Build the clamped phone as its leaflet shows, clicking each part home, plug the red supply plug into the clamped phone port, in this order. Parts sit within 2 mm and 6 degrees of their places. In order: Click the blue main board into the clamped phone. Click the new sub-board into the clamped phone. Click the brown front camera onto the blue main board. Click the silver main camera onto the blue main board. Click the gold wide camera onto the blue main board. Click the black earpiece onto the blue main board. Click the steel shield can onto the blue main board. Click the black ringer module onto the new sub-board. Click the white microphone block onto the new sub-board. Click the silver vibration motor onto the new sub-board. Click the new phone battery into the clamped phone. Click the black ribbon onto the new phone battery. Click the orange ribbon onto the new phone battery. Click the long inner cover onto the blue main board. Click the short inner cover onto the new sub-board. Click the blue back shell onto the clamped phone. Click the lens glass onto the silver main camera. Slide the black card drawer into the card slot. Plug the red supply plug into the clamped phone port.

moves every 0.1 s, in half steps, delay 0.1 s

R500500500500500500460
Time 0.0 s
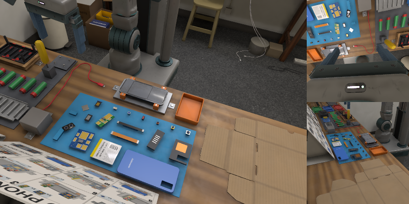C550 R448589368500600500409500542110e480541450

R504506491500500500460
R511514478500498500460
R517528461500496500500
R525542445500494500500
R529552432500494500500
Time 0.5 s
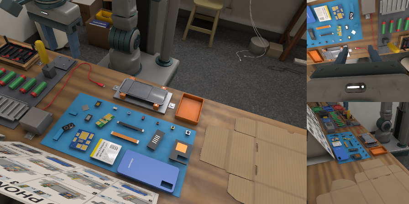C550 R451593362500600500408500540059e479541447

R530560426500492500500
R528564425500492500500
R527568426500492500500
R524574429499494502500
R515580434497494501500
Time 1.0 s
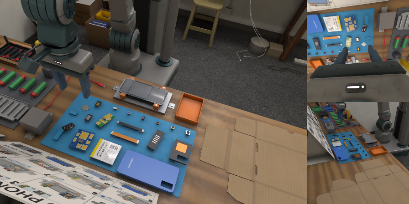C550 R459610343500600501406500534059e475543430

R508578444498492499500
R499574457500492500500
R494560471
R494542481498498499500
R495524491498498499500
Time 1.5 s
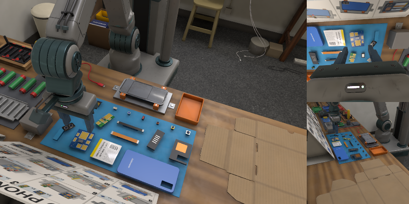C550 R460629330500600501404500529059e472548415

hold
hold
R500498500
hold
R501510498
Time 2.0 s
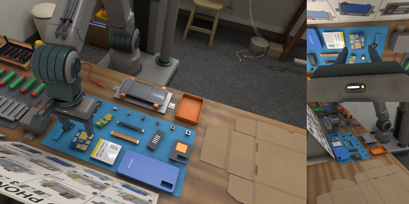C550 R460631330500600500404500528059e471548414

R501526498500498500500
R502538496
R502542496
R500538500
R500530500
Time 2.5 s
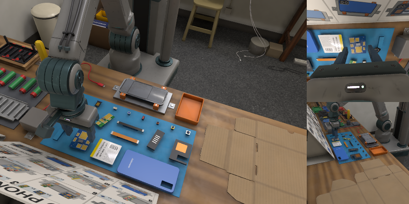C550 R460639329500600500404500527059e470549411

R500520500
R500514500500498500500
R498508499
hold
hold
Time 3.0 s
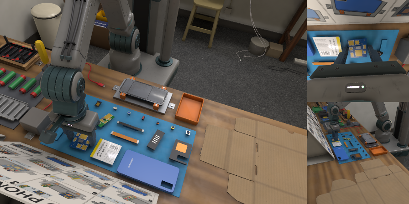C550 R460643329500600500404500526059e470550409

R500500500500500500497
hold
R500500500500500500497
hold
R500500500500500500497
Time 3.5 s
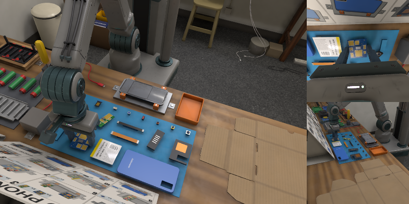C550 R460643329500600500404500526052e470550409

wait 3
R500484500
R503464504
R516450512500502500500
R534448526
R556464541500502500500
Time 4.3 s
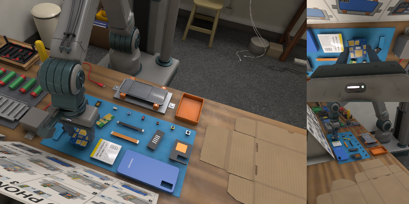C550 R461637330500600500404500527052e471549412

R572484553500502500500
R578496559500504500500
R578498559
R576500559501504498500
R578500559
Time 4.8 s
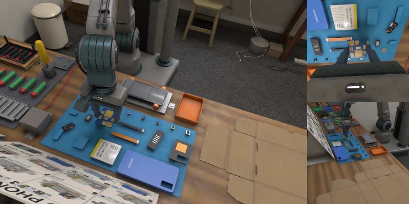C550 R479632344500600500404500529052e478544426

R578500559500502500500
R578500559500502500500
R576500558501504498500
R576500558
R572500553500502500500
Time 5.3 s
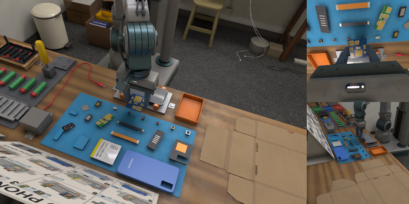C550 R500632360500600500405500532052e482541439

R564500547500502500500
R549500537
R532498525503502499500
R514500512
R505500503500500500500
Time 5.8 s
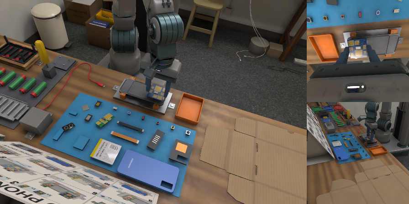C550 R515632371500600500406500534052e483541446

R500500500
hold
hold
hold
R497514501
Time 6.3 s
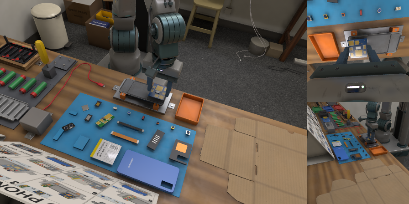C550 R515632371500600500406500534052e483541446

R496526503
R496522503
R499512502
R500506500
R500504500
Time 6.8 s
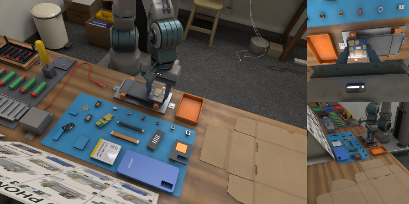C550 R515637372500600500406500534052e483541445

hold
R498500499500500500504
hold
hold
hold
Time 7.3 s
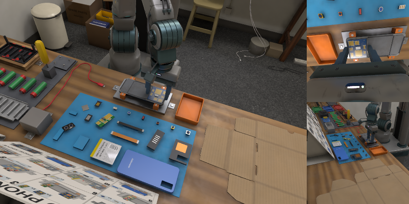C550 R515637372500600500406500534056e483541445

hold
hold
R500494500
R502488501
R501490503
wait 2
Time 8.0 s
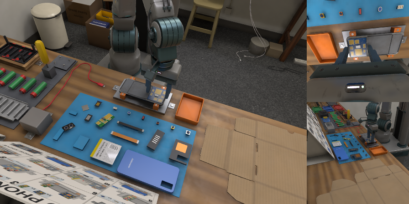C550 R515635372500600500406500534056e483541446

R500500500500500500460
R500500500500500500460
R500500500500500500460
hold
hold
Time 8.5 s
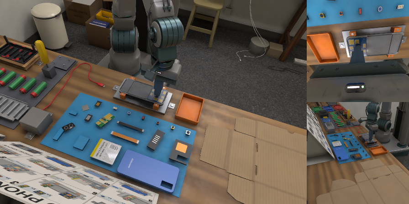C550 R515636372500600500406500534000e483541446

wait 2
R500502500
R500506500
R500510500
R500510500
R500512500
R500514500
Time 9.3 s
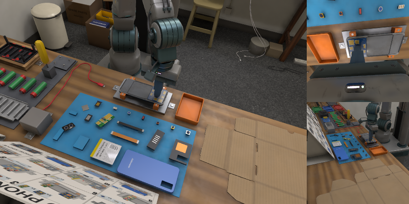C550 R515636372500600500406500534000e483541445

hold
hold
R493496496
R480482490500502500500
R453476477496508500500
R429480463492514503533
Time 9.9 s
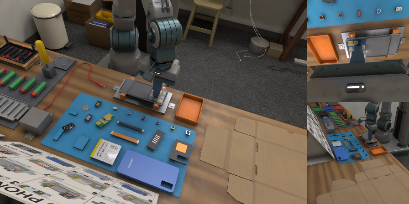C550 R513635371500600500406500535000e483541446

R414490453489518504500
R408498450489518504500
R407500450490520502500
R408500450488520501500
R414504453487518503500
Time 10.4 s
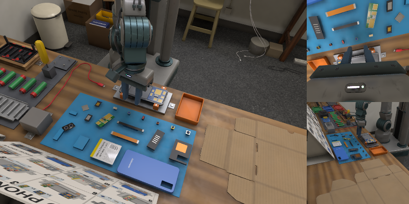C550 R491632359497600492413502549033e482541444

R423510458489516504500
R446520469493512501500
R471522481496508500500
R488516492497504501500
hold
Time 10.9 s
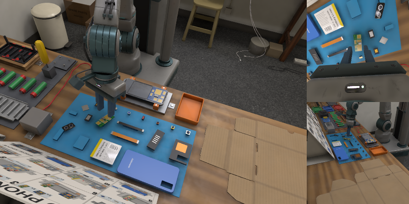C550 R474636349495599485420505559033e479541438

hold
hold
R501512498
R499524497
R498528495
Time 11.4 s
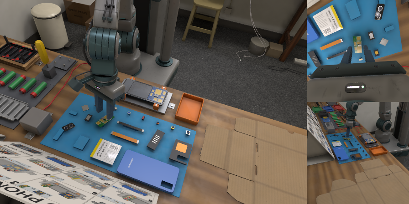C550 R474638349495599484420505560033e479541437

R497524496
R499518497
R498512499
R500506500
hold
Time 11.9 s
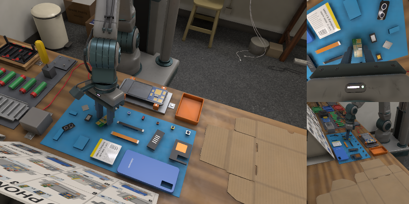C550 R474643348495599484420505560033e478542434

R501500498
hold
hold
hold
R499500502500502500497
R499500502500502500496
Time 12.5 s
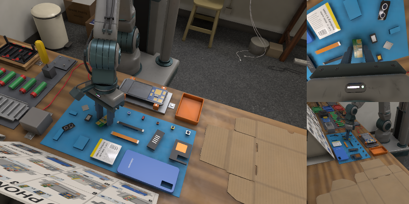C550 R474644348495599484420505560033e478542433

R500500500
R500500500500500500497
hold
R500500500500500500497
hold
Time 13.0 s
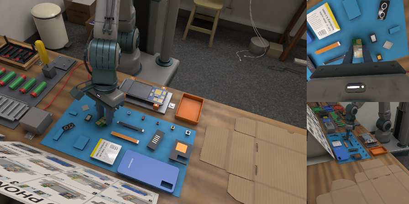C550 R474644348495599484420505560026e478542434

hold
R500500500500500500496
R500500500500500500509
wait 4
R500484500
R501466503500498500500
R509450518503494499500
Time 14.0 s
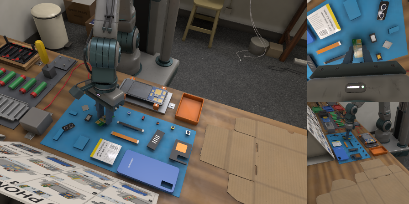C550 R474641348495599484420505560026e478542434

R515446537507488499500
R526462560509482500500
R535486578512480499500
R538498586513480497500
R539500584513480495500
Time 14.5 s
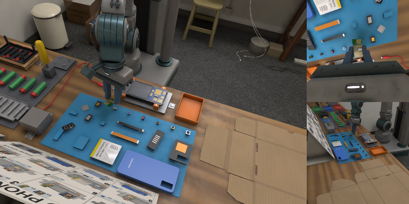C550 R480633362497599490413502549026e481541447

R537500578513480497500
R534502570513482497500
R524502554508486497500
R516500535505492498500
R507500517
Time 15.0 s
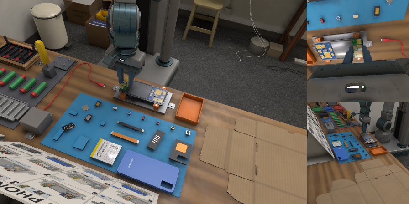C550 R488633380500600499406500535026e483541462

hold
hold
hold
R500510500499498497500
R499520502500498496500
R500520500
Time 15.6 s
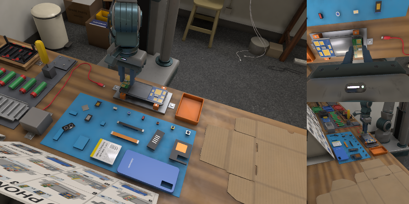C550 R489634381501600500406501534026e483541463

R500512500
R500506500
R500504500
hold
R500500500500500500510
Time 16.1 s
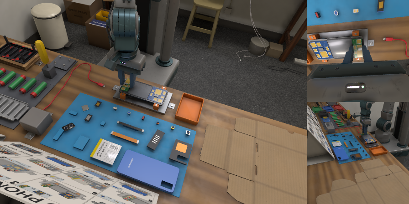C550 R489637381502600500406502534026e483541461

R500500500498500499505
hold
hold
hold
hold
R500494500
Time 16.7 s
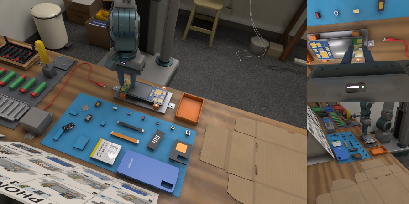C550 R489637381502600499406502534031e483541462

R500488500
R500490500501500503500
R498496499503500504500
hold
hold
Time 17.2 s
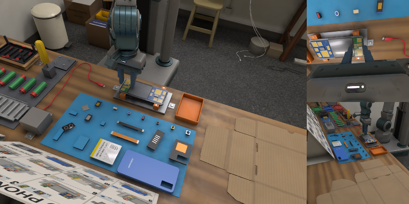C550 R489635381501600500406501534031e483541462

hold
R500500500500500500470
hold
hold
hold
R500502500
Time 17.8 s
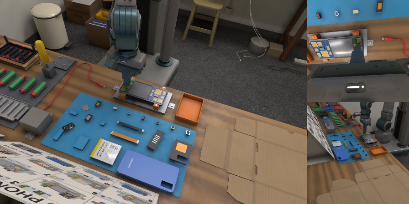C550 R489635381501600500406500534000e483541461

R500506500
R500508500
R500508500
R500510500
R500512500
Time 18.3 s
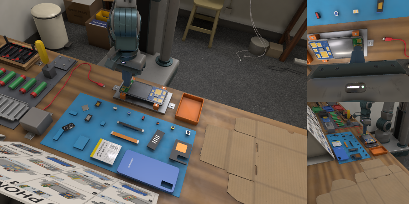C550 R489636381501600500406500534000e483541461

R500512500
hold
hold
R504496496500502500500
R507484490500506500500
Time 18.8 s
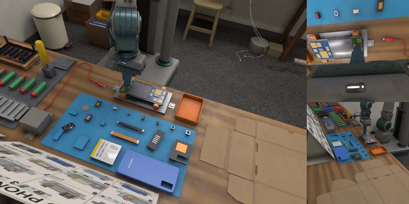C550 R489636381500600500406500534000e483541461

R513480482500516500500
R518484478500528500515
R520490472500536500500
R520494472500538500500
R522498473500536500500
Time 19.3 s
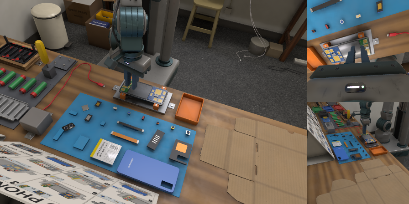C550 R493633376500600500416500554015e483541457

R523498471500536500500
R523500471500538500500
R521500470500538500500
R521500470500536500500
R522500473500536500500
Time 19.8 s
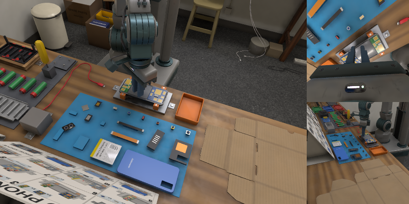C550 R499632368500600501439500579015e483541449

R522500473498536499500
R522500473498538499500
R523500471500538500500
R521500470500536500500
R521500470499536502500
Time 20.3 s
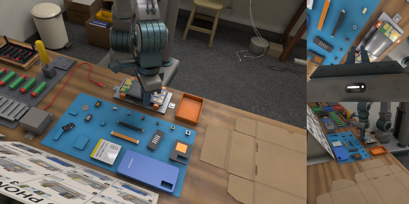C550 R505632361500600501470499595015e482541440

R521500470499538502500
R523502471500538500500
R522502473498536499500
R522502473498536499500
R522504473500536500500
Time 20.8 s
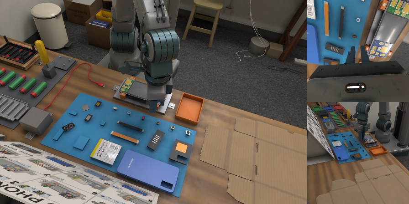C550 R511633353500600500504500600015e482543431

R520508474500536500500
R516510477498532499500
R510512485498524499500
R504512491500516500500
R503506499500508500500
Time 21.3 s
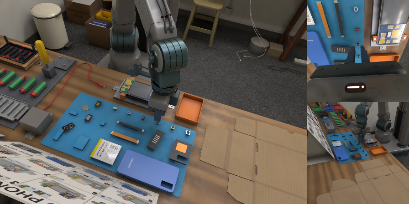C550 R515635347500600500532500595015e483544423

hold
R499500502
hold
R500502500
R500512500
R500524500
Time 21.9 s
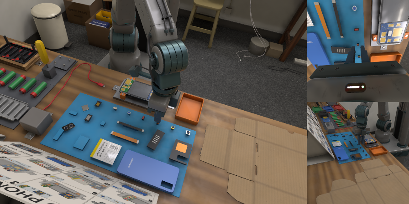C550 R516636347500600500534500594015e483545423

R500528500
R501524503
R499518502
R500512500
hold
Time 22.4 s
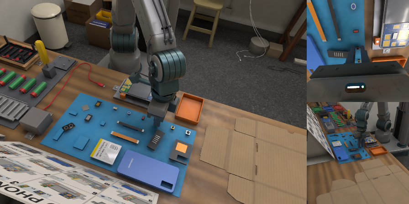C550 R516642348500600500534500594015e484545420

R500504500
R500502500500500500497
hold
R500498500500500500497
hold
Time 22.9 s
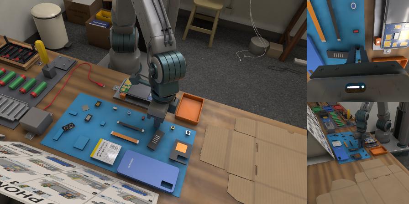C550 R516643347500600500534500594008e484546420

R500500500500500500497
hold
hold
hold
R500480500
R502460505
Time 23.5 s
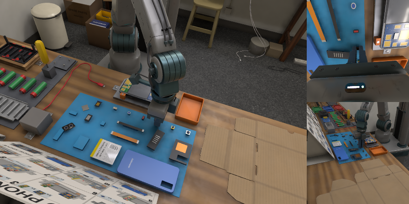C550 R516643347500600500534500594007e484546420

R506450534
R509456563
R513472582
R515490588
R511500572
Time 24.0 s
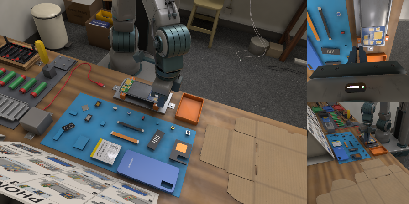C550 R518633361500600500534500594007e484542434

R507500548
R505500522
hold
hold
hold
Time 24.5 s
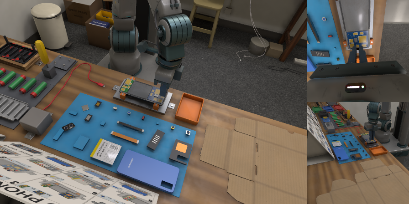C550 R519633370500600500534500594007e484541444

R498512499505500498500
R498520499511500496500
R498520499
R500512500503500499500
R502506501
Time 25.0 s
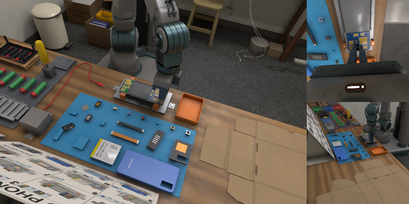C550 R519636370502600505534495594007e484541440

R500504500
hold
R500502500500500500505
hold
hold
hold
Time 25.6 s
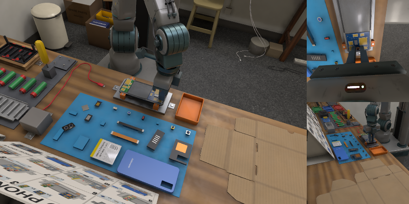C550 R519637370502600505534495594012e484541439

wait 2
R500494500
R500488500
R499490502495500502500
R499498502490500502500
R500500500491500500500
hold
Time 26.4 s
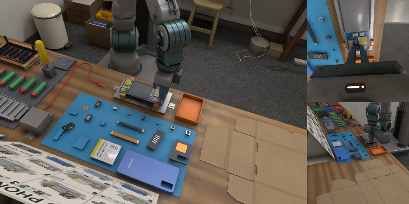C550 R519635370501600502534498594012e484541442

hold
R500500500500500500488
hold
hold
hold
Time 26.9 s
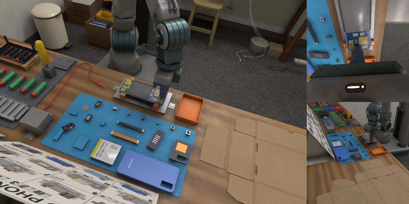C550 R519635370501600500534500594000e484541443

hold
R500504500
R500508500
R499510502
R499508502
R499510502
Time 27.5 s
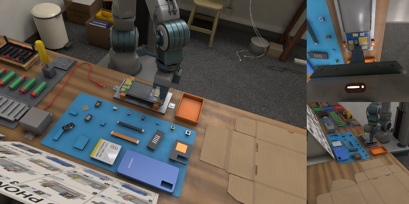C550 R519636370501600499534500594000e484541442

R499512502
hold
hold
R504496493502500501500
R512482481
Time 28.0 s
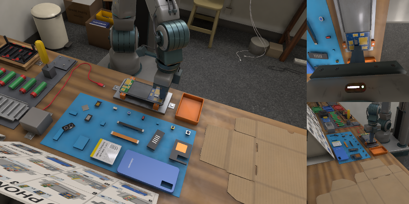C550 R519636370501600500534500594000e484541442

R528476456
R544482433500500500520
R553494415
R557498412
R555502416
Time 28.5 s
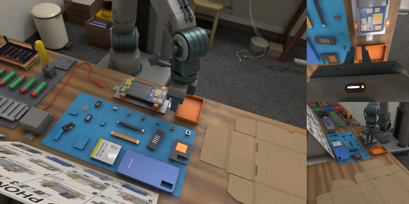C550 R530632354501600500534499594020e486543427

R549508424
R534514445
R520518468
R509512487
hold
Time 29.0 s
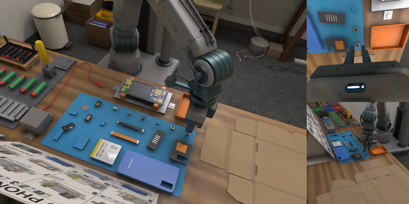C550 R539635339501600501534499594020e491551408

hold
hold
R500512500
R499524502
R499528502
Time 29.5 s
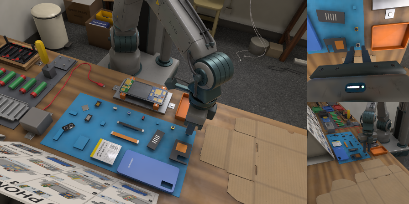C550 R539637339501600500534499594020e491551408

R499524502
R500518500
R500514500
hold
R498502499
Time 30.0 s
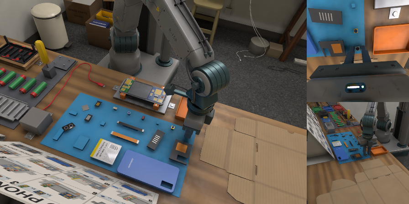C550 R540643339501600500534499594020e491552406

R498500499499500502497
hold
hold
R500500500500500500497
hold
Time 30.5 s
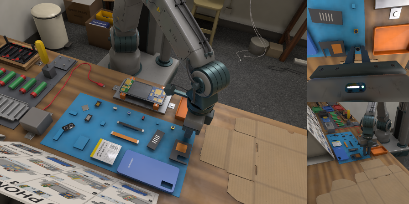C550 R539643339500600500534500594014e492552406

R500500500500500500497
hold
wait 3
R500480500
R497460505
R480450528
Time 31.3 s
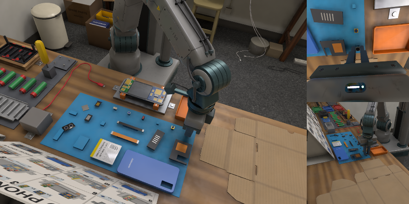C550 R539640339500600500534500594013e491552406

R459454551
R443470570
R436490580
R434500579
R439500575
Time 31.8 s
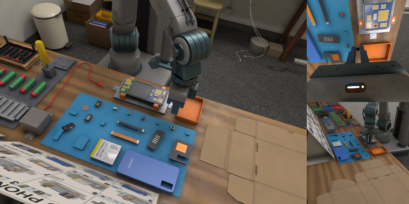C550 R526633355500600499534500594013e486544425

R454500558
R470500539
R485502517
hold
R500500500
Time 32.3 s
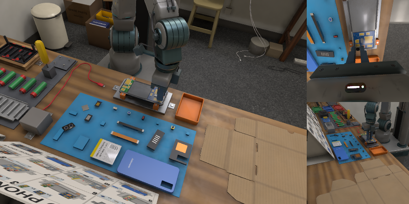C550 R517633366500600499534500594013e484541441

hold
R500502500503500499500
R500510500513500497500
R499518497521502499500
R499516497518502500500
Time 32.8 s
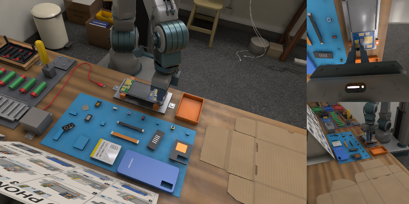C550 R517634366501600506534494594013e484541438

R500512500509500500500
R501506503
hold
R500502500
R500500500500500500504
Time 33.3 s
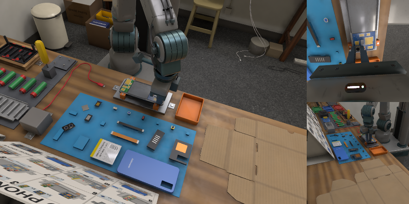C550 R517636366501599512534489593013e484542432

R500500500
hold
hold
R500494500
R500486500
R499482502
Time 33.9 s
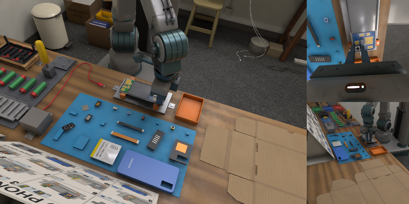C550 R517636366501599512534489593017e484542433

R500482500
R500490500
hold
hold
R497506501487500500500
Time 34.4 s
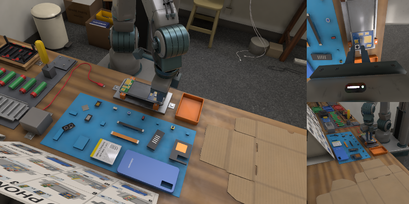C550 R517633366501599512534489593017e484542434

R497512501475500501483
R499508502
R500504500494500499500
hold
hold
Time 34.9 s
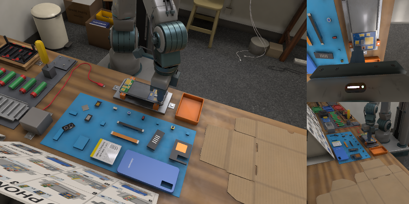C550 R517635366501600500534500594000e484541440

R501504498
R501508498
R500508500
R500508500
R500510500
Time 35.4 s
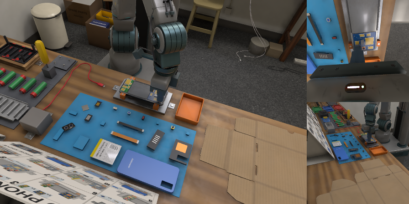C550 R517636366501600500534500594000e484541440

R500512500
hold
hold
R504496493
R508484479
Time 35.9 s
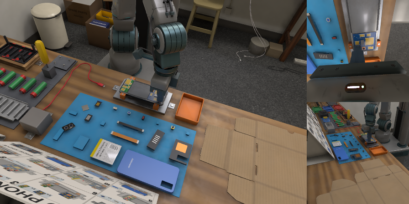C550 R517636366501600500534500594000e484541439

R519478452
R531484428499502502517
R537498416
R534506421500502500500
R524512443
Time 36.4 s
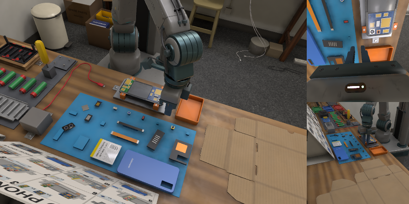C550 R524633350500600500535500594017e485544426

R512518466
R506512487
hold
hold
hold
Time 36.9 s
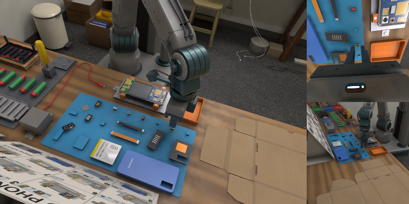C550 R527635344501600500535500593017e487547416

R498512499
R498526499
R500530500
R500524500
R500518500
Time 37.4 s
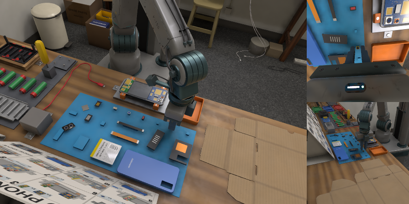C550 R527640344501600500535500593017e487548415

R500512500
R499506502
hold
R500500500
R501500498500502500497
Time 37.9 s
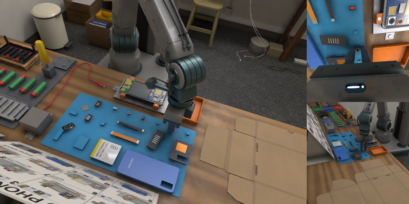C550 R527643344501600500536500593017e487548414

hold
R500500500500500500500
R499500502500500500497
hold
R500500500500500500497
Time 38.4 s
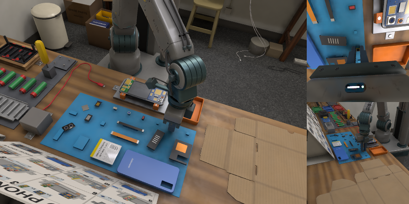C550 R527643344501600500536500593011e487548414

hold
hold
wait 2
R500482500
R496466503
R488454521
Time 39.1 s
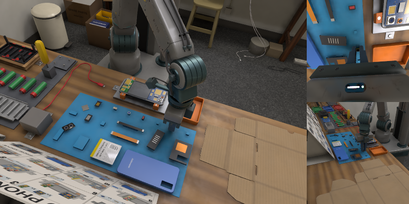C550 R527642344501600500536500593009e487548414

R478454540500498500500
R465466563
R457486575500498500500
R456498576500498500500
R460500567
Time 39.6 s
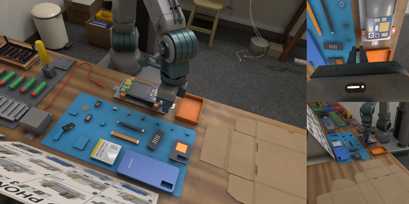C550 R520632356501600500535500594009e484543430

R471500550502498501500
R481500533
R489500517
hold
R500500500
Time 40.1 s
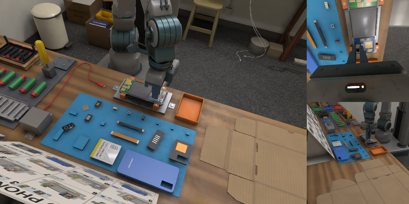C550 R513633368500600500534500594009e483541444

hold
R500502500503500499500
R500510500511500496500
R499518497518500495500
R499518497514500498500
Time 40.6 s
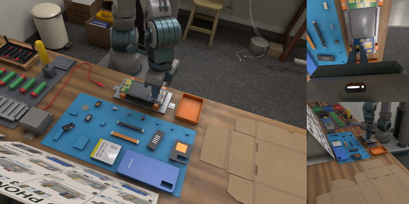C550 R513633368501600503534497594009e483541442

R500512500
R501506503
R499504502501500498500
R500502500
R500502500500500500505
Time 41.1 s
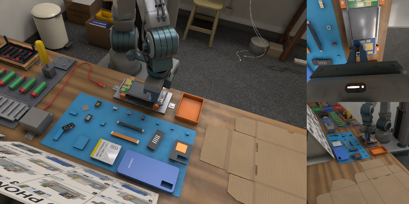C550 R513636368503599510534490594009e483542437

hold
R500500500
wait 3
R500492500
R500486500497500501500
R502488501488500501500
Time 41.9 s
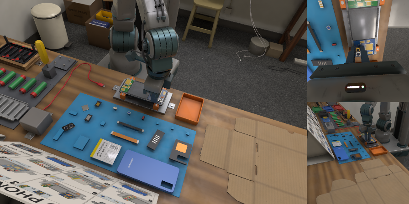C550 R513636367503599510534490594014e483542437

R503496499480500504500
R503500499
R500500500495500502500
R500500500
R500500500500500500486
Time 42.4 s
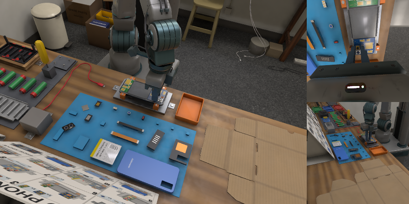C550 R513635367501600500534500594014e483541443

hold
R500500500
hold
hold
R500504500
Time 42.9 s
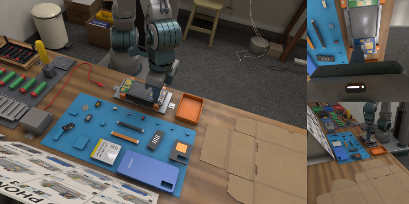C550 R513635367501600500534500594000e483541442

R500508500
R500508500
R500508500
R500510500
R500512500
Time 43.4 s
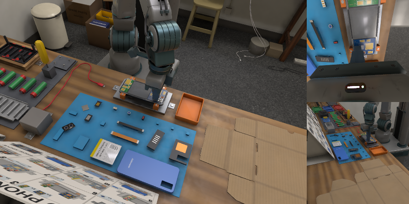C550 R513636367501600500534500594000e483541442

hold
hold
R497498496500498500500
R496488494500492500500
R493484492500482500500
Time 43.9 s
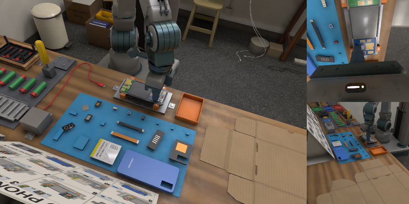C550 R513635367501600500532500595000e483541442

R494488490500472500514
R493492488500466500500
R491494487500464500500
R491496487500464500500
R491498487500462500500
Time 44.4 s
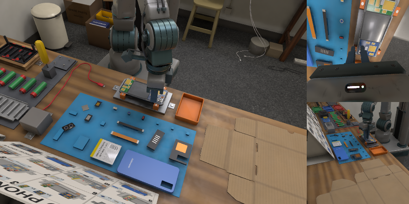C550 R511633364501600500505500600014e483541441

R491498487500462500500
R491498487500464500500
R494498486500464500500
R493498488500462500500
R491500487500462500500
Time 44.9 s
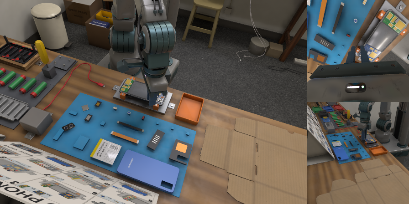C550 R509632360501600500470500596014e483541438

R491500487500464500500
R492502485500464500500
R491502487499464502500
R491502487499464502500
R491500487500462500500
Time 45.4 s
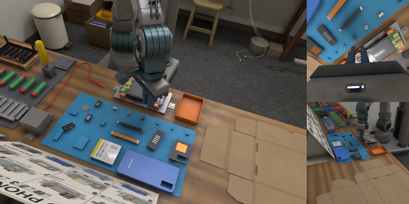C550 R507633356500600500440500580014e482542435

R491502487500462500500
R491504487500464500500
R493504488500464500500
R493506488500464500500
R494508490500466500500
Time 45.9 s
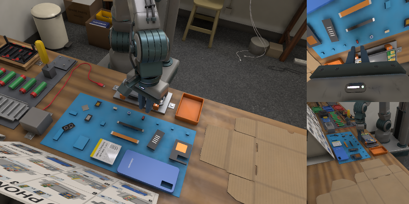C550 R505633353500600500416500554014e482542432

R495510491500468500500
R498510495500476500500
R498506499500484500500
hold
R500500500
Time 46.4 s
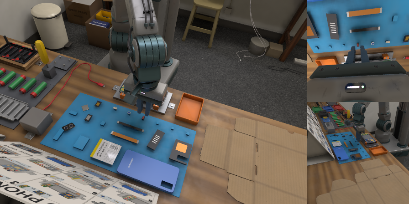C550 R504635351500600500406500534014e481543429

hold
hold
R500514500
R500526500
R499528502
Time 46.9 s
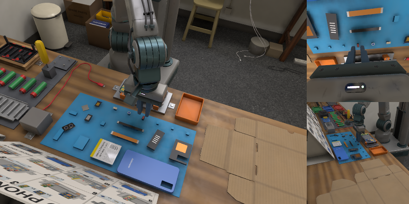C550 R504638351500600500406500534014e481543429

R499524502
R500518500
R501512498
R500506500
hold
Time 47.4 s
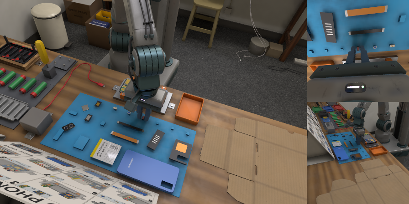C550 R504643351500600500406500534014e481544426

R500502500
R500500500500500500497
hold
R500500500500500500497
hold
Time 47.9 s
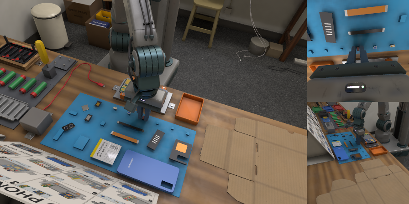C550 R504643351500600500406500534006e481544426

R500500500500500500497
hold
hold
R500500500500500500509
hold
hold
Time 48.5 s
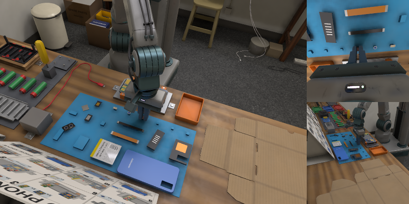C550 R504643351500600500406500534006e481544426

hold
hold
R500482500
R501464503
R513452520
R527454540
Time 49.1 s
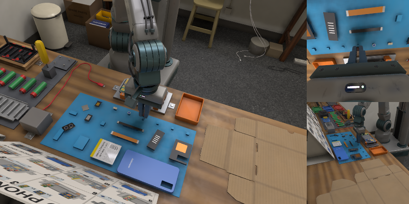C550 R504638352500600500406500534007e481543428

R544468560
R554488571
R555498574
R550500567
R536500549
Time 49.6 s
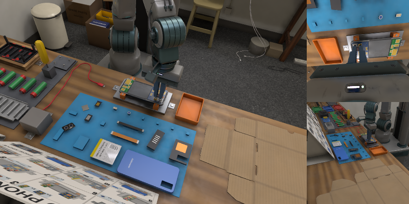C550 R517633369500600500406500534007e484541442

R524500532
R513500515
hold
hold
hold
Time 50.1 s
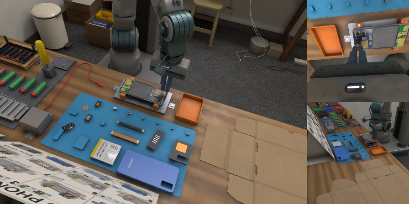C550 R521633375500600501406500534007e484541447

R500510500503498504500
R500520500504498504500
R500520500504500504500
R499512502
R500506500
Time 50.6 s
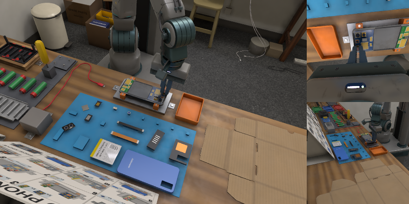C550 R521636375497600503406496534007e484541444

R498504499
hold
R500502500500500500510
R500500500500500500504
R500500500500500500497
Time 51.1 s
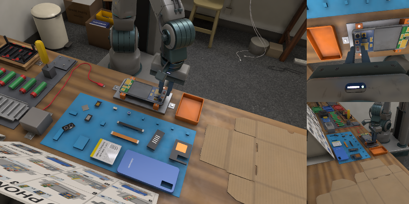C550 R521637375497600503406496534017e484541443

hold
hold
R500500500500500500497
hold
hold
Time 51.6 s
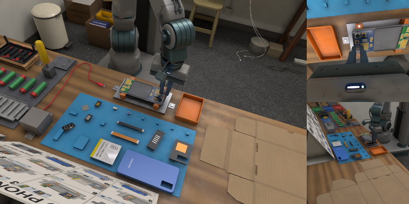C550 R521637375497600503406496534011e484541443

R500494500
R500488500
R500492500497500496500
R500498500494500495500
R498500499496500496500
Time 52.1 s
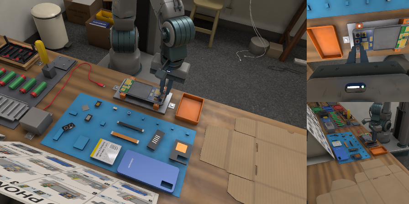C550 R521636375499600502406498534011e484541444

hold
R500500500
R501500503500500500489
hold
R500500500
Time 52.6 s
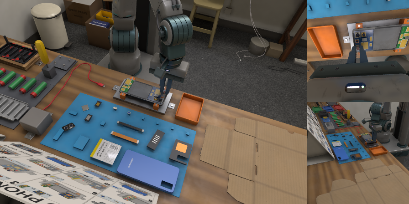C550 R521635375500600500406500534000e484541446

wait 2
R500504500
R500508500
R500508500
R500508500
R500510500
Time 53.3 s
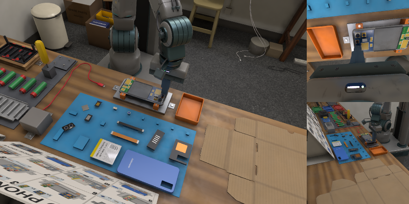C550 R521636375500600500406500534000e484541446

R500512500
hold
hold
R492496498
R479482497500496500500
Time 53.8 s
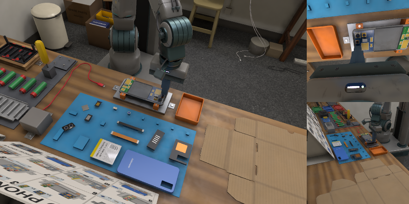C550 R521637375500600500406500534000e484541445

R449476490500486500500
R423480484500474500527
R408490479500468500500
R401496478500466500500
R400500477500464500500
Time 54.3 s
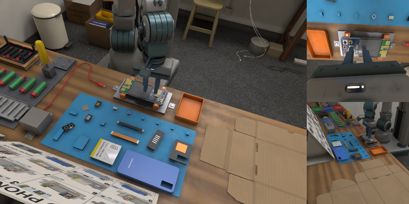C550 R506632371500600500402500518027e483541450

R399500479500464500500
R399500479499466502500
R398500476499466502500
R398500476499464502500
R400500477499464502500
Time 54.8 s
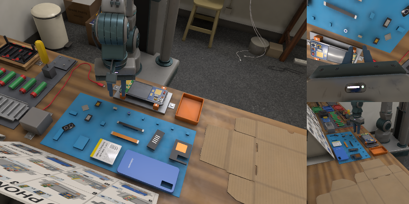C550 R479632365501600500401501486027e481541447

R407508481499468502500
R419516483500470500500
R445522489500478500500
R472524493499486502500
R490516497499492502500
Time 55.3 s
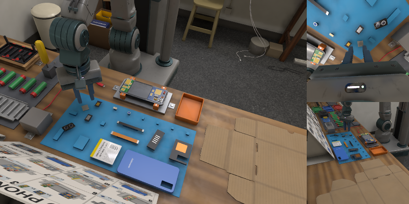C550 R457635360501600500409501459027e477541438

hold
hold
hold
hold
R500514500
R500526500
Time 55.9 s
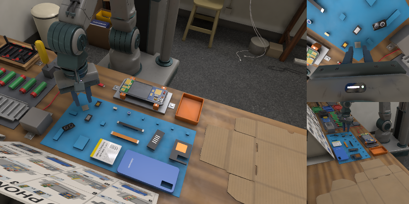C550 R456637360500600500410500455027e476542437

R500530500
R502524501
R501518498500498500500
R500512500
R500508500
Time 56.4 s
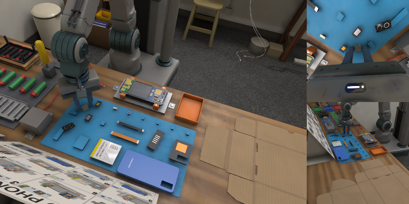C550 R456644360500600500411500455027e475542434

hold
hold
R500500500500500500497
R500500500500500500496
hold
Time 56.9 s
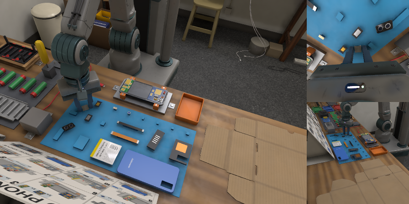C550 R456645360500600500411500455024e475542433

R500500500500500500497
hold
R500500500500500500497
hold
hold
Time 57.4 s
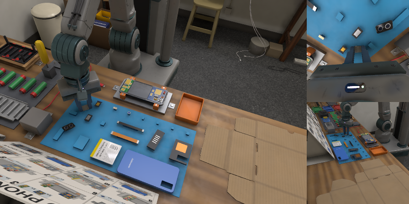C550 R456645360500600500411500455019e475542433

R499500502500500500496
R499500502500500500509
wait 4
R500480500
R504460500500502500500
R520446505500512500500
R542444510500522500500
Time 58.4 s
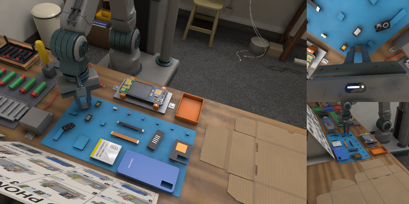C550 R456641360500600500411500455020e476542436

R569460518500530500500
R587484523500534500500
R597498525501536498500
R599500524501536498500
R599500524501536498500
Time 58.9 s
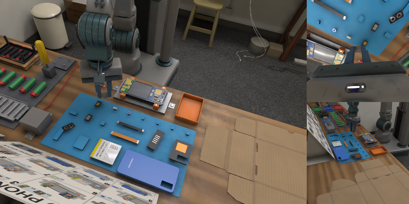C550 R475633365500600500402500481020e480541446

R597500525500538500500
R597500525500538500500
R597500525501536498500
R593500524501534498500
R583500521501532498500
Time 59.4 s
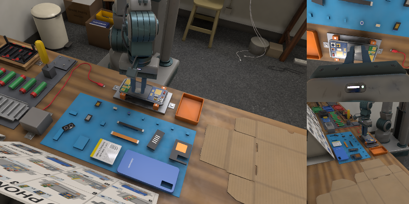C550 R501633372500600500401500515020e483541451

R564500516501524498500
R541500511501516498500
R520500505
R506500501
hold
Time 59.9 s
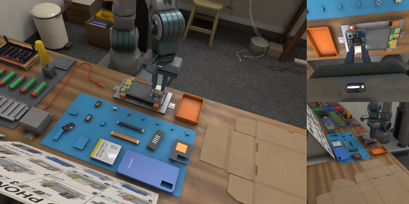C550 R516633376500600501406500534020e484541451

hold
R498508499491500505500
R498516499488500507500
R500516500490500506500
R500512500
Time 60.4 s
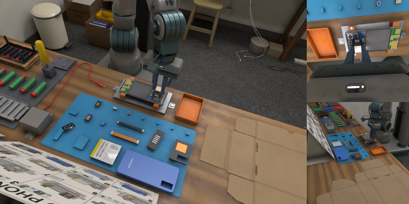C550 R516634376498600496406499534020e484541452

R500506500
hold
R500502500
R500502500500500500510
R500502500500500500504
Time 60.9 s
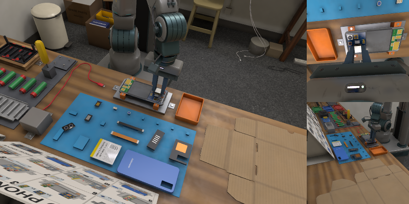C550 R516636376497600494406499534020e484541452

R500500500498500499497
hold
R500500500500500500500
R500500500500500500497
hold
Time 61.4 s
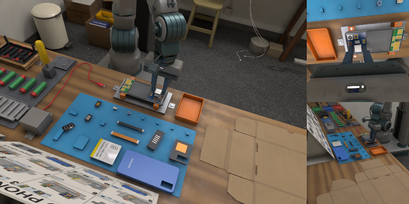C550 R516636376497600494406499534027e484541452

hold
hold
hold
R500496500
R500494500502500501500
R500496500508500497500
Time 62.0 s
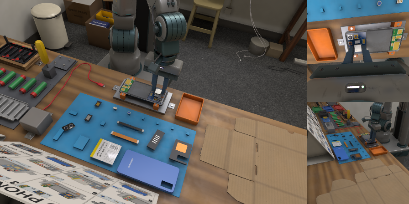C550 R516636376497600493406499534024e484541452

R500498500512500493500
R498500499510500494500
hold
R500500500
R500500500500500500476
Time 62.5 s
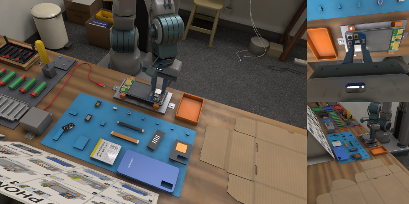C550 R516635376500600500406500534024e484541449

hold
R500500500
hold
hold
R500504500
R500508500
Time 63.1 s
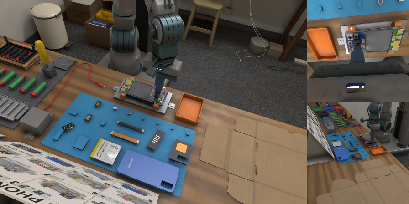C550 R516635376500600500406500534000e484541449

R500510500
R499510502
R499514502
R499516502
hold
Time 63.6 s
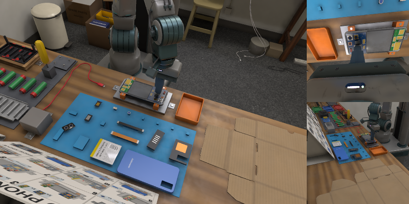C550 R516637376500600500406500534000e484541449

hold
R493498496
R479482492
R449476477
R424480465500500500522
R408490455
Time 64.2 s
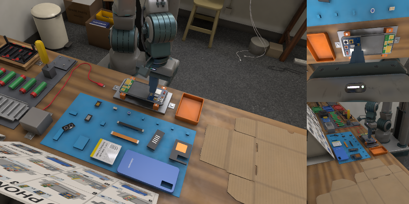C550 R508633372500600500406500534000e483541450

R402496454
R400500453
R400500453
R400500453
R402500454
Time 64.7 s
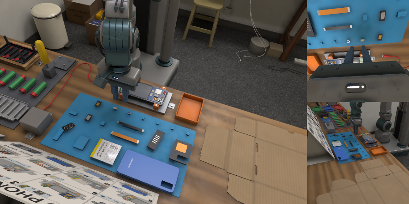C550 R483632359501600500406500533022e481541442

R406502456
R415506460
R438514472
R464520482
R486514493
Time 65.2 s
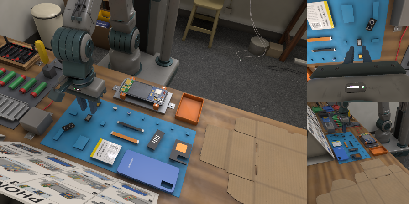C550 R462635349501600500406501533022e475543430

hold
hold
hold
R500512500
R500524500
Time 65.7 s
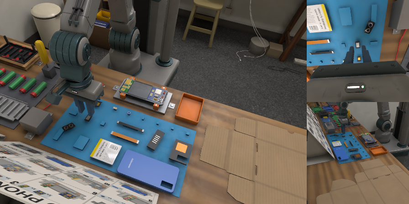C550 R461636349500600500406500534022e474543429

R500528500
R500524500
R500518500
R501512498
R500508500
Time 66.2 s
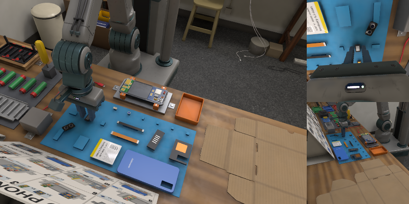C550 R461642349500600500406500534022e474544426

hold
hold
R500500500500500500497
R500500500500500500496
hold
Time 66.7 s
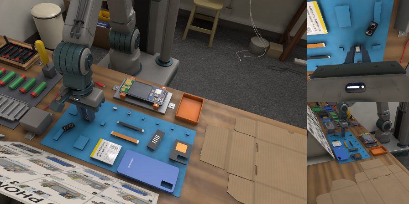C550 R461643349500600500406500534018e474544426

R500500500500500500497
hold
R500500500500500500497
hold
hold
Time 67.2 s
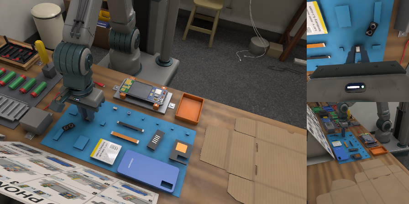C550 R461643349500600500406500534015e474544426

R500500500500500500496
R500500500500500500509
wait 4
R500480500
R504460504
R520450528
R540454551
R556470572
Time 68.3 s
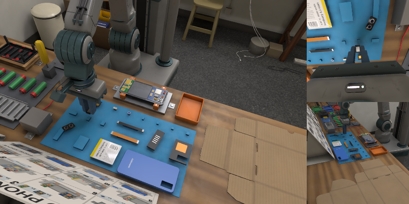C550 R463635352500600500406500533015e475543431

R564490583
R567500586
R568500585
R565500581501500498500
R559500576
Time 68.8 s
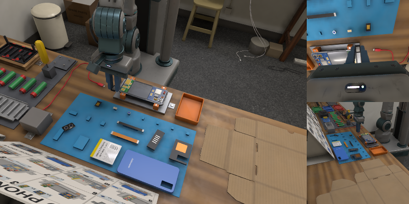C550 R480633374500600500406500534015e483541454

R545502558
R531502537
R515500519
hold
hold
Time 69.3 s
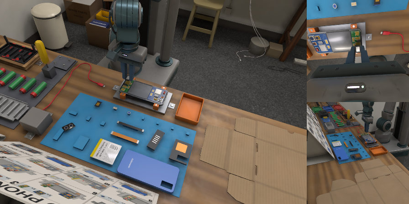C550 R489633386500600500406500534015e485542468

hold
R500510500501500503500
R500520500500502504500
R501520498498502504500
R501512498
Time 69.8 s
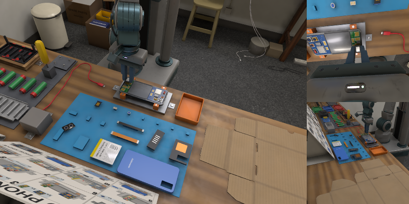C550 R489635386498600500406498534015e485542467

R500506500
hold
R500502500
R500502500500500500510
R500500500502500501504
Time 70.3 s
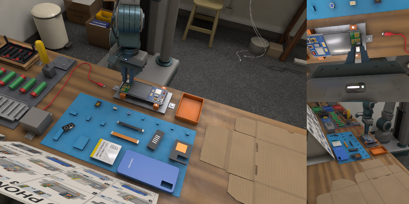C550 R489637386498600499406498534015e485542466

hold
R500500500500500500497
hold
hold
R498500499500500500497
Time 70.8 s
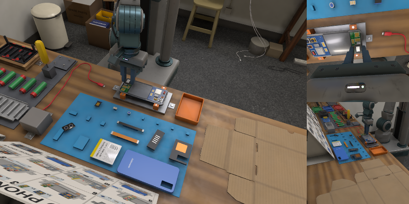C550 R489637386498600500406498534022e485542466

hold
R500500500
hold
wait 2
R500494500
R500490500
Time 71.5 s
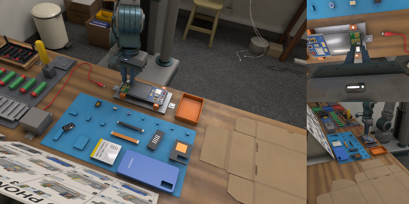C550 R489637386498600500406498534019e485542466

R500492500499500497500
R500496500500500496500
hold
R500500500501500498500
hold
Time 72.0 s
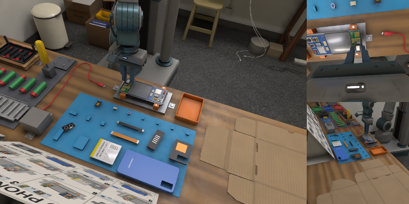C550 R489635386500600500406500534019e485542467

R498500499500500500481
hold
R500500500
hold
R500502500
R500506500
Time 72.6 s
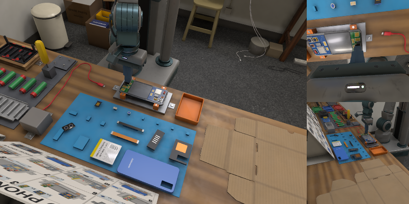C550 R489635386500600500406500535000e485542466

R500508500
R499508502
R500508500
R500512500
hold
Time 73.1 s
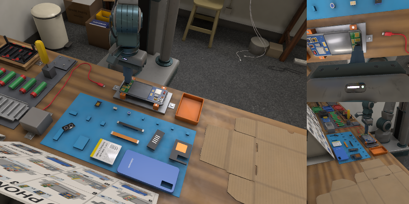C550 R489636386500600500406500535000e485542466

hold
R497498496
R495484487
R487478463
R478480440500498500520
R474490422
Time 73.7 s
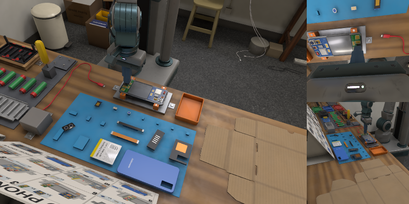C550 R488634382500600500406500534000e485542463

R472496417
R472504421
R475510432
R485514454
R491516473
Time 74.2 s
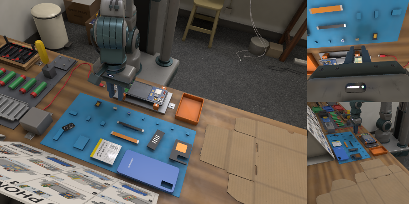C550 R481633362500600501406500534020e480541443

R495510491
R499504497500498500500
hold
hold
R500512500
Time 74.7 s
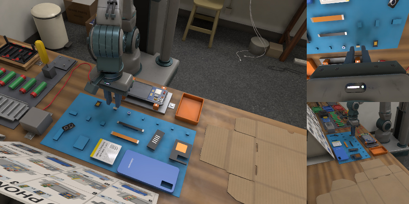C550 R480636358500600500406500533020e479541438

R499524502
R500530500
R500524500
R500518500
R499512502
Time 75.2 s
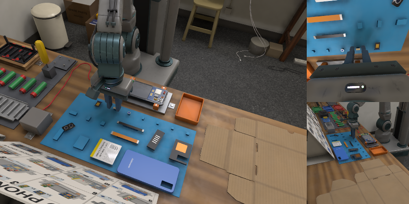C550 R480641358500600500406500533020e479542436

R500508500
hold
hold
R500500500500500500497
R500500500500500500496
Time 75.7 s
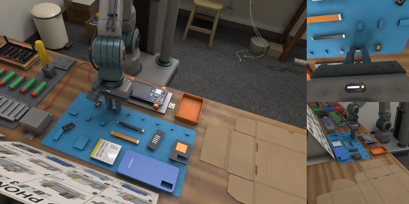C550 R480643358500600500406500533020e479542435

hold
R499500502500500500497
hold
R500500500500500500497
hold
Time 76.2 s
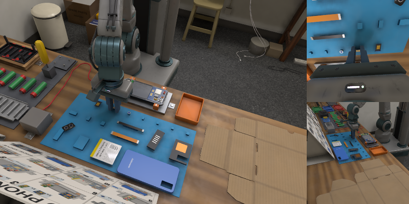C550 R480643358500600500406500533013e479542435

hold
R500500500500500500496
R500500500500500500509
hold
hold
hold
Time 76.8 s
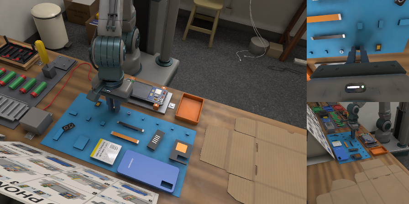C550 R480643358500600500406500533013e479542435

hold
R500480500
R500460504
R508452529
R518456554500502500500
R525470572
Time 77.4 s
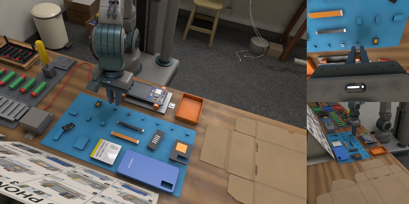C550 R481635362500600500406500533013e480541441

R526488579
R522500564
R515500543
R506502519
R501500507
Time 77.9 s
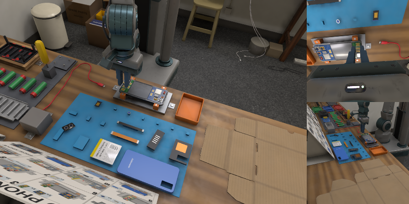C550 R486633378500600500406500534013e484541459

hold
hold
R500508500492502485500
R500516500486502473500
R499514502489502477500
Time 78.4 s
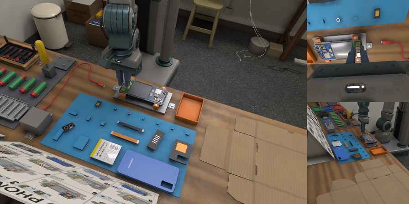C550 R486634378507600497406508534013e484541461

R500510500495500488500
R501506498
hold
R500502500
R500502500500500500510
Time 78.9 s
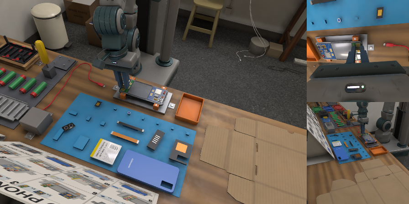C550 R486636378515599493407516534013e484541462

R500500500500500500504
R500500500500500500497
hold
hold
R500500500500500500497
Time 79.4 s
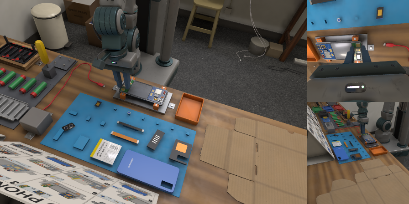C550 R486636378515599493407516534020e484541462

hold
hold
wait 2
R500496500
R500492500501500503500
R499494502505500509500
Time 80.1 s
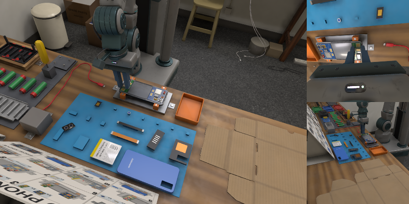C550 R486636378515599493407516534017e484541462

R501498503508500515500
R499502502509500518500
R499502502509500518500
R499500502505500512500
hold
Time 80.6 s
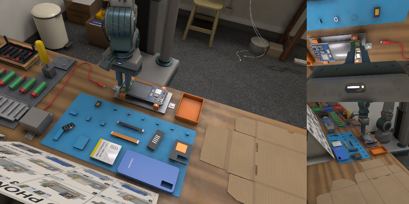C550 R486635379501600500406501534017e484541460

hold
R500500500500500500483
hold
hold
hold
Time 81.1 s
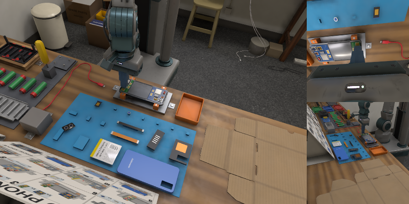C550 R486635379500600500406500534000e484541459

hold
R500504500
R500508500
R500510500
R500508500
R500510500
R500512500
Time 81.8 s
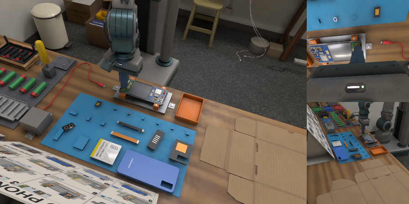C550 R486636379500600500406500534000e484541459

hold
hold
R502494492
R506480478
R511476450
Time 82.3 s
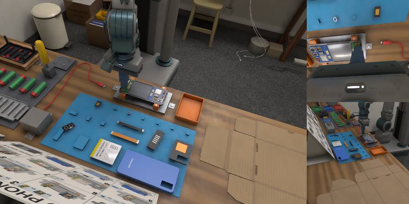C550 R486636378500600500406500534000e484541458

R516484423500500500517
R517496410
R519504416
R514514440
R509520464
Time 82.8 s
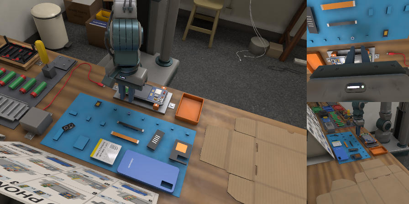C550 R491633360500600501406500534017e481541440

R503512484
hold
hold
hold
R499514502
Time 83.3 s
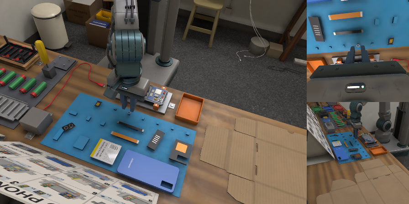C550 R492636355501600500406500534017e480542435

R499526502
R500528500
R502524501
R502518501
R500512500
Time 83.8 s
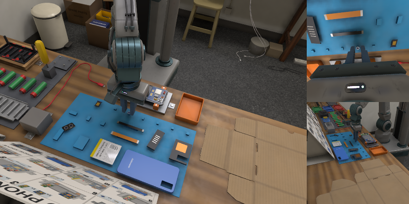C550 R492641355501600500406500534017e480542432

R500506500
R500504500
hold
hold
R499500502500500500497
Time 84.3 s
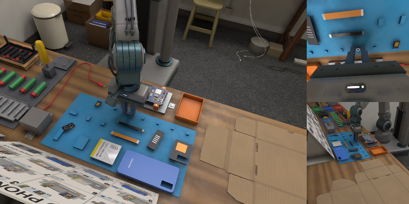C550 R492643355501600500406500534017e480542431

R499500502500500500496
hold
R500500500500500500497
hold
R500500500500500500497
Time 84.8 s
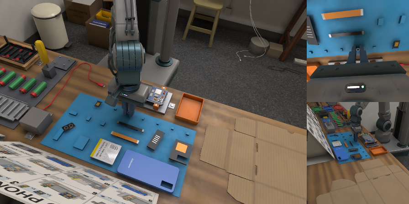C550 R492643355501600500406500534010e480542432

hold
R500500500500500500497
hold
hold
hold
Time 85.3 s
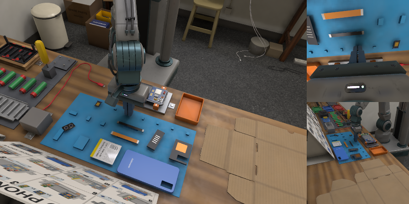C550 R492643355500600500406500534002e480542432

hold
R498500499500500500515
hold
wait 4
R502490501
R502476501
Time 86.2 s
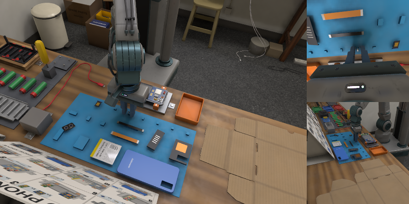C550 R492643355500600500406500534017e480542432

R500466500
R498466499
R500476500
hold
R500498500
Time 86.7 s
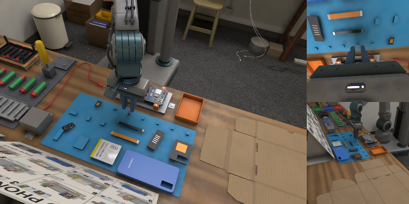C550 R492636355501600500406500534017e480542435

hold
hold
R497492492500500500540
R493482483500500500540
R490474475500500500536
R489470472
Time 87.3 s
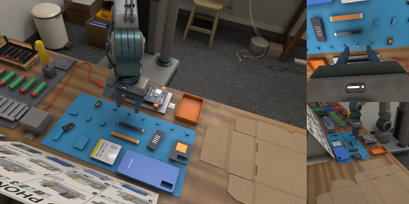C550 R491634354500600500406500534057e480542434

R492474476
R495482484
R497490492
hold
hold
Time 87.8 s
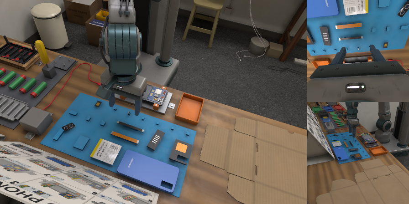C550 R489628348501600500406500534070e479542431

hold
R500502500501506503500
R502504501501514503500
R504504502502522505500
R504504504503530508460
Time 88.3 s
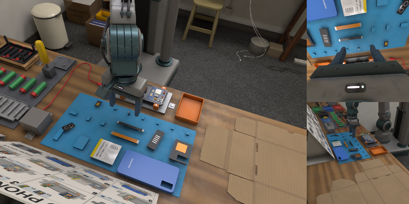C550 R490629348499600501409499541070e479542431

R504506504502534510460
R504508504500536509460
R504508504500536509477
R504506504499536511500
R504506504499536511500
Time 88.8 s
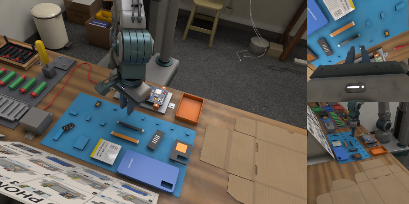C550 R491630349491600504427491567018e480543429

R504506506499536511500
R504506504499536511500
R504506504496534512500
R506506505496534512500
R505506507496536512500
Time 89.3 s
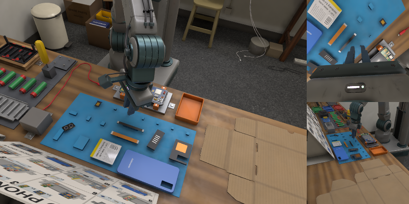C550 R492632351482598506454486588018e482543427

R504506504496536512500
R504506504495534511500
R506508505494534513500
R504508506494534513500
R504506504494534513500
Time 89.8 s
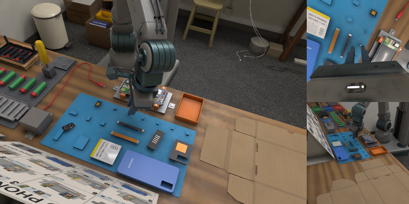C550 R494634352474596509486487598018e483544425

R504506504494534513500
R504506504491534513500
R504506504491534513500
R506506505492532512500
R505506503492528512500
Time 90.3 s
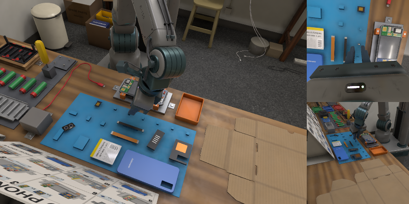C550 R495636354466593512519494598018e485545422

R503504504493522510500
R501502503495514506500
hold
R500500500500502500500
hold
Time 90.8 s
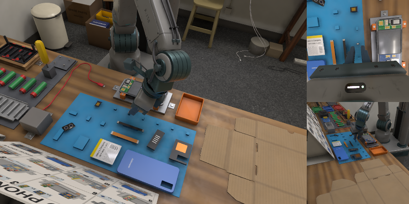C550 R495636354462592513533500594018e487546420

hold
R496512503
R491524505
R489526504
R489522504
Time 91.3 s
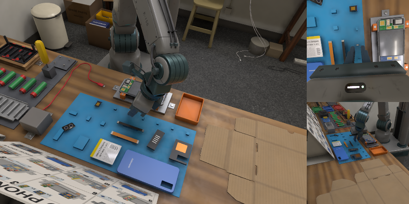C550 R494640355462592514534500594018e487546420

R492516503
R495510502
R497506501
hold
hold
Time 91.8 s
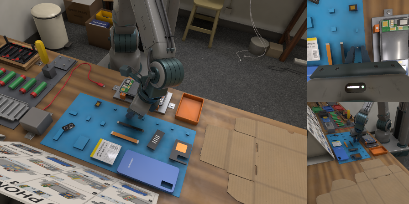C550 R493643355463592513534500594018e486546419

R500500500500500500497
R500500500500500500496
hold
R500500500500500500497
hold
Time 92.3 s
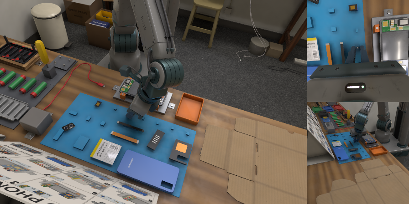C550 R493643355463592513534500594011e486546419

R500500500500500500497
hold
hold
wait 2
R500496500498500495500
R500492500495500488500
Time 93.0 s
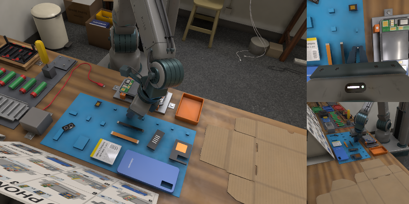C550 R493643355463592513534500594009e486546419

R500488500492500480500
R498488499491500473500
R496490500489500468500
R494492499488500465500
R492494498487500463500
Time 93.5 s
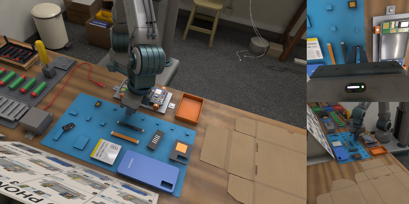C550 R492640355484599506534500594009e483543427

R490496497487500463500
R488498496486500464500
R488498496488500465500
R487500496488500465500
R488502496486500464500
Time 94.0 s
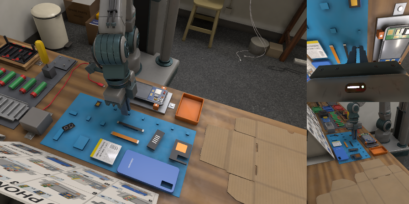C550 R490640354518598494534499594009e479542435

R488502496486500464500
R488504496486500464500
R488506496488500465500
R490506497488500465500
R494506499487500467500
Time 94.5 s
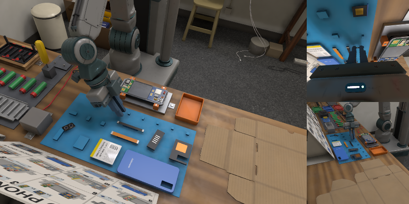C550 R486641353548586483534500594009e476542435

R494508499488500470500
R496508500490500475500
R498506499492500480500
R500504500495500487500
R500504500499500493500
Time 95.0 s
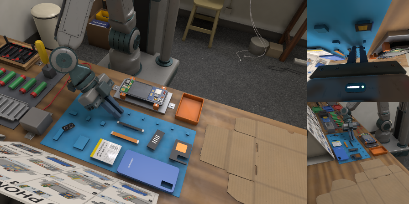C550 R485642353566571476534500594009e471543429

R500504500
hold
hold
hold
R500500500500500500508
hold
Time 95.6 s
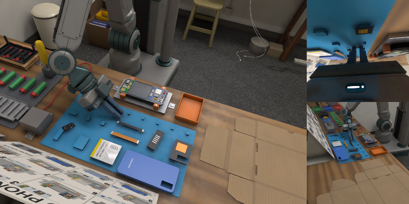C550 R485643353568569476534500594009e471544428

hold
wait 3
R500496500499498502500
R500488500496494504500
R500486500493490510500
R499492502489484517500
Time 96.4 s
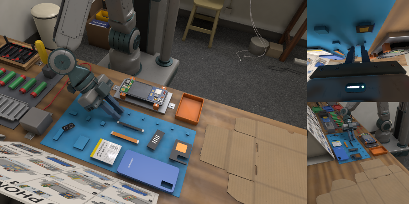C550 R485642353567570476532501595017e471543429

R500496500488478521500
R500496500485474522500
R500496500486474524500
R500498500486474524500
R500498500487472522500
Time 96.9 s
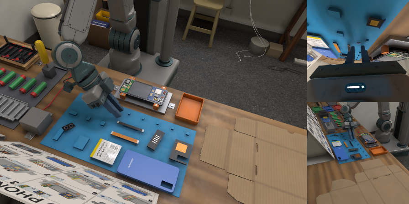C550 R485640353558579480511517598017e474542433

R500496500489472522500
R498496499489472522500
R498496499489472522500
R500498500491470522500
R500496500491470522500
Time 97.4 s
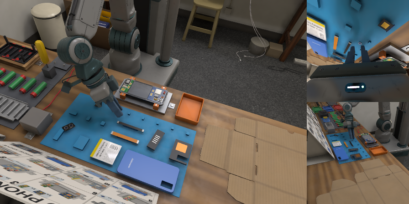C550 R485640353546588484481527594017e476542435

R498496499494470522500
R499496502495470520500
R499498502495468520500
R497498501495468520500
R498498499497468521500
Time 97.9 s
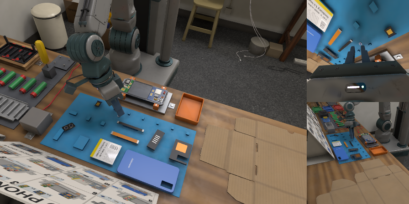C550 R485639353532594489450526582017e477542436

R498498499499468520500
R498498499499468520500
R498498499500468518500
R499496502500466518500
R497496501500466518500
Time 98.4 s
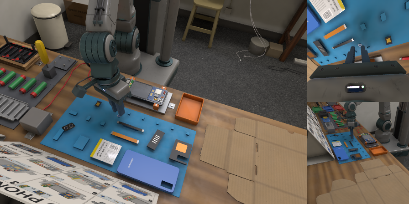C550 R485638353517598495424516563017e478542435

R497496501503468517500
R500498500504470515500
R500500500503474513500
R498498499502482510500
R498498499502490505500
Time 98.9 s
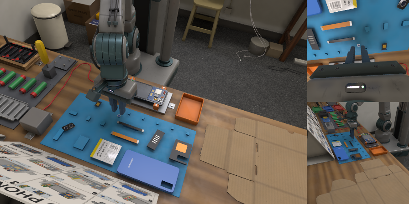C550 R484638353503600499408503538017e479542433

R500500500501496503500
hold
hold
hold
R499512502
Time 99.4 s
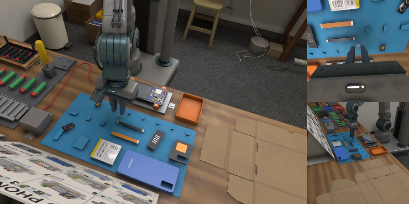C550 R484637353500600500406500534017e479542433

R499524502
R497528501
R498524499
R500518500
R500512500
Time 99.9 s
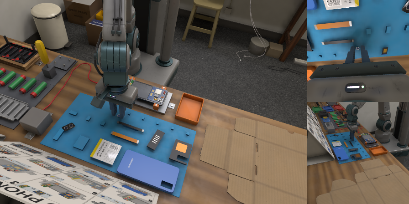C550 R484643353500600500406500534017e479543431

R500506500
R500504500
hold
hold
R500500500500500500497
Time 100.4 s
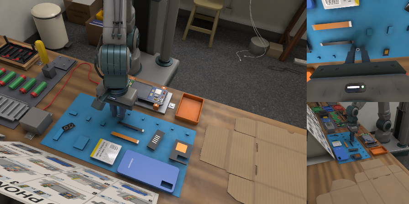C550 R484645353500600500406500534017e479543430

R500500500500500500496
hold
R500500500500500500497
hold
R500500500500500500497
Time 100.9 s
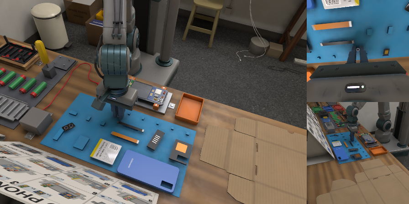C550 R484645353500600500406500534010e479543430

hold
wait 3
R500484500
R499466502
R501450512
R502446528
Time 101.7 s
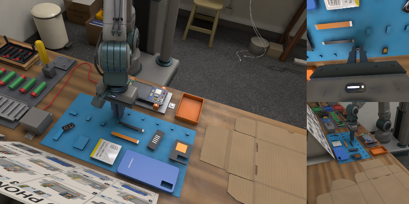C550 R484641353500600500406500534009e479542431

R503458553
R506478574
R506492579
R505498572
R503502553
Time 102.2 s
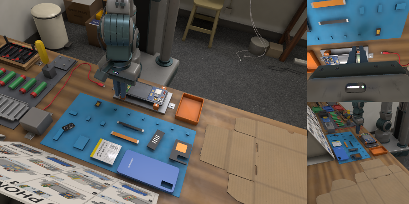C550 R485632368500600499406500534009e482541449

R503502535
R501500516
hold
R500500500
hold
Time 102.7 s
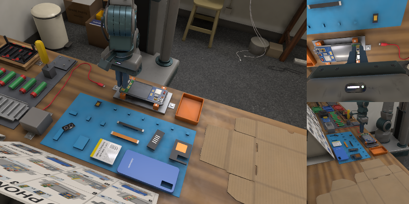C550 R485633376500600500406500534009e483541458

R500502500
R500512500501500498500
R500520500499500497500
R498518499
R500512500498500499500
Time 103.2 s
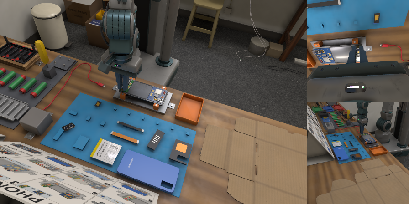C550 R485635376501600500406501534009e483541456

R500506500
R499504502
hold
R500500500500500500505
hold
hold
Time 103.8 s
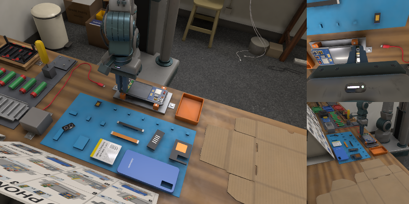C550 R485637376502600499406502534011e483541456

hold
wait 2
R500494500
R500490500
R499492502502500501500
R501496503503500504500
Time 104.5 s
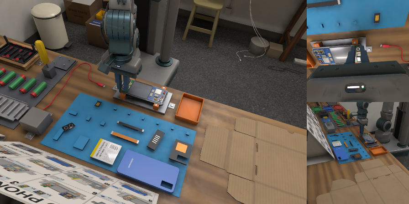C550 R485635376501600499406502534014e483541457

hold
hold
hold
R500500500500500500486
hold
hold
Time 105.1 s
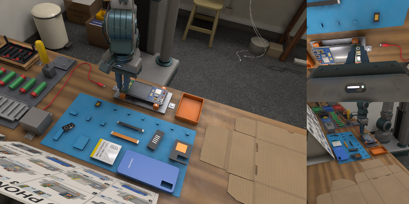C550 R485635376500600500406500534006e483541456

hold
R500502500
R500506500
R500508500
R500508500
R500508500
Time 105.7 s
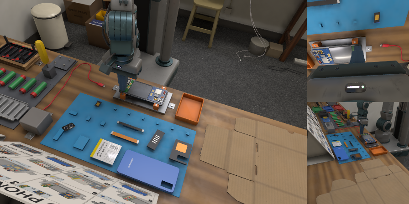C550 R485636376500600500406500534000e483541456

R500510500
R499512502
hold
hold
R499494493
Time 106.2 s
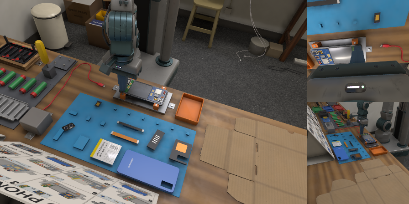C550 R485636376500600500406500534000e483541456

R496482480
R493476450
R489482423500500500540
R485492403500500500540
R485498399500500500540
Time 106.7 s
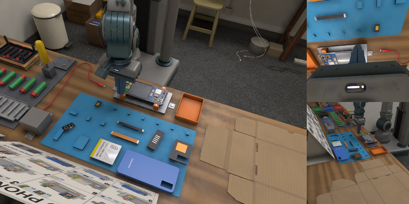C550 R484633366500600500406500534015e481541447

R486500397500500500536
R486500397
R486500397
R485500399
R485504403
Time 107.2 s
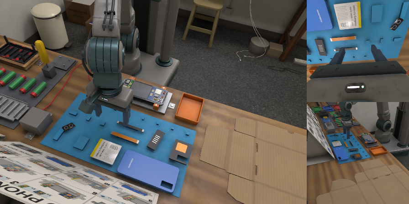C550 R481632339500600501406500534076e477545421

R489508414
R492514438
R495518464
R497512487
R499504497
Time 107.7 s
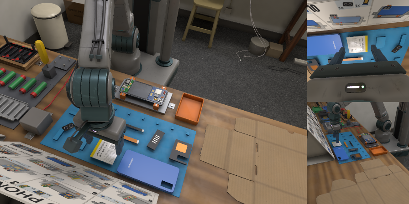C550 R478635319500600501406500534076e475553404

R500500500
hold
R500502500
R499512502
R499524502
R500528500
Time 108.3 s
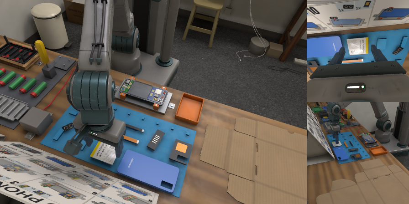C550 R478637319500600500406500534076e474553403

R500526500
R500518500
R500512500
R500506500
hold
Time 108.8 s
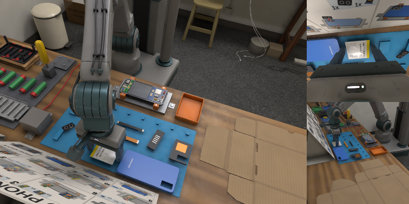C550 R478642319500600500406500534076e474554402

R500500500
R500500500500498500497
hold
R500500500500500500497
hold
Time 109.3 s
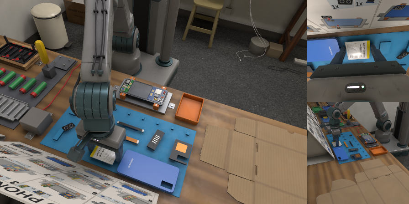C550 R478643319500600500406500533073e474554401

R500500500500500500497
hold
R500500500500500500497
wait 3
R499482502
R500464504
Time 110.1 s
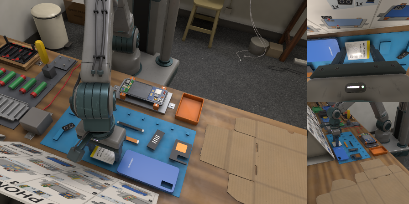C550 R478643319500600500406500533069e474554401

R509452522
R518452545
R526466569
R532486585
R535498591
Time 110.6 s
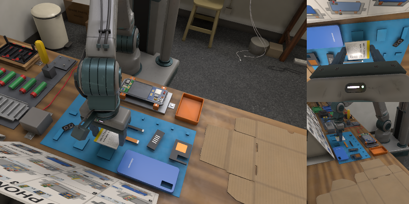C550 R481633328500600500406500533069e476549412

R537498592
R535500591
R535500591
R535500591501502498500
R535500591
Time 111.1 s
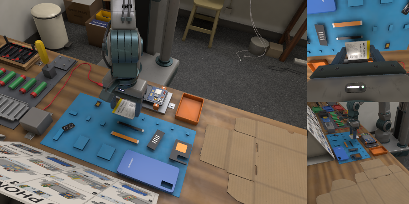C550 R491633352500600500406500533069e480542434

R534500586
R532498576
R521498557
R515500538
R507500517
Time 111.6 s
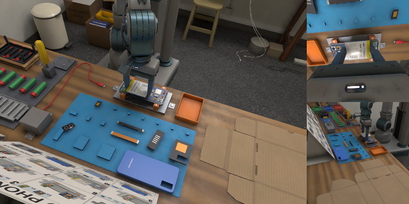C550 R499633374500600500406500534069e483541453

R502500505
hold
hold
R500510500
R500520500
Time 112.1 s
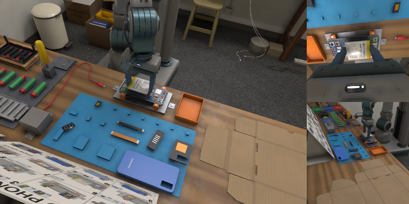C550 R500633376500600500406500534069e483541455

R500520500
R500512500
R500508500
hold
hold
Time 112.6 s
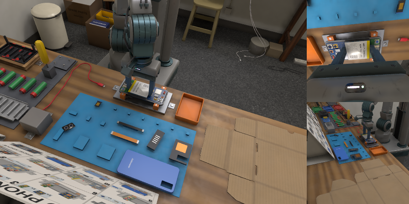C550 R500637376500600500406500534069e483541454

R500500500499500502505
hold
R500500500500500500500
hold
hold
hold
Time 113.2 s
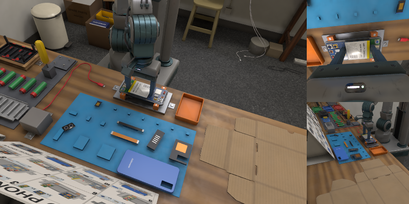C550 R500637376500600500406500534074e483541453

R500494500
R499488502
R502490505
R505496509
R503500508
hold
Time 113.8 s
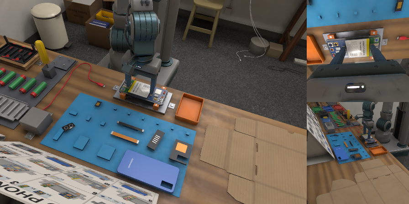C550 R500635377500600500406500534074e483541455

hold
R500500500500500500463
hold
hold
hold
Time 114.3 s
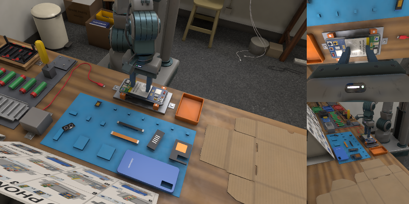C550 R500635377500600500406500534036e483541456

hold
R500504500
R500508500
R500510500
R500508500
R500512500
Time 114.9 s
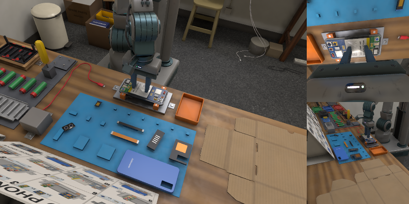C550 R500636377500600500406500534037e483541455

R500514500
hold
hold
R497496492
R496482480
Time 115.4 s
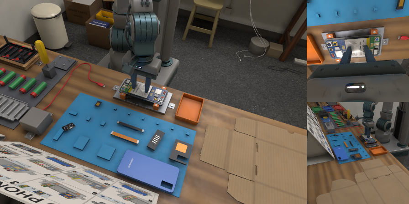C550 R500636377500600500406500534037e483541455

R491476451
R484482423500500500540
R481492404500500500540
R481498399500500500540
R482502404500500500527
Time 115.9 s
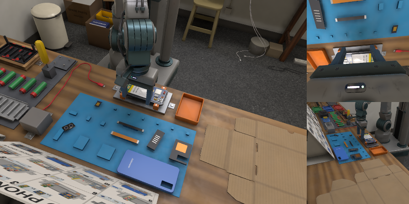C550 R497632359500600501406500534078e482541442

R484508414
R488514438
R494518463
R496512485
R500504496
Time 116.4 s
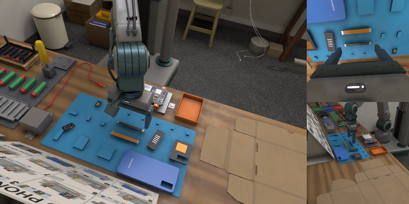C550 R494635342500600501406500534096e480544423

hold
hold
R499512502
R499526502
R500530500
R500524500
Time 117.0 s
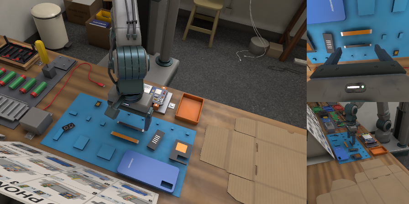C550 R494638342500600501406500534096e480545422

R500518500
R500512500
R500506500
R500502500
hold
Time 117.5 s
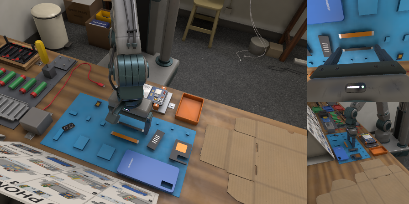C550 R494643342500600501406500534096e479545420

R500500500500500500497
hold
R500500500500500500497
hold
R500500500500500500497
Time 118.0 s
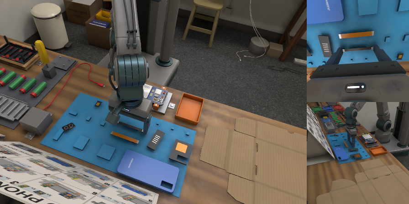C550 R494643342500600501406500534090e479545420

hold
R500500500500500500497
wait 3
R500484500
R500466504
R504452524
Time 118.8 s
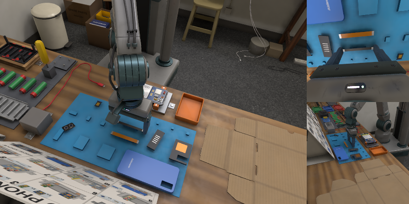C550 R494642342500600501406500534089e480545420

R509452545
R515468570
R518486587
R518496594
R518500594
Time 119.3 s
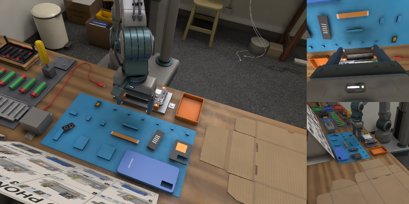C550 R497633356500600500406500534089e481542437

R517502588
R515500579
R512500557
R508500538
R505500518
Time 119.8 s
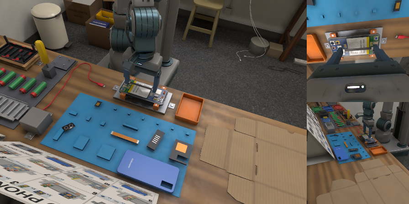C550 R501633378500600500406500534089e483541457

R501500507
hold
hold
R500508500
R500516500
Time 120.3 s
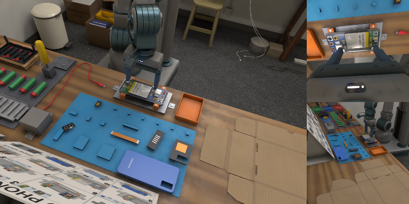C550 R501633380500600501406500534089e483541459

R500516500
R500512500
R500508500
hold
R500502500
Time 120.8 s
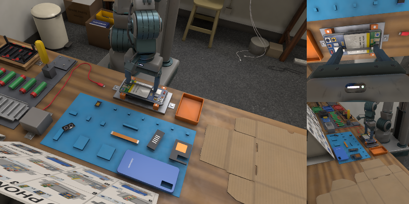C550 R501636380500600501406500534089e483541458

R500502500498500499504
hold
hold
hold
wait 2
R500496500
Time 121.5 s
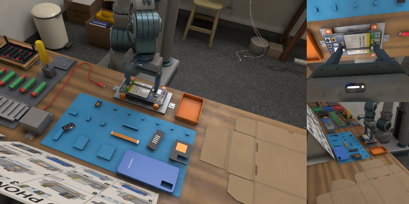C550 R501636380500600500406500534093e483541458

R500492500
R500492500
hold
hold
R500500500500500500479
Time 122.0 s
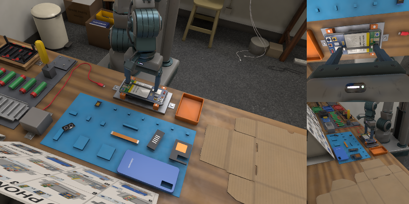C550 R501635380500600500406500534093e483541459

hold
hold
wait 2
R498504499
R500506500
R500508500
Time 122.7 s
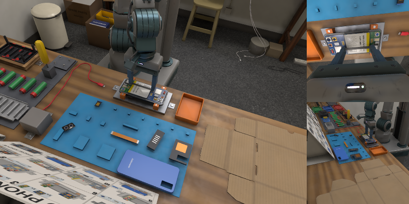C550 R501636380500600500406500534072e483541459

R500508500
R500510500
R500512500
R500510500
hold
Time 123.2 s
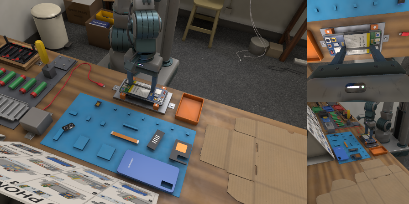C550 R501636380500600500406500534072e483541458

hold
R497494492
R494480477
R488478447
R482484420500500500524
R477492402
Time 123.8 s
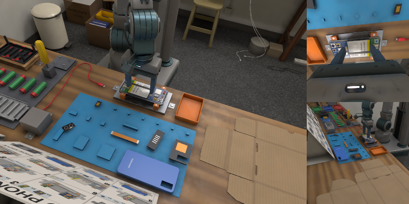C550 R500633372500600500406500534073e483541454

R475498396
R473500396
R475500396
R477502402
R480508410
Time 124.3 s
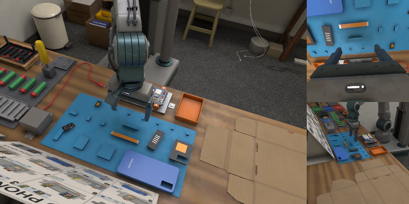C550 R493632345501600500406500534096e480543429

R484514437
R492518462
R496512485
hold
hold
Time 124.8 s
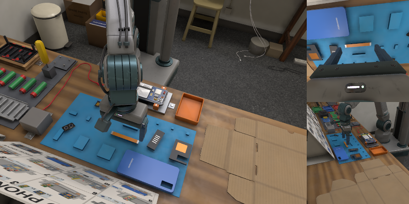C550 R491636332501600500406500534096e478547414

R500500500
R500502500
R500512500
R500524500
R500528500
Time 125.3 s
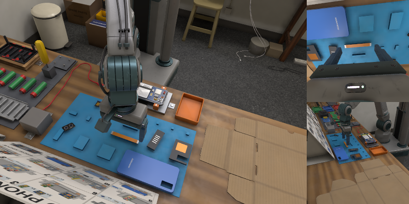C550 R491637332501600500406501534096e478548414

R500524500
R500518500
R500512500
R499506502
R500504500
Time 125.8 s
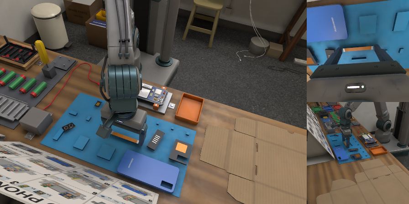C550 R491642332501600500406501534096e478548412

R500502500
hold
R500498500500500500497
hold
R500500500500500500497
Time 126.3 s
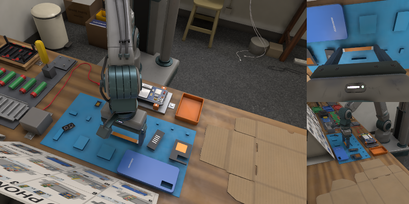C550 R491643332501600500406501534093e478548412

hold
R500500500500500500497
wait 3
R500480500
R502462505
R507450530
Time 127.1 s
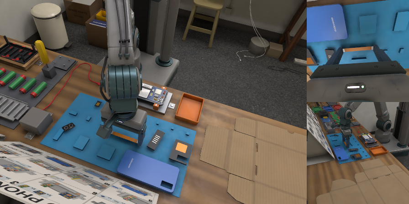C550 R491641332501600500406500534089e478548413

R511454559
R517470584
R521490597
R523500603
R523500603
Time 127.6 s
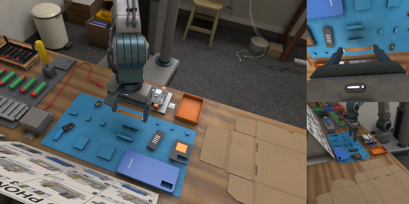C550 R494633349500600500406500534089e480543430

R521500597
R521500588
R516500568
R509500545
R503500521
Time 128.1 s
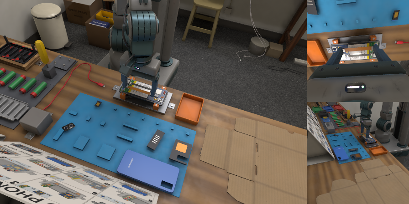C550 R499633373500600499406500534089e483541453

R501500507
hold
hold
R500508500
R500516500
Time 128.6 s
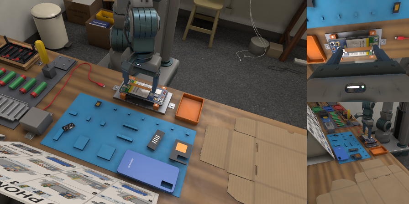C550 R500633376500600500406500534089e483541456

R500518500
R500512500
R500506500
R500504500
hold
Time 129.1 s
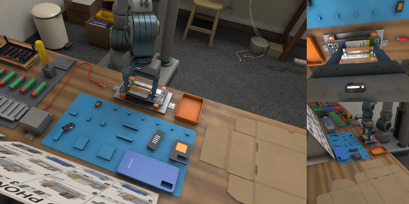C550 R500636376500600500406500534089e483541454

R500502500500500500504
R500500500
hold
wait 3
R500496500
R500492500
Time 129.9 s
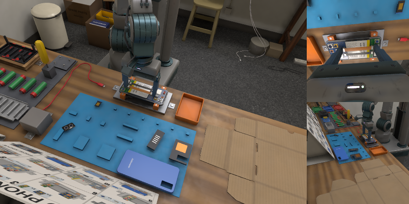C550 R500636376500600500406500534093e483541454

R500492500
hold
hold
R500500500500500500479
hold
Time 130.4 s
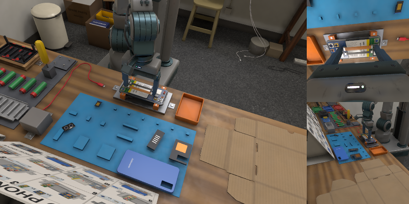C550 R500635376500600500406500534093e483541455

hold
hold
hold
R500504500
R500508500
R500508500
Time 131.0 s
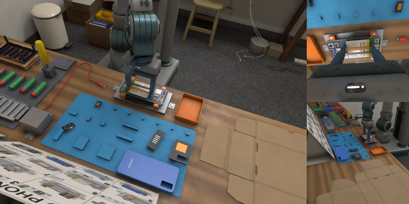C550 R500636376500600500406500534072e483541454

R500508500
R499510502
R499512502
hold
hold
R503496495
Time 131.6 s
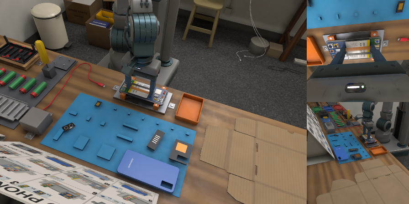C550 R500636376500600500406500534072e483541454

R507482486503504499500
R515478474500518500500
R522482464500530500503
R525492459500536500500
R526496457500538500500
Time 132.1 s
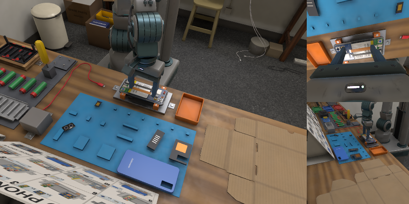C550 R503633371500600500411500545075e483541449

R526498457500538500500
R527500455498536499500
R527500455498536499500
R526500457500538500500
R526500457500538500500
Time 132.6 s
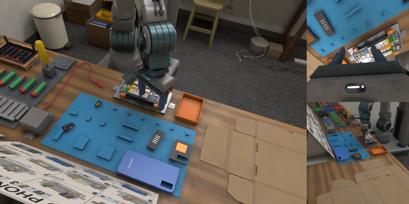C550 R510632359500600500431500573075e483542436

R527500455498538499500
R527500455498538499500
R524500456500538500500
R526500457500536500500
R526500457500536500500
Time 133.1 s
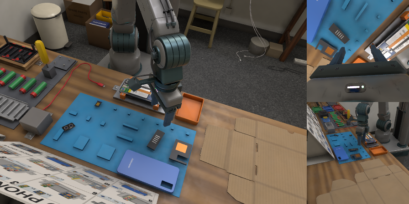C550 R517632347501600501461500592075e484544423

R527500455498538499500
R526500457498538499500
R527500458500538500500
R527500455500538500500
R527502455500538500500
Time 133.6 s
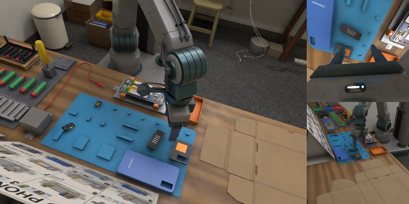C550 R524632336501600501496500600075e487549412

R526502457498536499500
R524506460498534499500
R522508464500532500500
R515512474500524500500
R507512486500516500500
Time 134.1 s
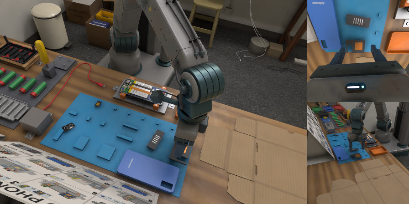C550 R531633325501600501529499596075e492555401

R503506495498508499500
hold
hold
R499500502500500500500
R500502500
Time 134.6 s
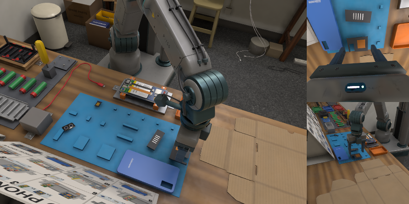C550 R532635323501600500536499593075e494556399

R500512500
R500524500
R497528501
R497524501
R500516500
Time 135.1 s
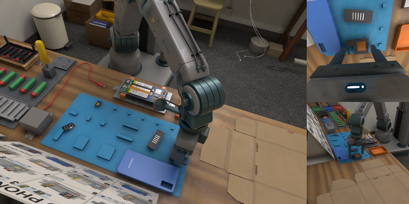C550 R532640323501600500536499593075e494557399

R500510500
R500506500
hold
R500502500
R500502500500500500493
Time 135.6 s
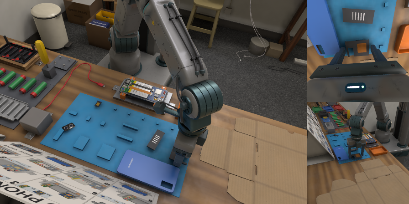C550 R532642323501600500536499593075e494557398

hold
hold
hold
R499498502500500500488
hold
R500500500
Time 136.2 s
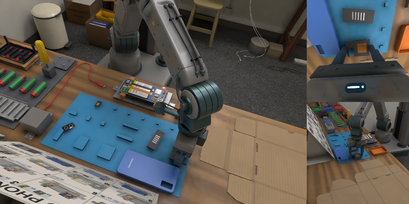C550 R532642323501600500536499593067e494557398

hold
hold
hold
R500482500
R497464505
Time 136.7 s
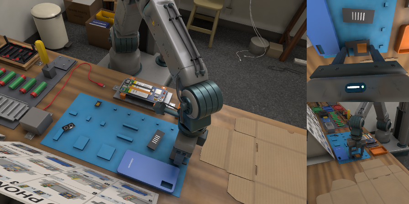C550 R532642323501600500536499593067e494557398

R491452527
R481454553
R474470576
R469488590
R468498596502498501500
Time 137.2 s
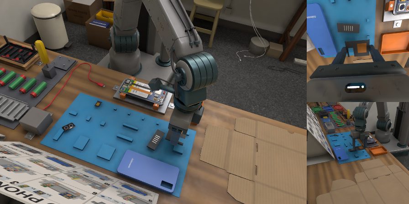C550 R528632335501600500536500593067e491550409

R468500596
R468500596
R467500595500498500500
R469500590
R474500581
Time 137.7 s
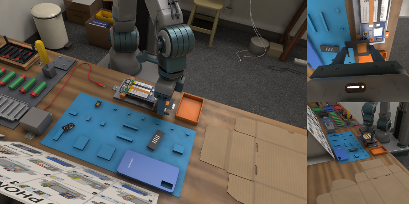C550 R519633361501600499534500594067e485542433

R480500559
R485500539
R493500519502498501500
hold
hold
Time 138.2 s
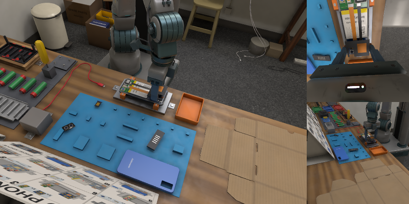C550 R515633373501600500534500594067e483541447

hold
R500510500
R500520500
R500520500
R498514499
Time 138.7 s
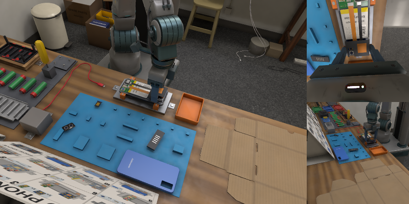C550 R515635372501600500533500594067e483541446

R498510499
R500510500
R500512500
R500514500
R500516500
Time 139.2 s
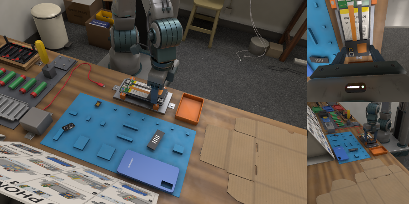C550 R515637372501600500533500594067e483541445

hold
hold
R500508500
R500502500
R500500500
R500500500500502500510
R500500500500500500505
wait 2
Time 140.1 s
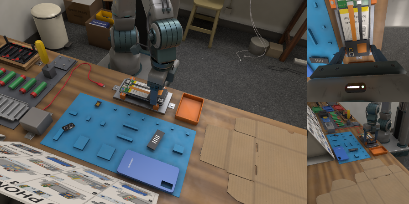C550 R515637372501600500534500594072e483541445

hold
R500492500
R500484500
R500480491500502500500
R498482477500504500503
R497488452500506500500
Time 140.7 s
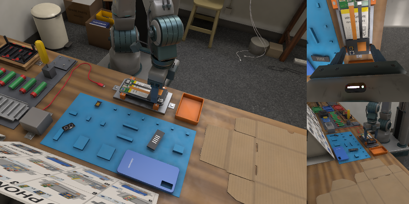C550 R515634372501600500534500594072e483541446

R498494432500508500500
R499500417500510500500
R497500411500510500500
R496500409500510500500
R496500409500510500500
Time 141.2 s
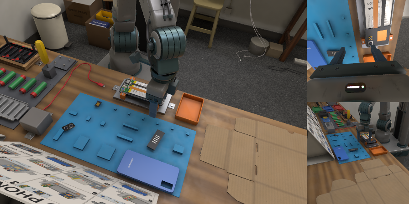C550 R515632353501600500541499591075e485543430

R498504419500510500500
R497508429498508499500
R498512450497506501500
R499514470497504501500
R501510489
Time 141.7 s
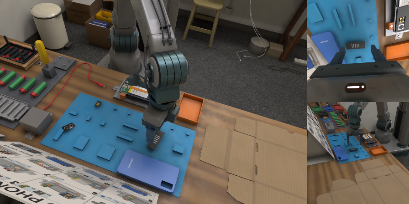C550 R514634333501600500548499588075e486548413

hold
R500500500
hold
R500502500
R500512500
R500524500500502500500
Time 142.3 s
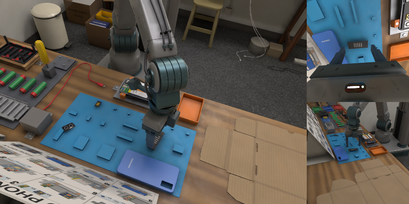C550 R514635332501600500549500587075e487549411

R500528500
R499524502
R500516500
R500512500
R500508500
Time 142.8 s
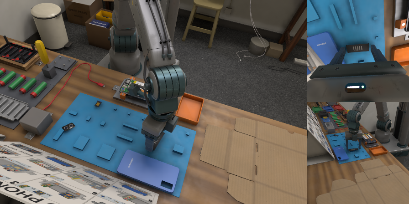C550 R514641332501600500550500587075e487550409

hold
hold
R500500500500500500493
hold
hold
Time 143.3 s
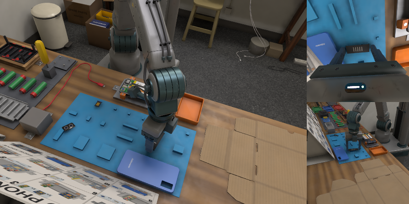C550 R514642332501600500550500587070e487550409

hold
R500500500500500500488
hold
hold
hold
R499480502
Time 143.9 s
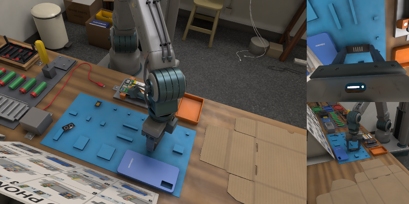C550 R514642332501600500550500587067e487550409

R497462505
R486452529500496500500
R471458555500494500500
R459472578501492498500
R456490590503492499500
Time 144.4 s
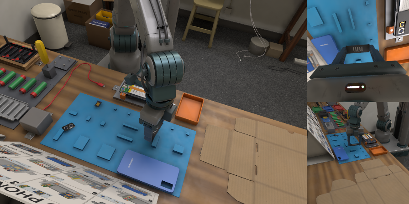C550 R511634338501600499547500588067e485546418

R453498595502492501500
R453500595502490501500
R451500594502490501500
R452500592502490501500
R456500590500492500500
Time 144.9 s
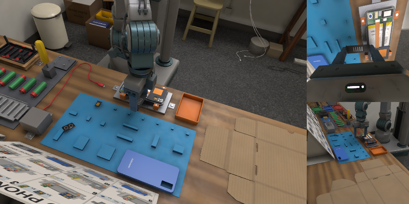C550 R499633362501600500540500592067e482541442

R460500581500492500500
R470500561
R480500541502496501500
R490500520
hold
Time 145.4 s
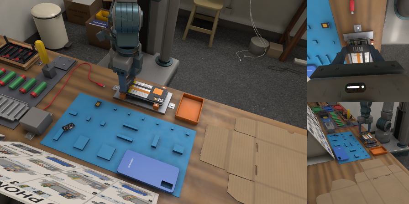C550 R489633381501600499534500594067e481541462

hold
hold
R500512500
R500520500
R498520499
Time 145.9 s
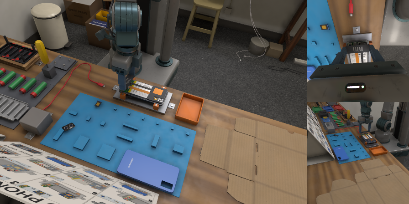C550 R489633382500600500534500594067e481541463

R500512500
R500510500499500502500
R500510500
R500512500
R500516500
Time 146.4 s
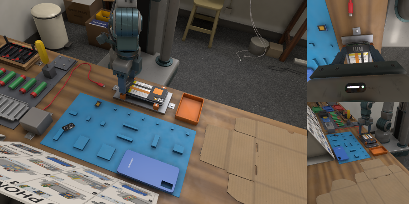C550 R489636381499600499534501594067e481541461

hold
hold
R502508501
R502502501
R502500501
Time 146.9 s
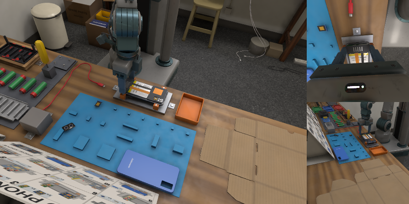C550 R488637381499600500534501594067e481541461

R500500500501500498510
R500500500501500498505
hold
hold
hold
R500492500
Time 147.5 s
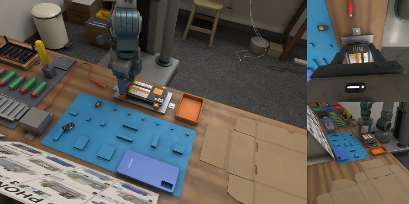C550 R489637381500600500534500594072e481541461

R501484498
R504480488
R508482475500500500508
R514490449
R518496427
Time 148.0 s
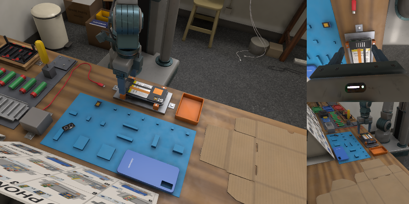C550 R490633378500600500534500594080e481541460

R524498411
R525498408
R526500406
R524502405
R524502407
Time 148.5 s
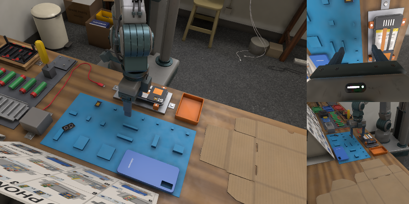C550 R497632354500600501534499594080e482541437

R524500405
R524500405
R524500405
R525500408
R525500408
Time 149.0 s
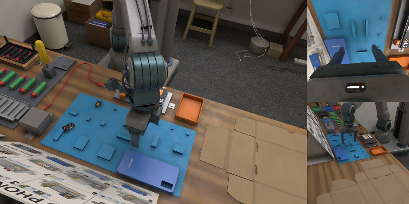C550 R503632328500600501534499594080e483548413

R524504411
R520508423498502499500
R513512446
R509514469
R504510487
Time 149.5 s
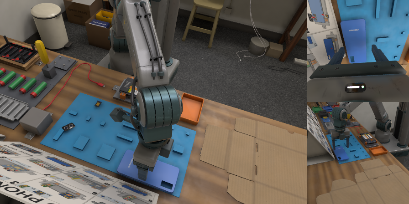C550 R509634309501600500535499594080e487559394

hold
hold
hold
R500500500
R498506499
R498518499500498500500
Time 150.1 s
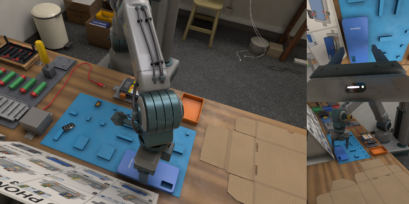C550 R509635308501600500535500594080e487561392

R498526499
R500526500
R500522500
R500516500
R500510500
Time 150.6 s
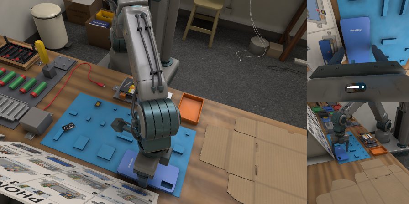C550 R509641308501600500534500594080e487562391

R500504500
R500502500
hold
R500500500500500500494
hold
hold
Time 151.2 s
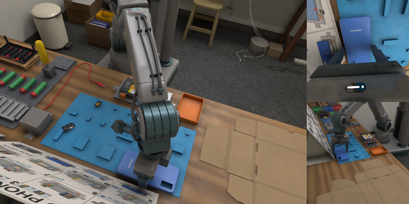C550 R509642308501600500534500594073e487562390

hold
R500500500500500500488
hold
hold
hold
R499480502
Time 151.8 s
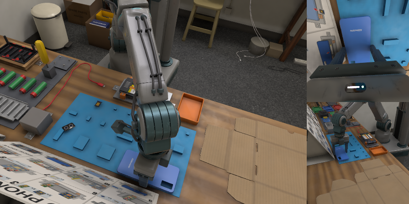C550 R509642308501600500534500594072e487562390

R499460506
R497452534
R495458564
R493472590
R492488603
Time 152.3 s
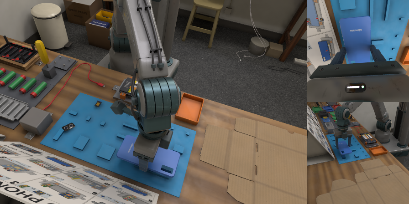C550 R508633317501600499534500594072e486556398

R492498607
R492500607
R493500606
R493500606
R494500608
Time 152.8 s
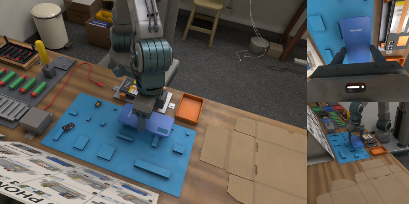C550 R506633346500600499534501594072e484544423

R493500606
R493500601
R494500593
R496498572
R498498546
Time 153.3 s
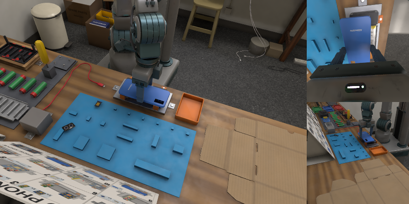C550 R504633372500600499534501594072e482541449

R498500521
hold
hold
hold
R500512500
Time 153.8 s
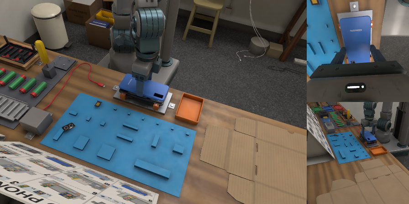C550 R503633376500600500534500594072e481541455

R500522500
R500520500
R498512499
R500510500
R500510500501500498500
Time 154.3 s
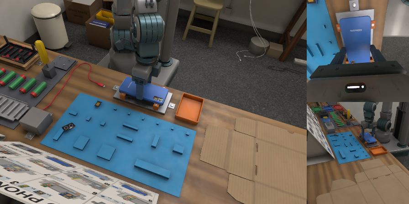C550 R503636376500600499534501594072e481541453

R500516500
R500520500
hold
hold
R500510500
R499504502
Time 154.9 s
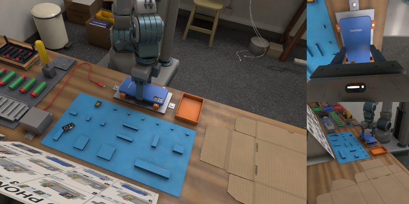C550 R503637376501600500534500594072e481540453

R499502502
R499502502500500500510
R500502500500500500505
R500498500
R500490500
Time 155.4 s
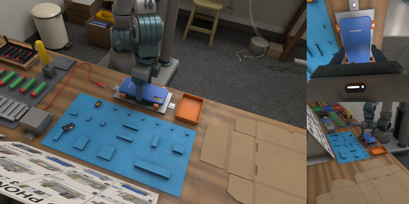C550 R503637376501600500534500594077e481541453

R498484499
R492482494499496502500
R481482488499490502460
R464486478498480504460
R449494468497472505480
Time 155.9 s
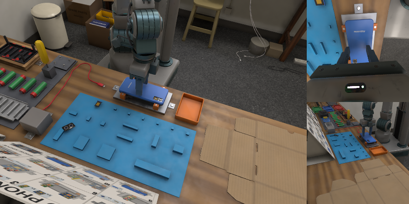C550 R501633375500600499529501596037e481541454

R440500464496466504500
R438500463495464506500
R436498462496464507500
R437500460496464507500
R437500460496464507500
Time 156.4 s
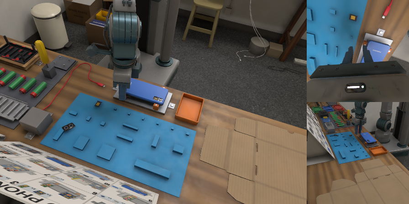C550 R485632364496600495497505600027e481541449

R438500463496464509500
R437500460497464510500
R436500462497464510500
R437500460498466508500
R438500463498466508500
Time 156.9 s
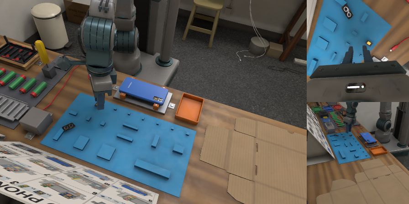C550 R468632354491599490464506593027e479541442

R436500462499464511500
R438502463499464511500
R443510463499466511500
R451516467499470511500
R466520479498478508500
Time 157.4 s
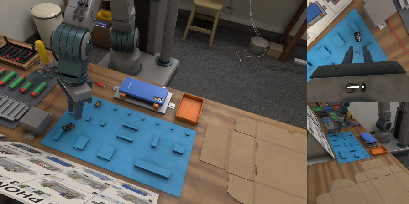C550 R452634344486598486436502576027e477542432

R481518488498484504500
R493512496
hold
hold
hold
R499512497
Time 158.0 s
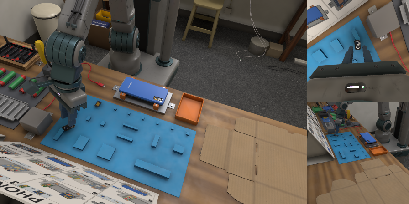C550 R448637341485598483428501570027e476543429

R496524496
R494528495
R496524496
R499518497
R499512497
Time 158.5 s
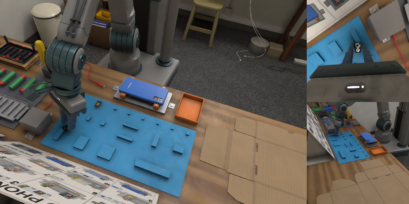C550 R447642340485598484429501570027e475544425

R498506499
R498504499
hold
hold
hold
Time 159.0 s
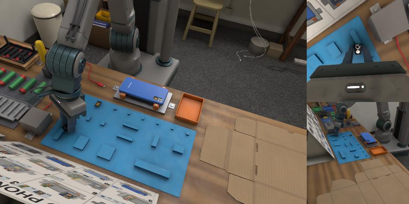C550 R447644340485598484429501570027e475544424

R502500501
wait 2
R501498498500500500497
R501498498500500500496
R500500500
hold
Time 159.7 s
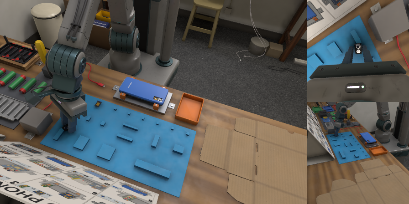C550 R447644340485598483429501570027e475544424

hold
R500500500500500500497
hold
R500500500500500500497
hold
hold
R500500500500500500496
R500500500500500500509
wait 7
R500482500
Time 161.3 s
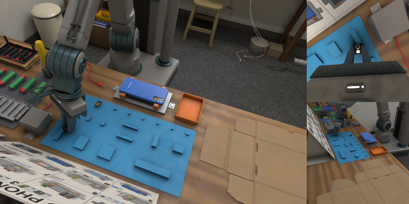C550 R447644340485598484429501570020e475544424

R502464501
R514450507501510498500
R530450512500520496500
R548462519500528491500
R564482525501532489500
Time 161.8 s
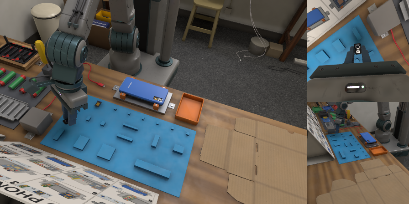C550 R450635341485598484434502575020e476543429

R574496527503532490500
R575498528502532492500
R573500529500534491500
R573500529501534489500
R573500529503534490500
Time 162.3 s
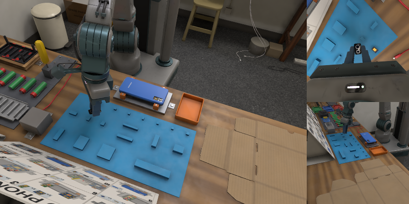C550 R469632348490599489460506591020e479541437

R574500527504534493500
R574500527504534493500
R574502527502534492500
R573502529502534492500
R573500529504534493500
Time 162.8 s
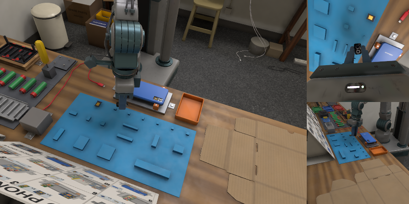C550 R489633356494600494491506599020e481541441

R574500527504534493500
R574500527504534493500
R569500527505532494500
R560500523505528494500
R545500518503522495500
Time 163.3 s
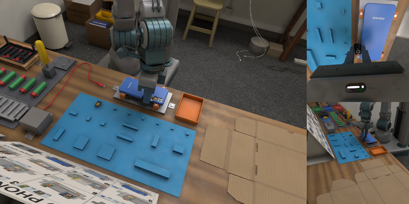C550 R508633364499600498523502597020e483541442

R530500512501514498500
R515500505501506498500
hold
hold
hold
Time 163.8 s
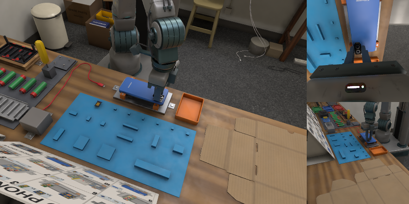C550 R515633367501600500534500594020e483541442

R500506500506500501500
R500512500513500502500
R498512499511500501500
R498508499
R499504502
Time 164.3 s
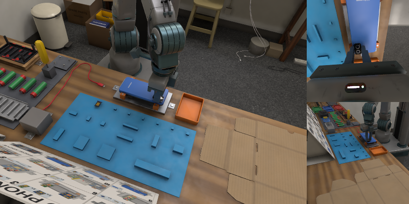C550 R515635367500600506534494594020e484541438

hold
R500502500
R500502500500500500510
R500502500500500500504
R500500500500500500497
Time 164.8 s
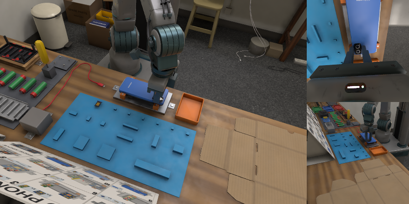C550 R515635367500600506534494594030e484541438

hold
hold
R500500500500500500496
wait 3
R499494502
R499490502
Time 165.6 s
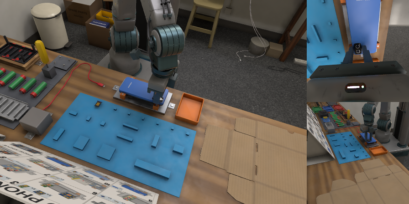C550 R515635367500600506534494594026e484541437

R500492500494500499500
R501496498487500500500
hold
hold
hold
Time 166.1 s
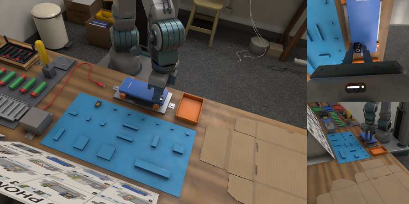C550 R515634367500600500534500594026e484541441

R499500502498500499474
hold
R500500500
hold
R500502500
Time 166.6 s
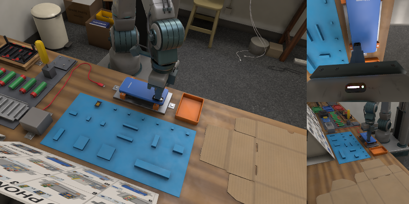C550 R515634367501600500534500594000e483541442

R499506502
R500508500
R500508500
R500508500
R500510500
R500512500
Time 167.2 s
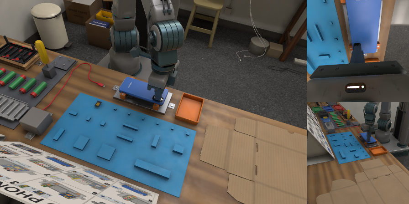C550 R515635367501600499534500594000e484541441

hold
hold
R493498501502496501500
R485488499502492501500
R475484501500482500500
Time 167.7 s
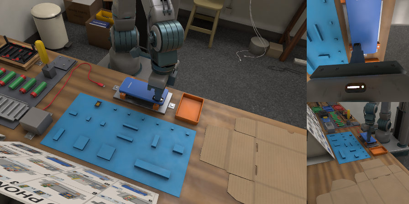C550 R515635367500600500532500595000e484541441

R468486502500472500525
R462494501500466500500
R460496500500464500500
R459498502500464500500
R459498502500462500500
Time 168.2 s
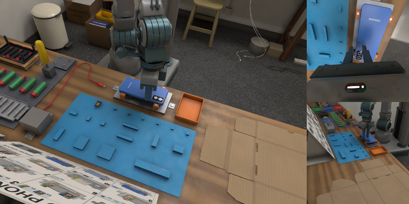C550 R506632367501600500508500600025e482541445

R460500500500462500500
R460500500500464500500
R460500500500464500500
R459500502500464500500
R461500503500462500500
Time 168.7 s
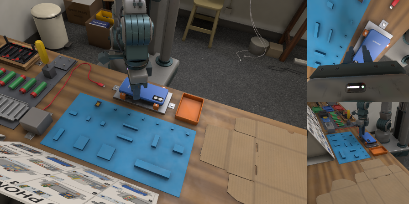C550 R495632367501600500474500596025e481541447

R461500503499462502500
R459500502499464502500
R460500500500464500500
R460500500500462500500
R460500500502462501500
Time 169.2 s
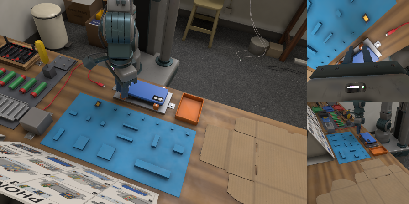C550 R484632367501600500442501582025e480541449

R459500502502464501500
R460502500500464500500
R461504503500464500500
R462506501500464500500
R466510501500464500500
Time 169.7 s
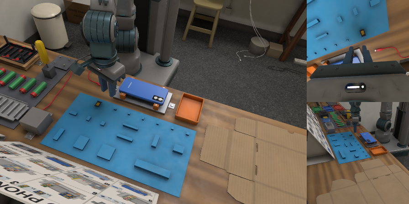C550 R474633368501600500418500557025e479541449

R470516501499468502500
R481516502499476502500
R491512500500484500500
R498506499500492500500
R500504500
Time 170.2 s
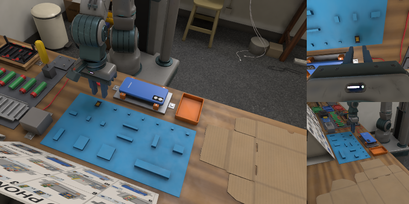C550 R467636368501600500406500534025e479541447

hold
hold
R500512500
R500524500
R500528500
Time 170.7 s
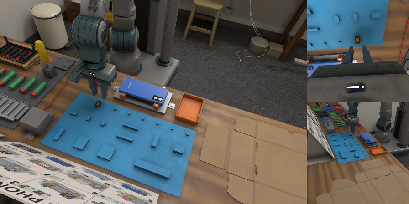C550 R467637368500600500406500533025e479541446

R500524500
R500518500
R500512500
R500506500
R500504500
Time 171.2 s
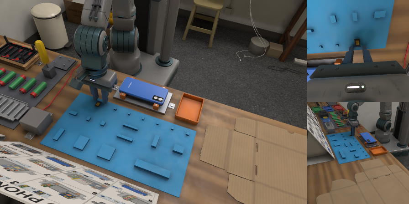C550 R467643368500600500406500534025e478541443

hold
hold
hold
R500500500500500500497
R498500499500500500496
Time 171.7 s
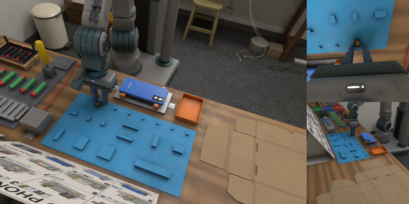C550 R467644368500600500406500534023e478541443

hold
R500500500500500500497
hold
R500500500500500500497
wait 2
R500498500500500500496
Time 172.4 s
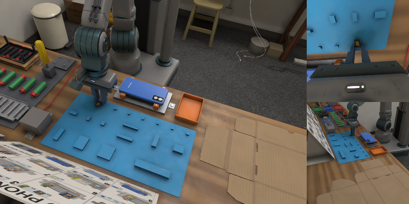C550 R467644368500600500406500534018e478541443

R500498500500500500509
R500500500
hold
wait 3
R500482500500500500492
R504464502
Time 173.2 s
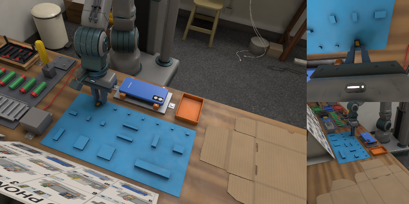C550 R467644368500600500406500534018e478541443

R518450509
R539448517
R562464528
R578484536
R588496539
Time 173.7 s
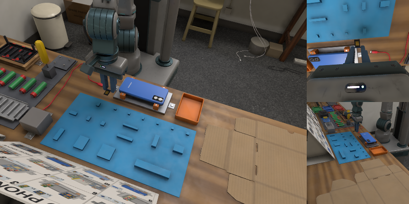C550 R477633372500600500406500534017e479541453

R590500540
R590500540501502498500
R590500540
R588500539
R586504538502500501500
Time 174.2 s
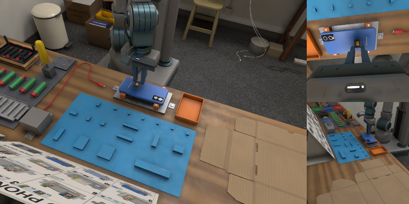C550 R501632383500600500406500534017e480541462

R578512536
R567524531
R542528519
R517528506
R504518502
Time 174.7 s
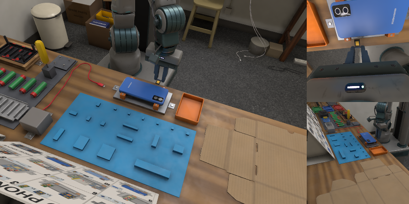C550 R517637391499600501406499535017e480541461

R500506500
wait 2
R500500500
hold
R498500495
R496498489499500497500
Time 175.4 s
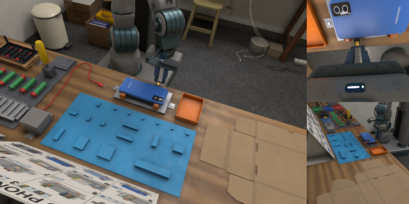C550 R518639391499600501406499535017e481541460

R496498489
hold
R499500497
R499502497
hold
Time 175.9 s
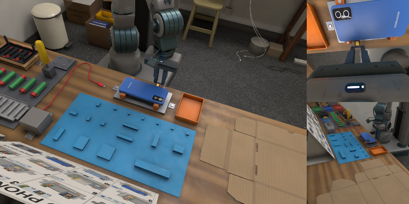C550 R517639389501600501406500535017e481541459

R499502497
hold
R499500497
hold
hold
hold
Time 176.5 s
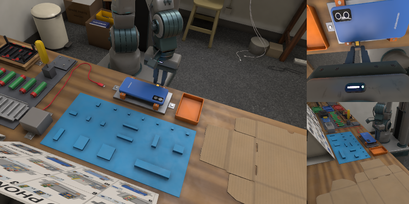C550 R517639388501600501406500535017e481541458

hold
R497500496
R495500491
hold
R497500496
hold
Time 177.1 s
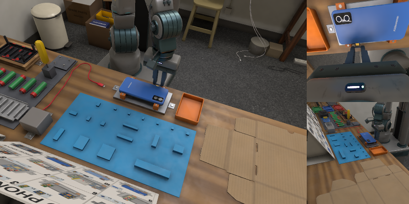C550 R516639387501600501406500535017e481541457

R498500499500500500510
R500500500500500500506
R502500501
R503502508
R505502513499498502500
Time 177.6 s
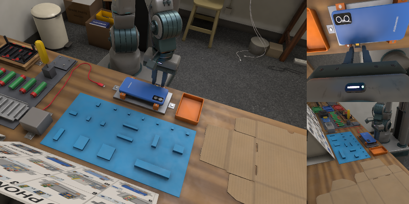C550 R516639387501600501406500535023e481541457

R504502511
hold
hold
R500498500500500500484
hold
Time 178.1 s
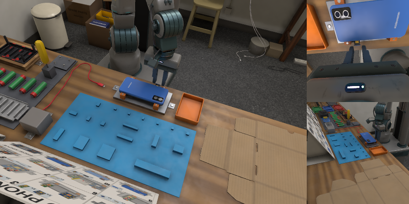C550 R517639389500600500406500534023e481541459

hold
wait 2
R499500497
R497500492
R496500489
R496498489
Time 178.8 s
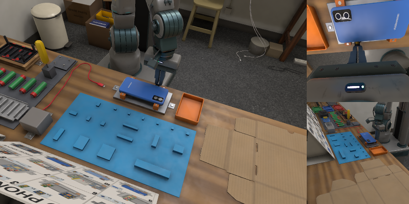C550 R516639388500600500406500534004e481541458

R495498487
R494500486
R494500486
R495500487
R495500491
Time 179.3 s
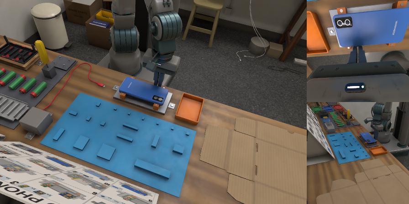C550 R515639385500600501406500534004e481541456

hold
hold
R501498503
R502494510
R497482510500500500500
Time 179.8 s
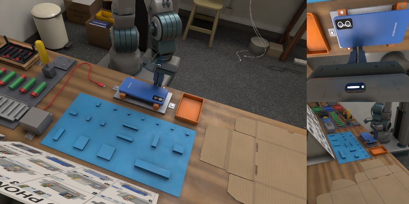C550 R515639385500600500406500534004e481541456

R488470505500504500515
R475472501500516500500
R468480502500528500500e489502522
R461490503500534500500
R459496502500536500500
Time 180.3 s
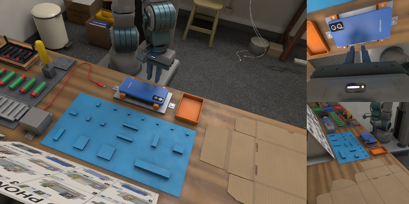C550 R510633386500600500412500547019e480541461

R459498502500538500500
R459498502500538500500
R458500504500536500500
R458500504500536500500
R457500501500538500500
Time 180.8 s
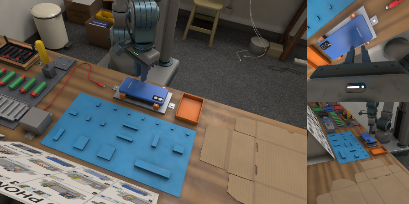C550 R499633387501600500433501574019e480542466

R457500501500538500500
R458500504502536501500
R458500504502536501500
R457500501499538502500
R457500501499538502500
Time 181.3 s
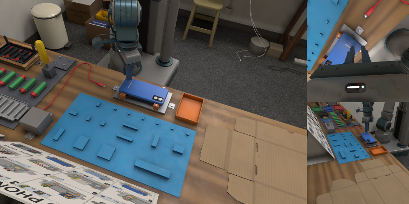C550 R487633387501600501462500593019e481542469

R459500502500536500500
R459500502500536500500
R459498502500538500500
R459500502500538500500
R457502501500536500500
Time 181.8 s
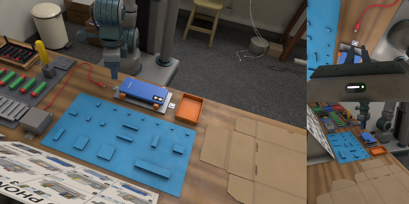C550 R476632388501600500497500600019e483543470

R459502502499536502500
R459504502499538502500
R461510503500538500500
R465518503502534501500
R475524501502530501500
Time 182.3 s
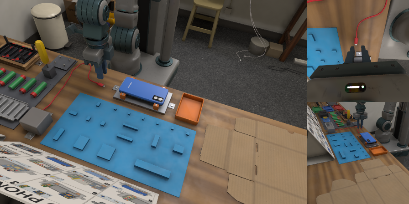C550 R465634388501600500531500595019e485542468

R487522500500524500500
R496516500500516500500
R499508502499508502500
hold
hold
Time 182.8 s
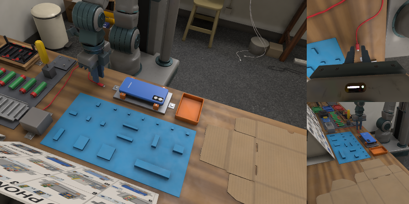C550 R463638389500600500546500589019e485542465

hold
R501512498
R501524498
R501528498
R500524500
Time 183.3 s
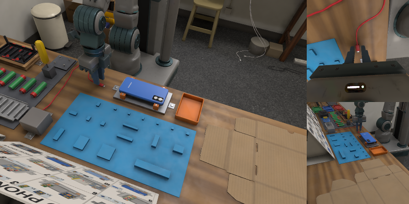C550 R463642388500600500546500589019e484542463

R500518500
R500512500
R500508500
hold
hold
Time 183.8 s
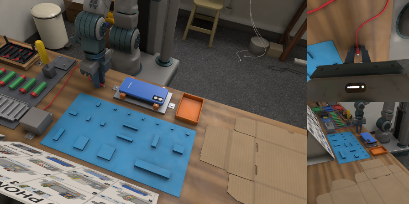C550 R463646388500600500546500589019e484541461

R500500500500500500494
hold
hold
hold
R500500500500500500487
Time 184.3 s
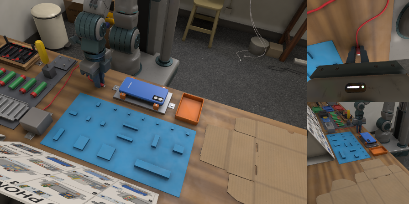C550 R463646388500600500546500589013e483541461

hold
hold
hold
R500488500
R505474498
R524468496500494500500
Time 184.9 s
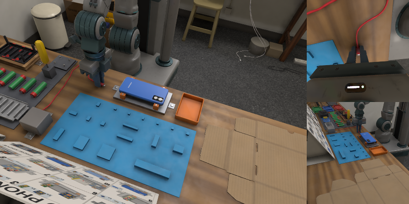C550 R463644388500600500546500589011e484541461

R545472491500488500500
R554482489500486500500
R554492489501486498500
R544498493501490498500
R529500494500492500500
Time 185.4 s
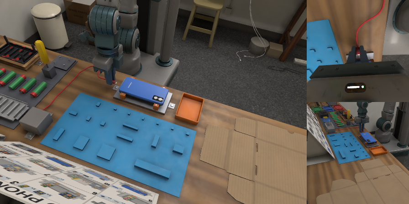C550 R475639386500600500536500593011e485542465

R514500498
hold
hold
R498500499
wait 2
R505500498504500497500
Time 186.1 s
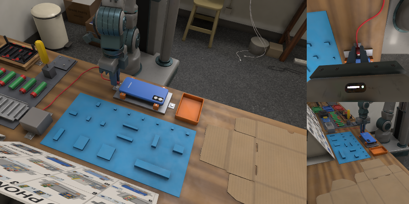C550 R478639385500600500534500594011e485542464

R511500496
R509500495504500497500
R507500499
R505500498
R505498498
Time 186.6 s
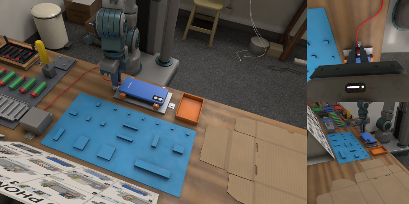C550 R479639385502600503534497594011e484541462

R505498498
hold
hold
R508500497
R512500495
R514500494
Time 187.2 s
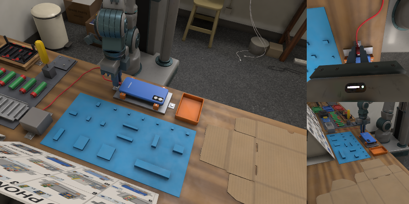C550 R480639385501600503534497594011e484541462

R516500495
R519500494
R516500495
hold
hold
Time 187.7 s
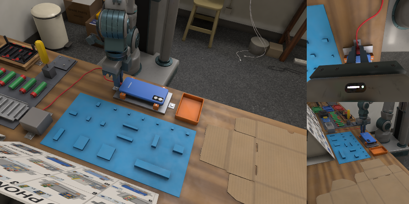C550 R481639384500600503534497594011e484541461

R508500497499500497500
R503500499500500500500
R500500500
R500500500498500499513
hold
hold
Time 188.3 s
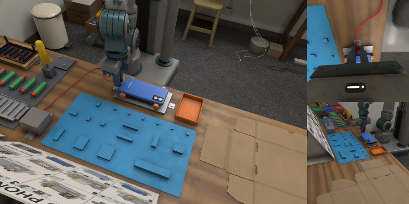C550 R481639384500600503534497594013e484541461

hold
R498496499
R497480501
R499460502
R499436506e498504530
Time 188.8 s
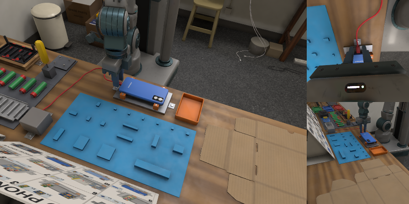C550 R480636384500600502534498594024e484541462

R498420513503500499540e498506539
R496414522501500498540
R494420530500500500532
R495440529
R497462521
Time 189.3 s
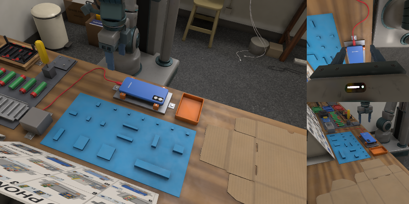C550 R480615390501600502534498594070e485544474

R498482508
hold
R500500500
hold
hold
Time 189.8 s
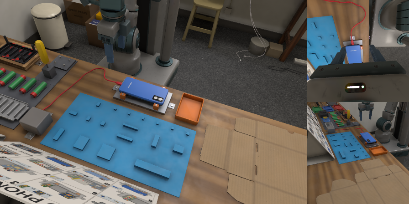C550 R479612391500600503534497594070e486545477

hold
hold
hold
hold
hold
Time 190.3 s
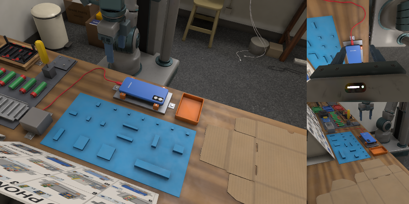C550 R479612391500600503534497594070e486545477

hold
hold
hold
hold
hold
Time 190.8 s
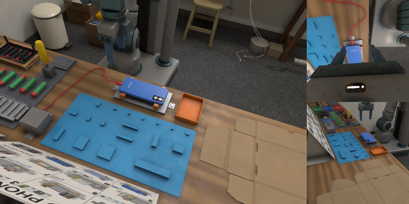C550 R479612391500600503534497594070e486545477

done
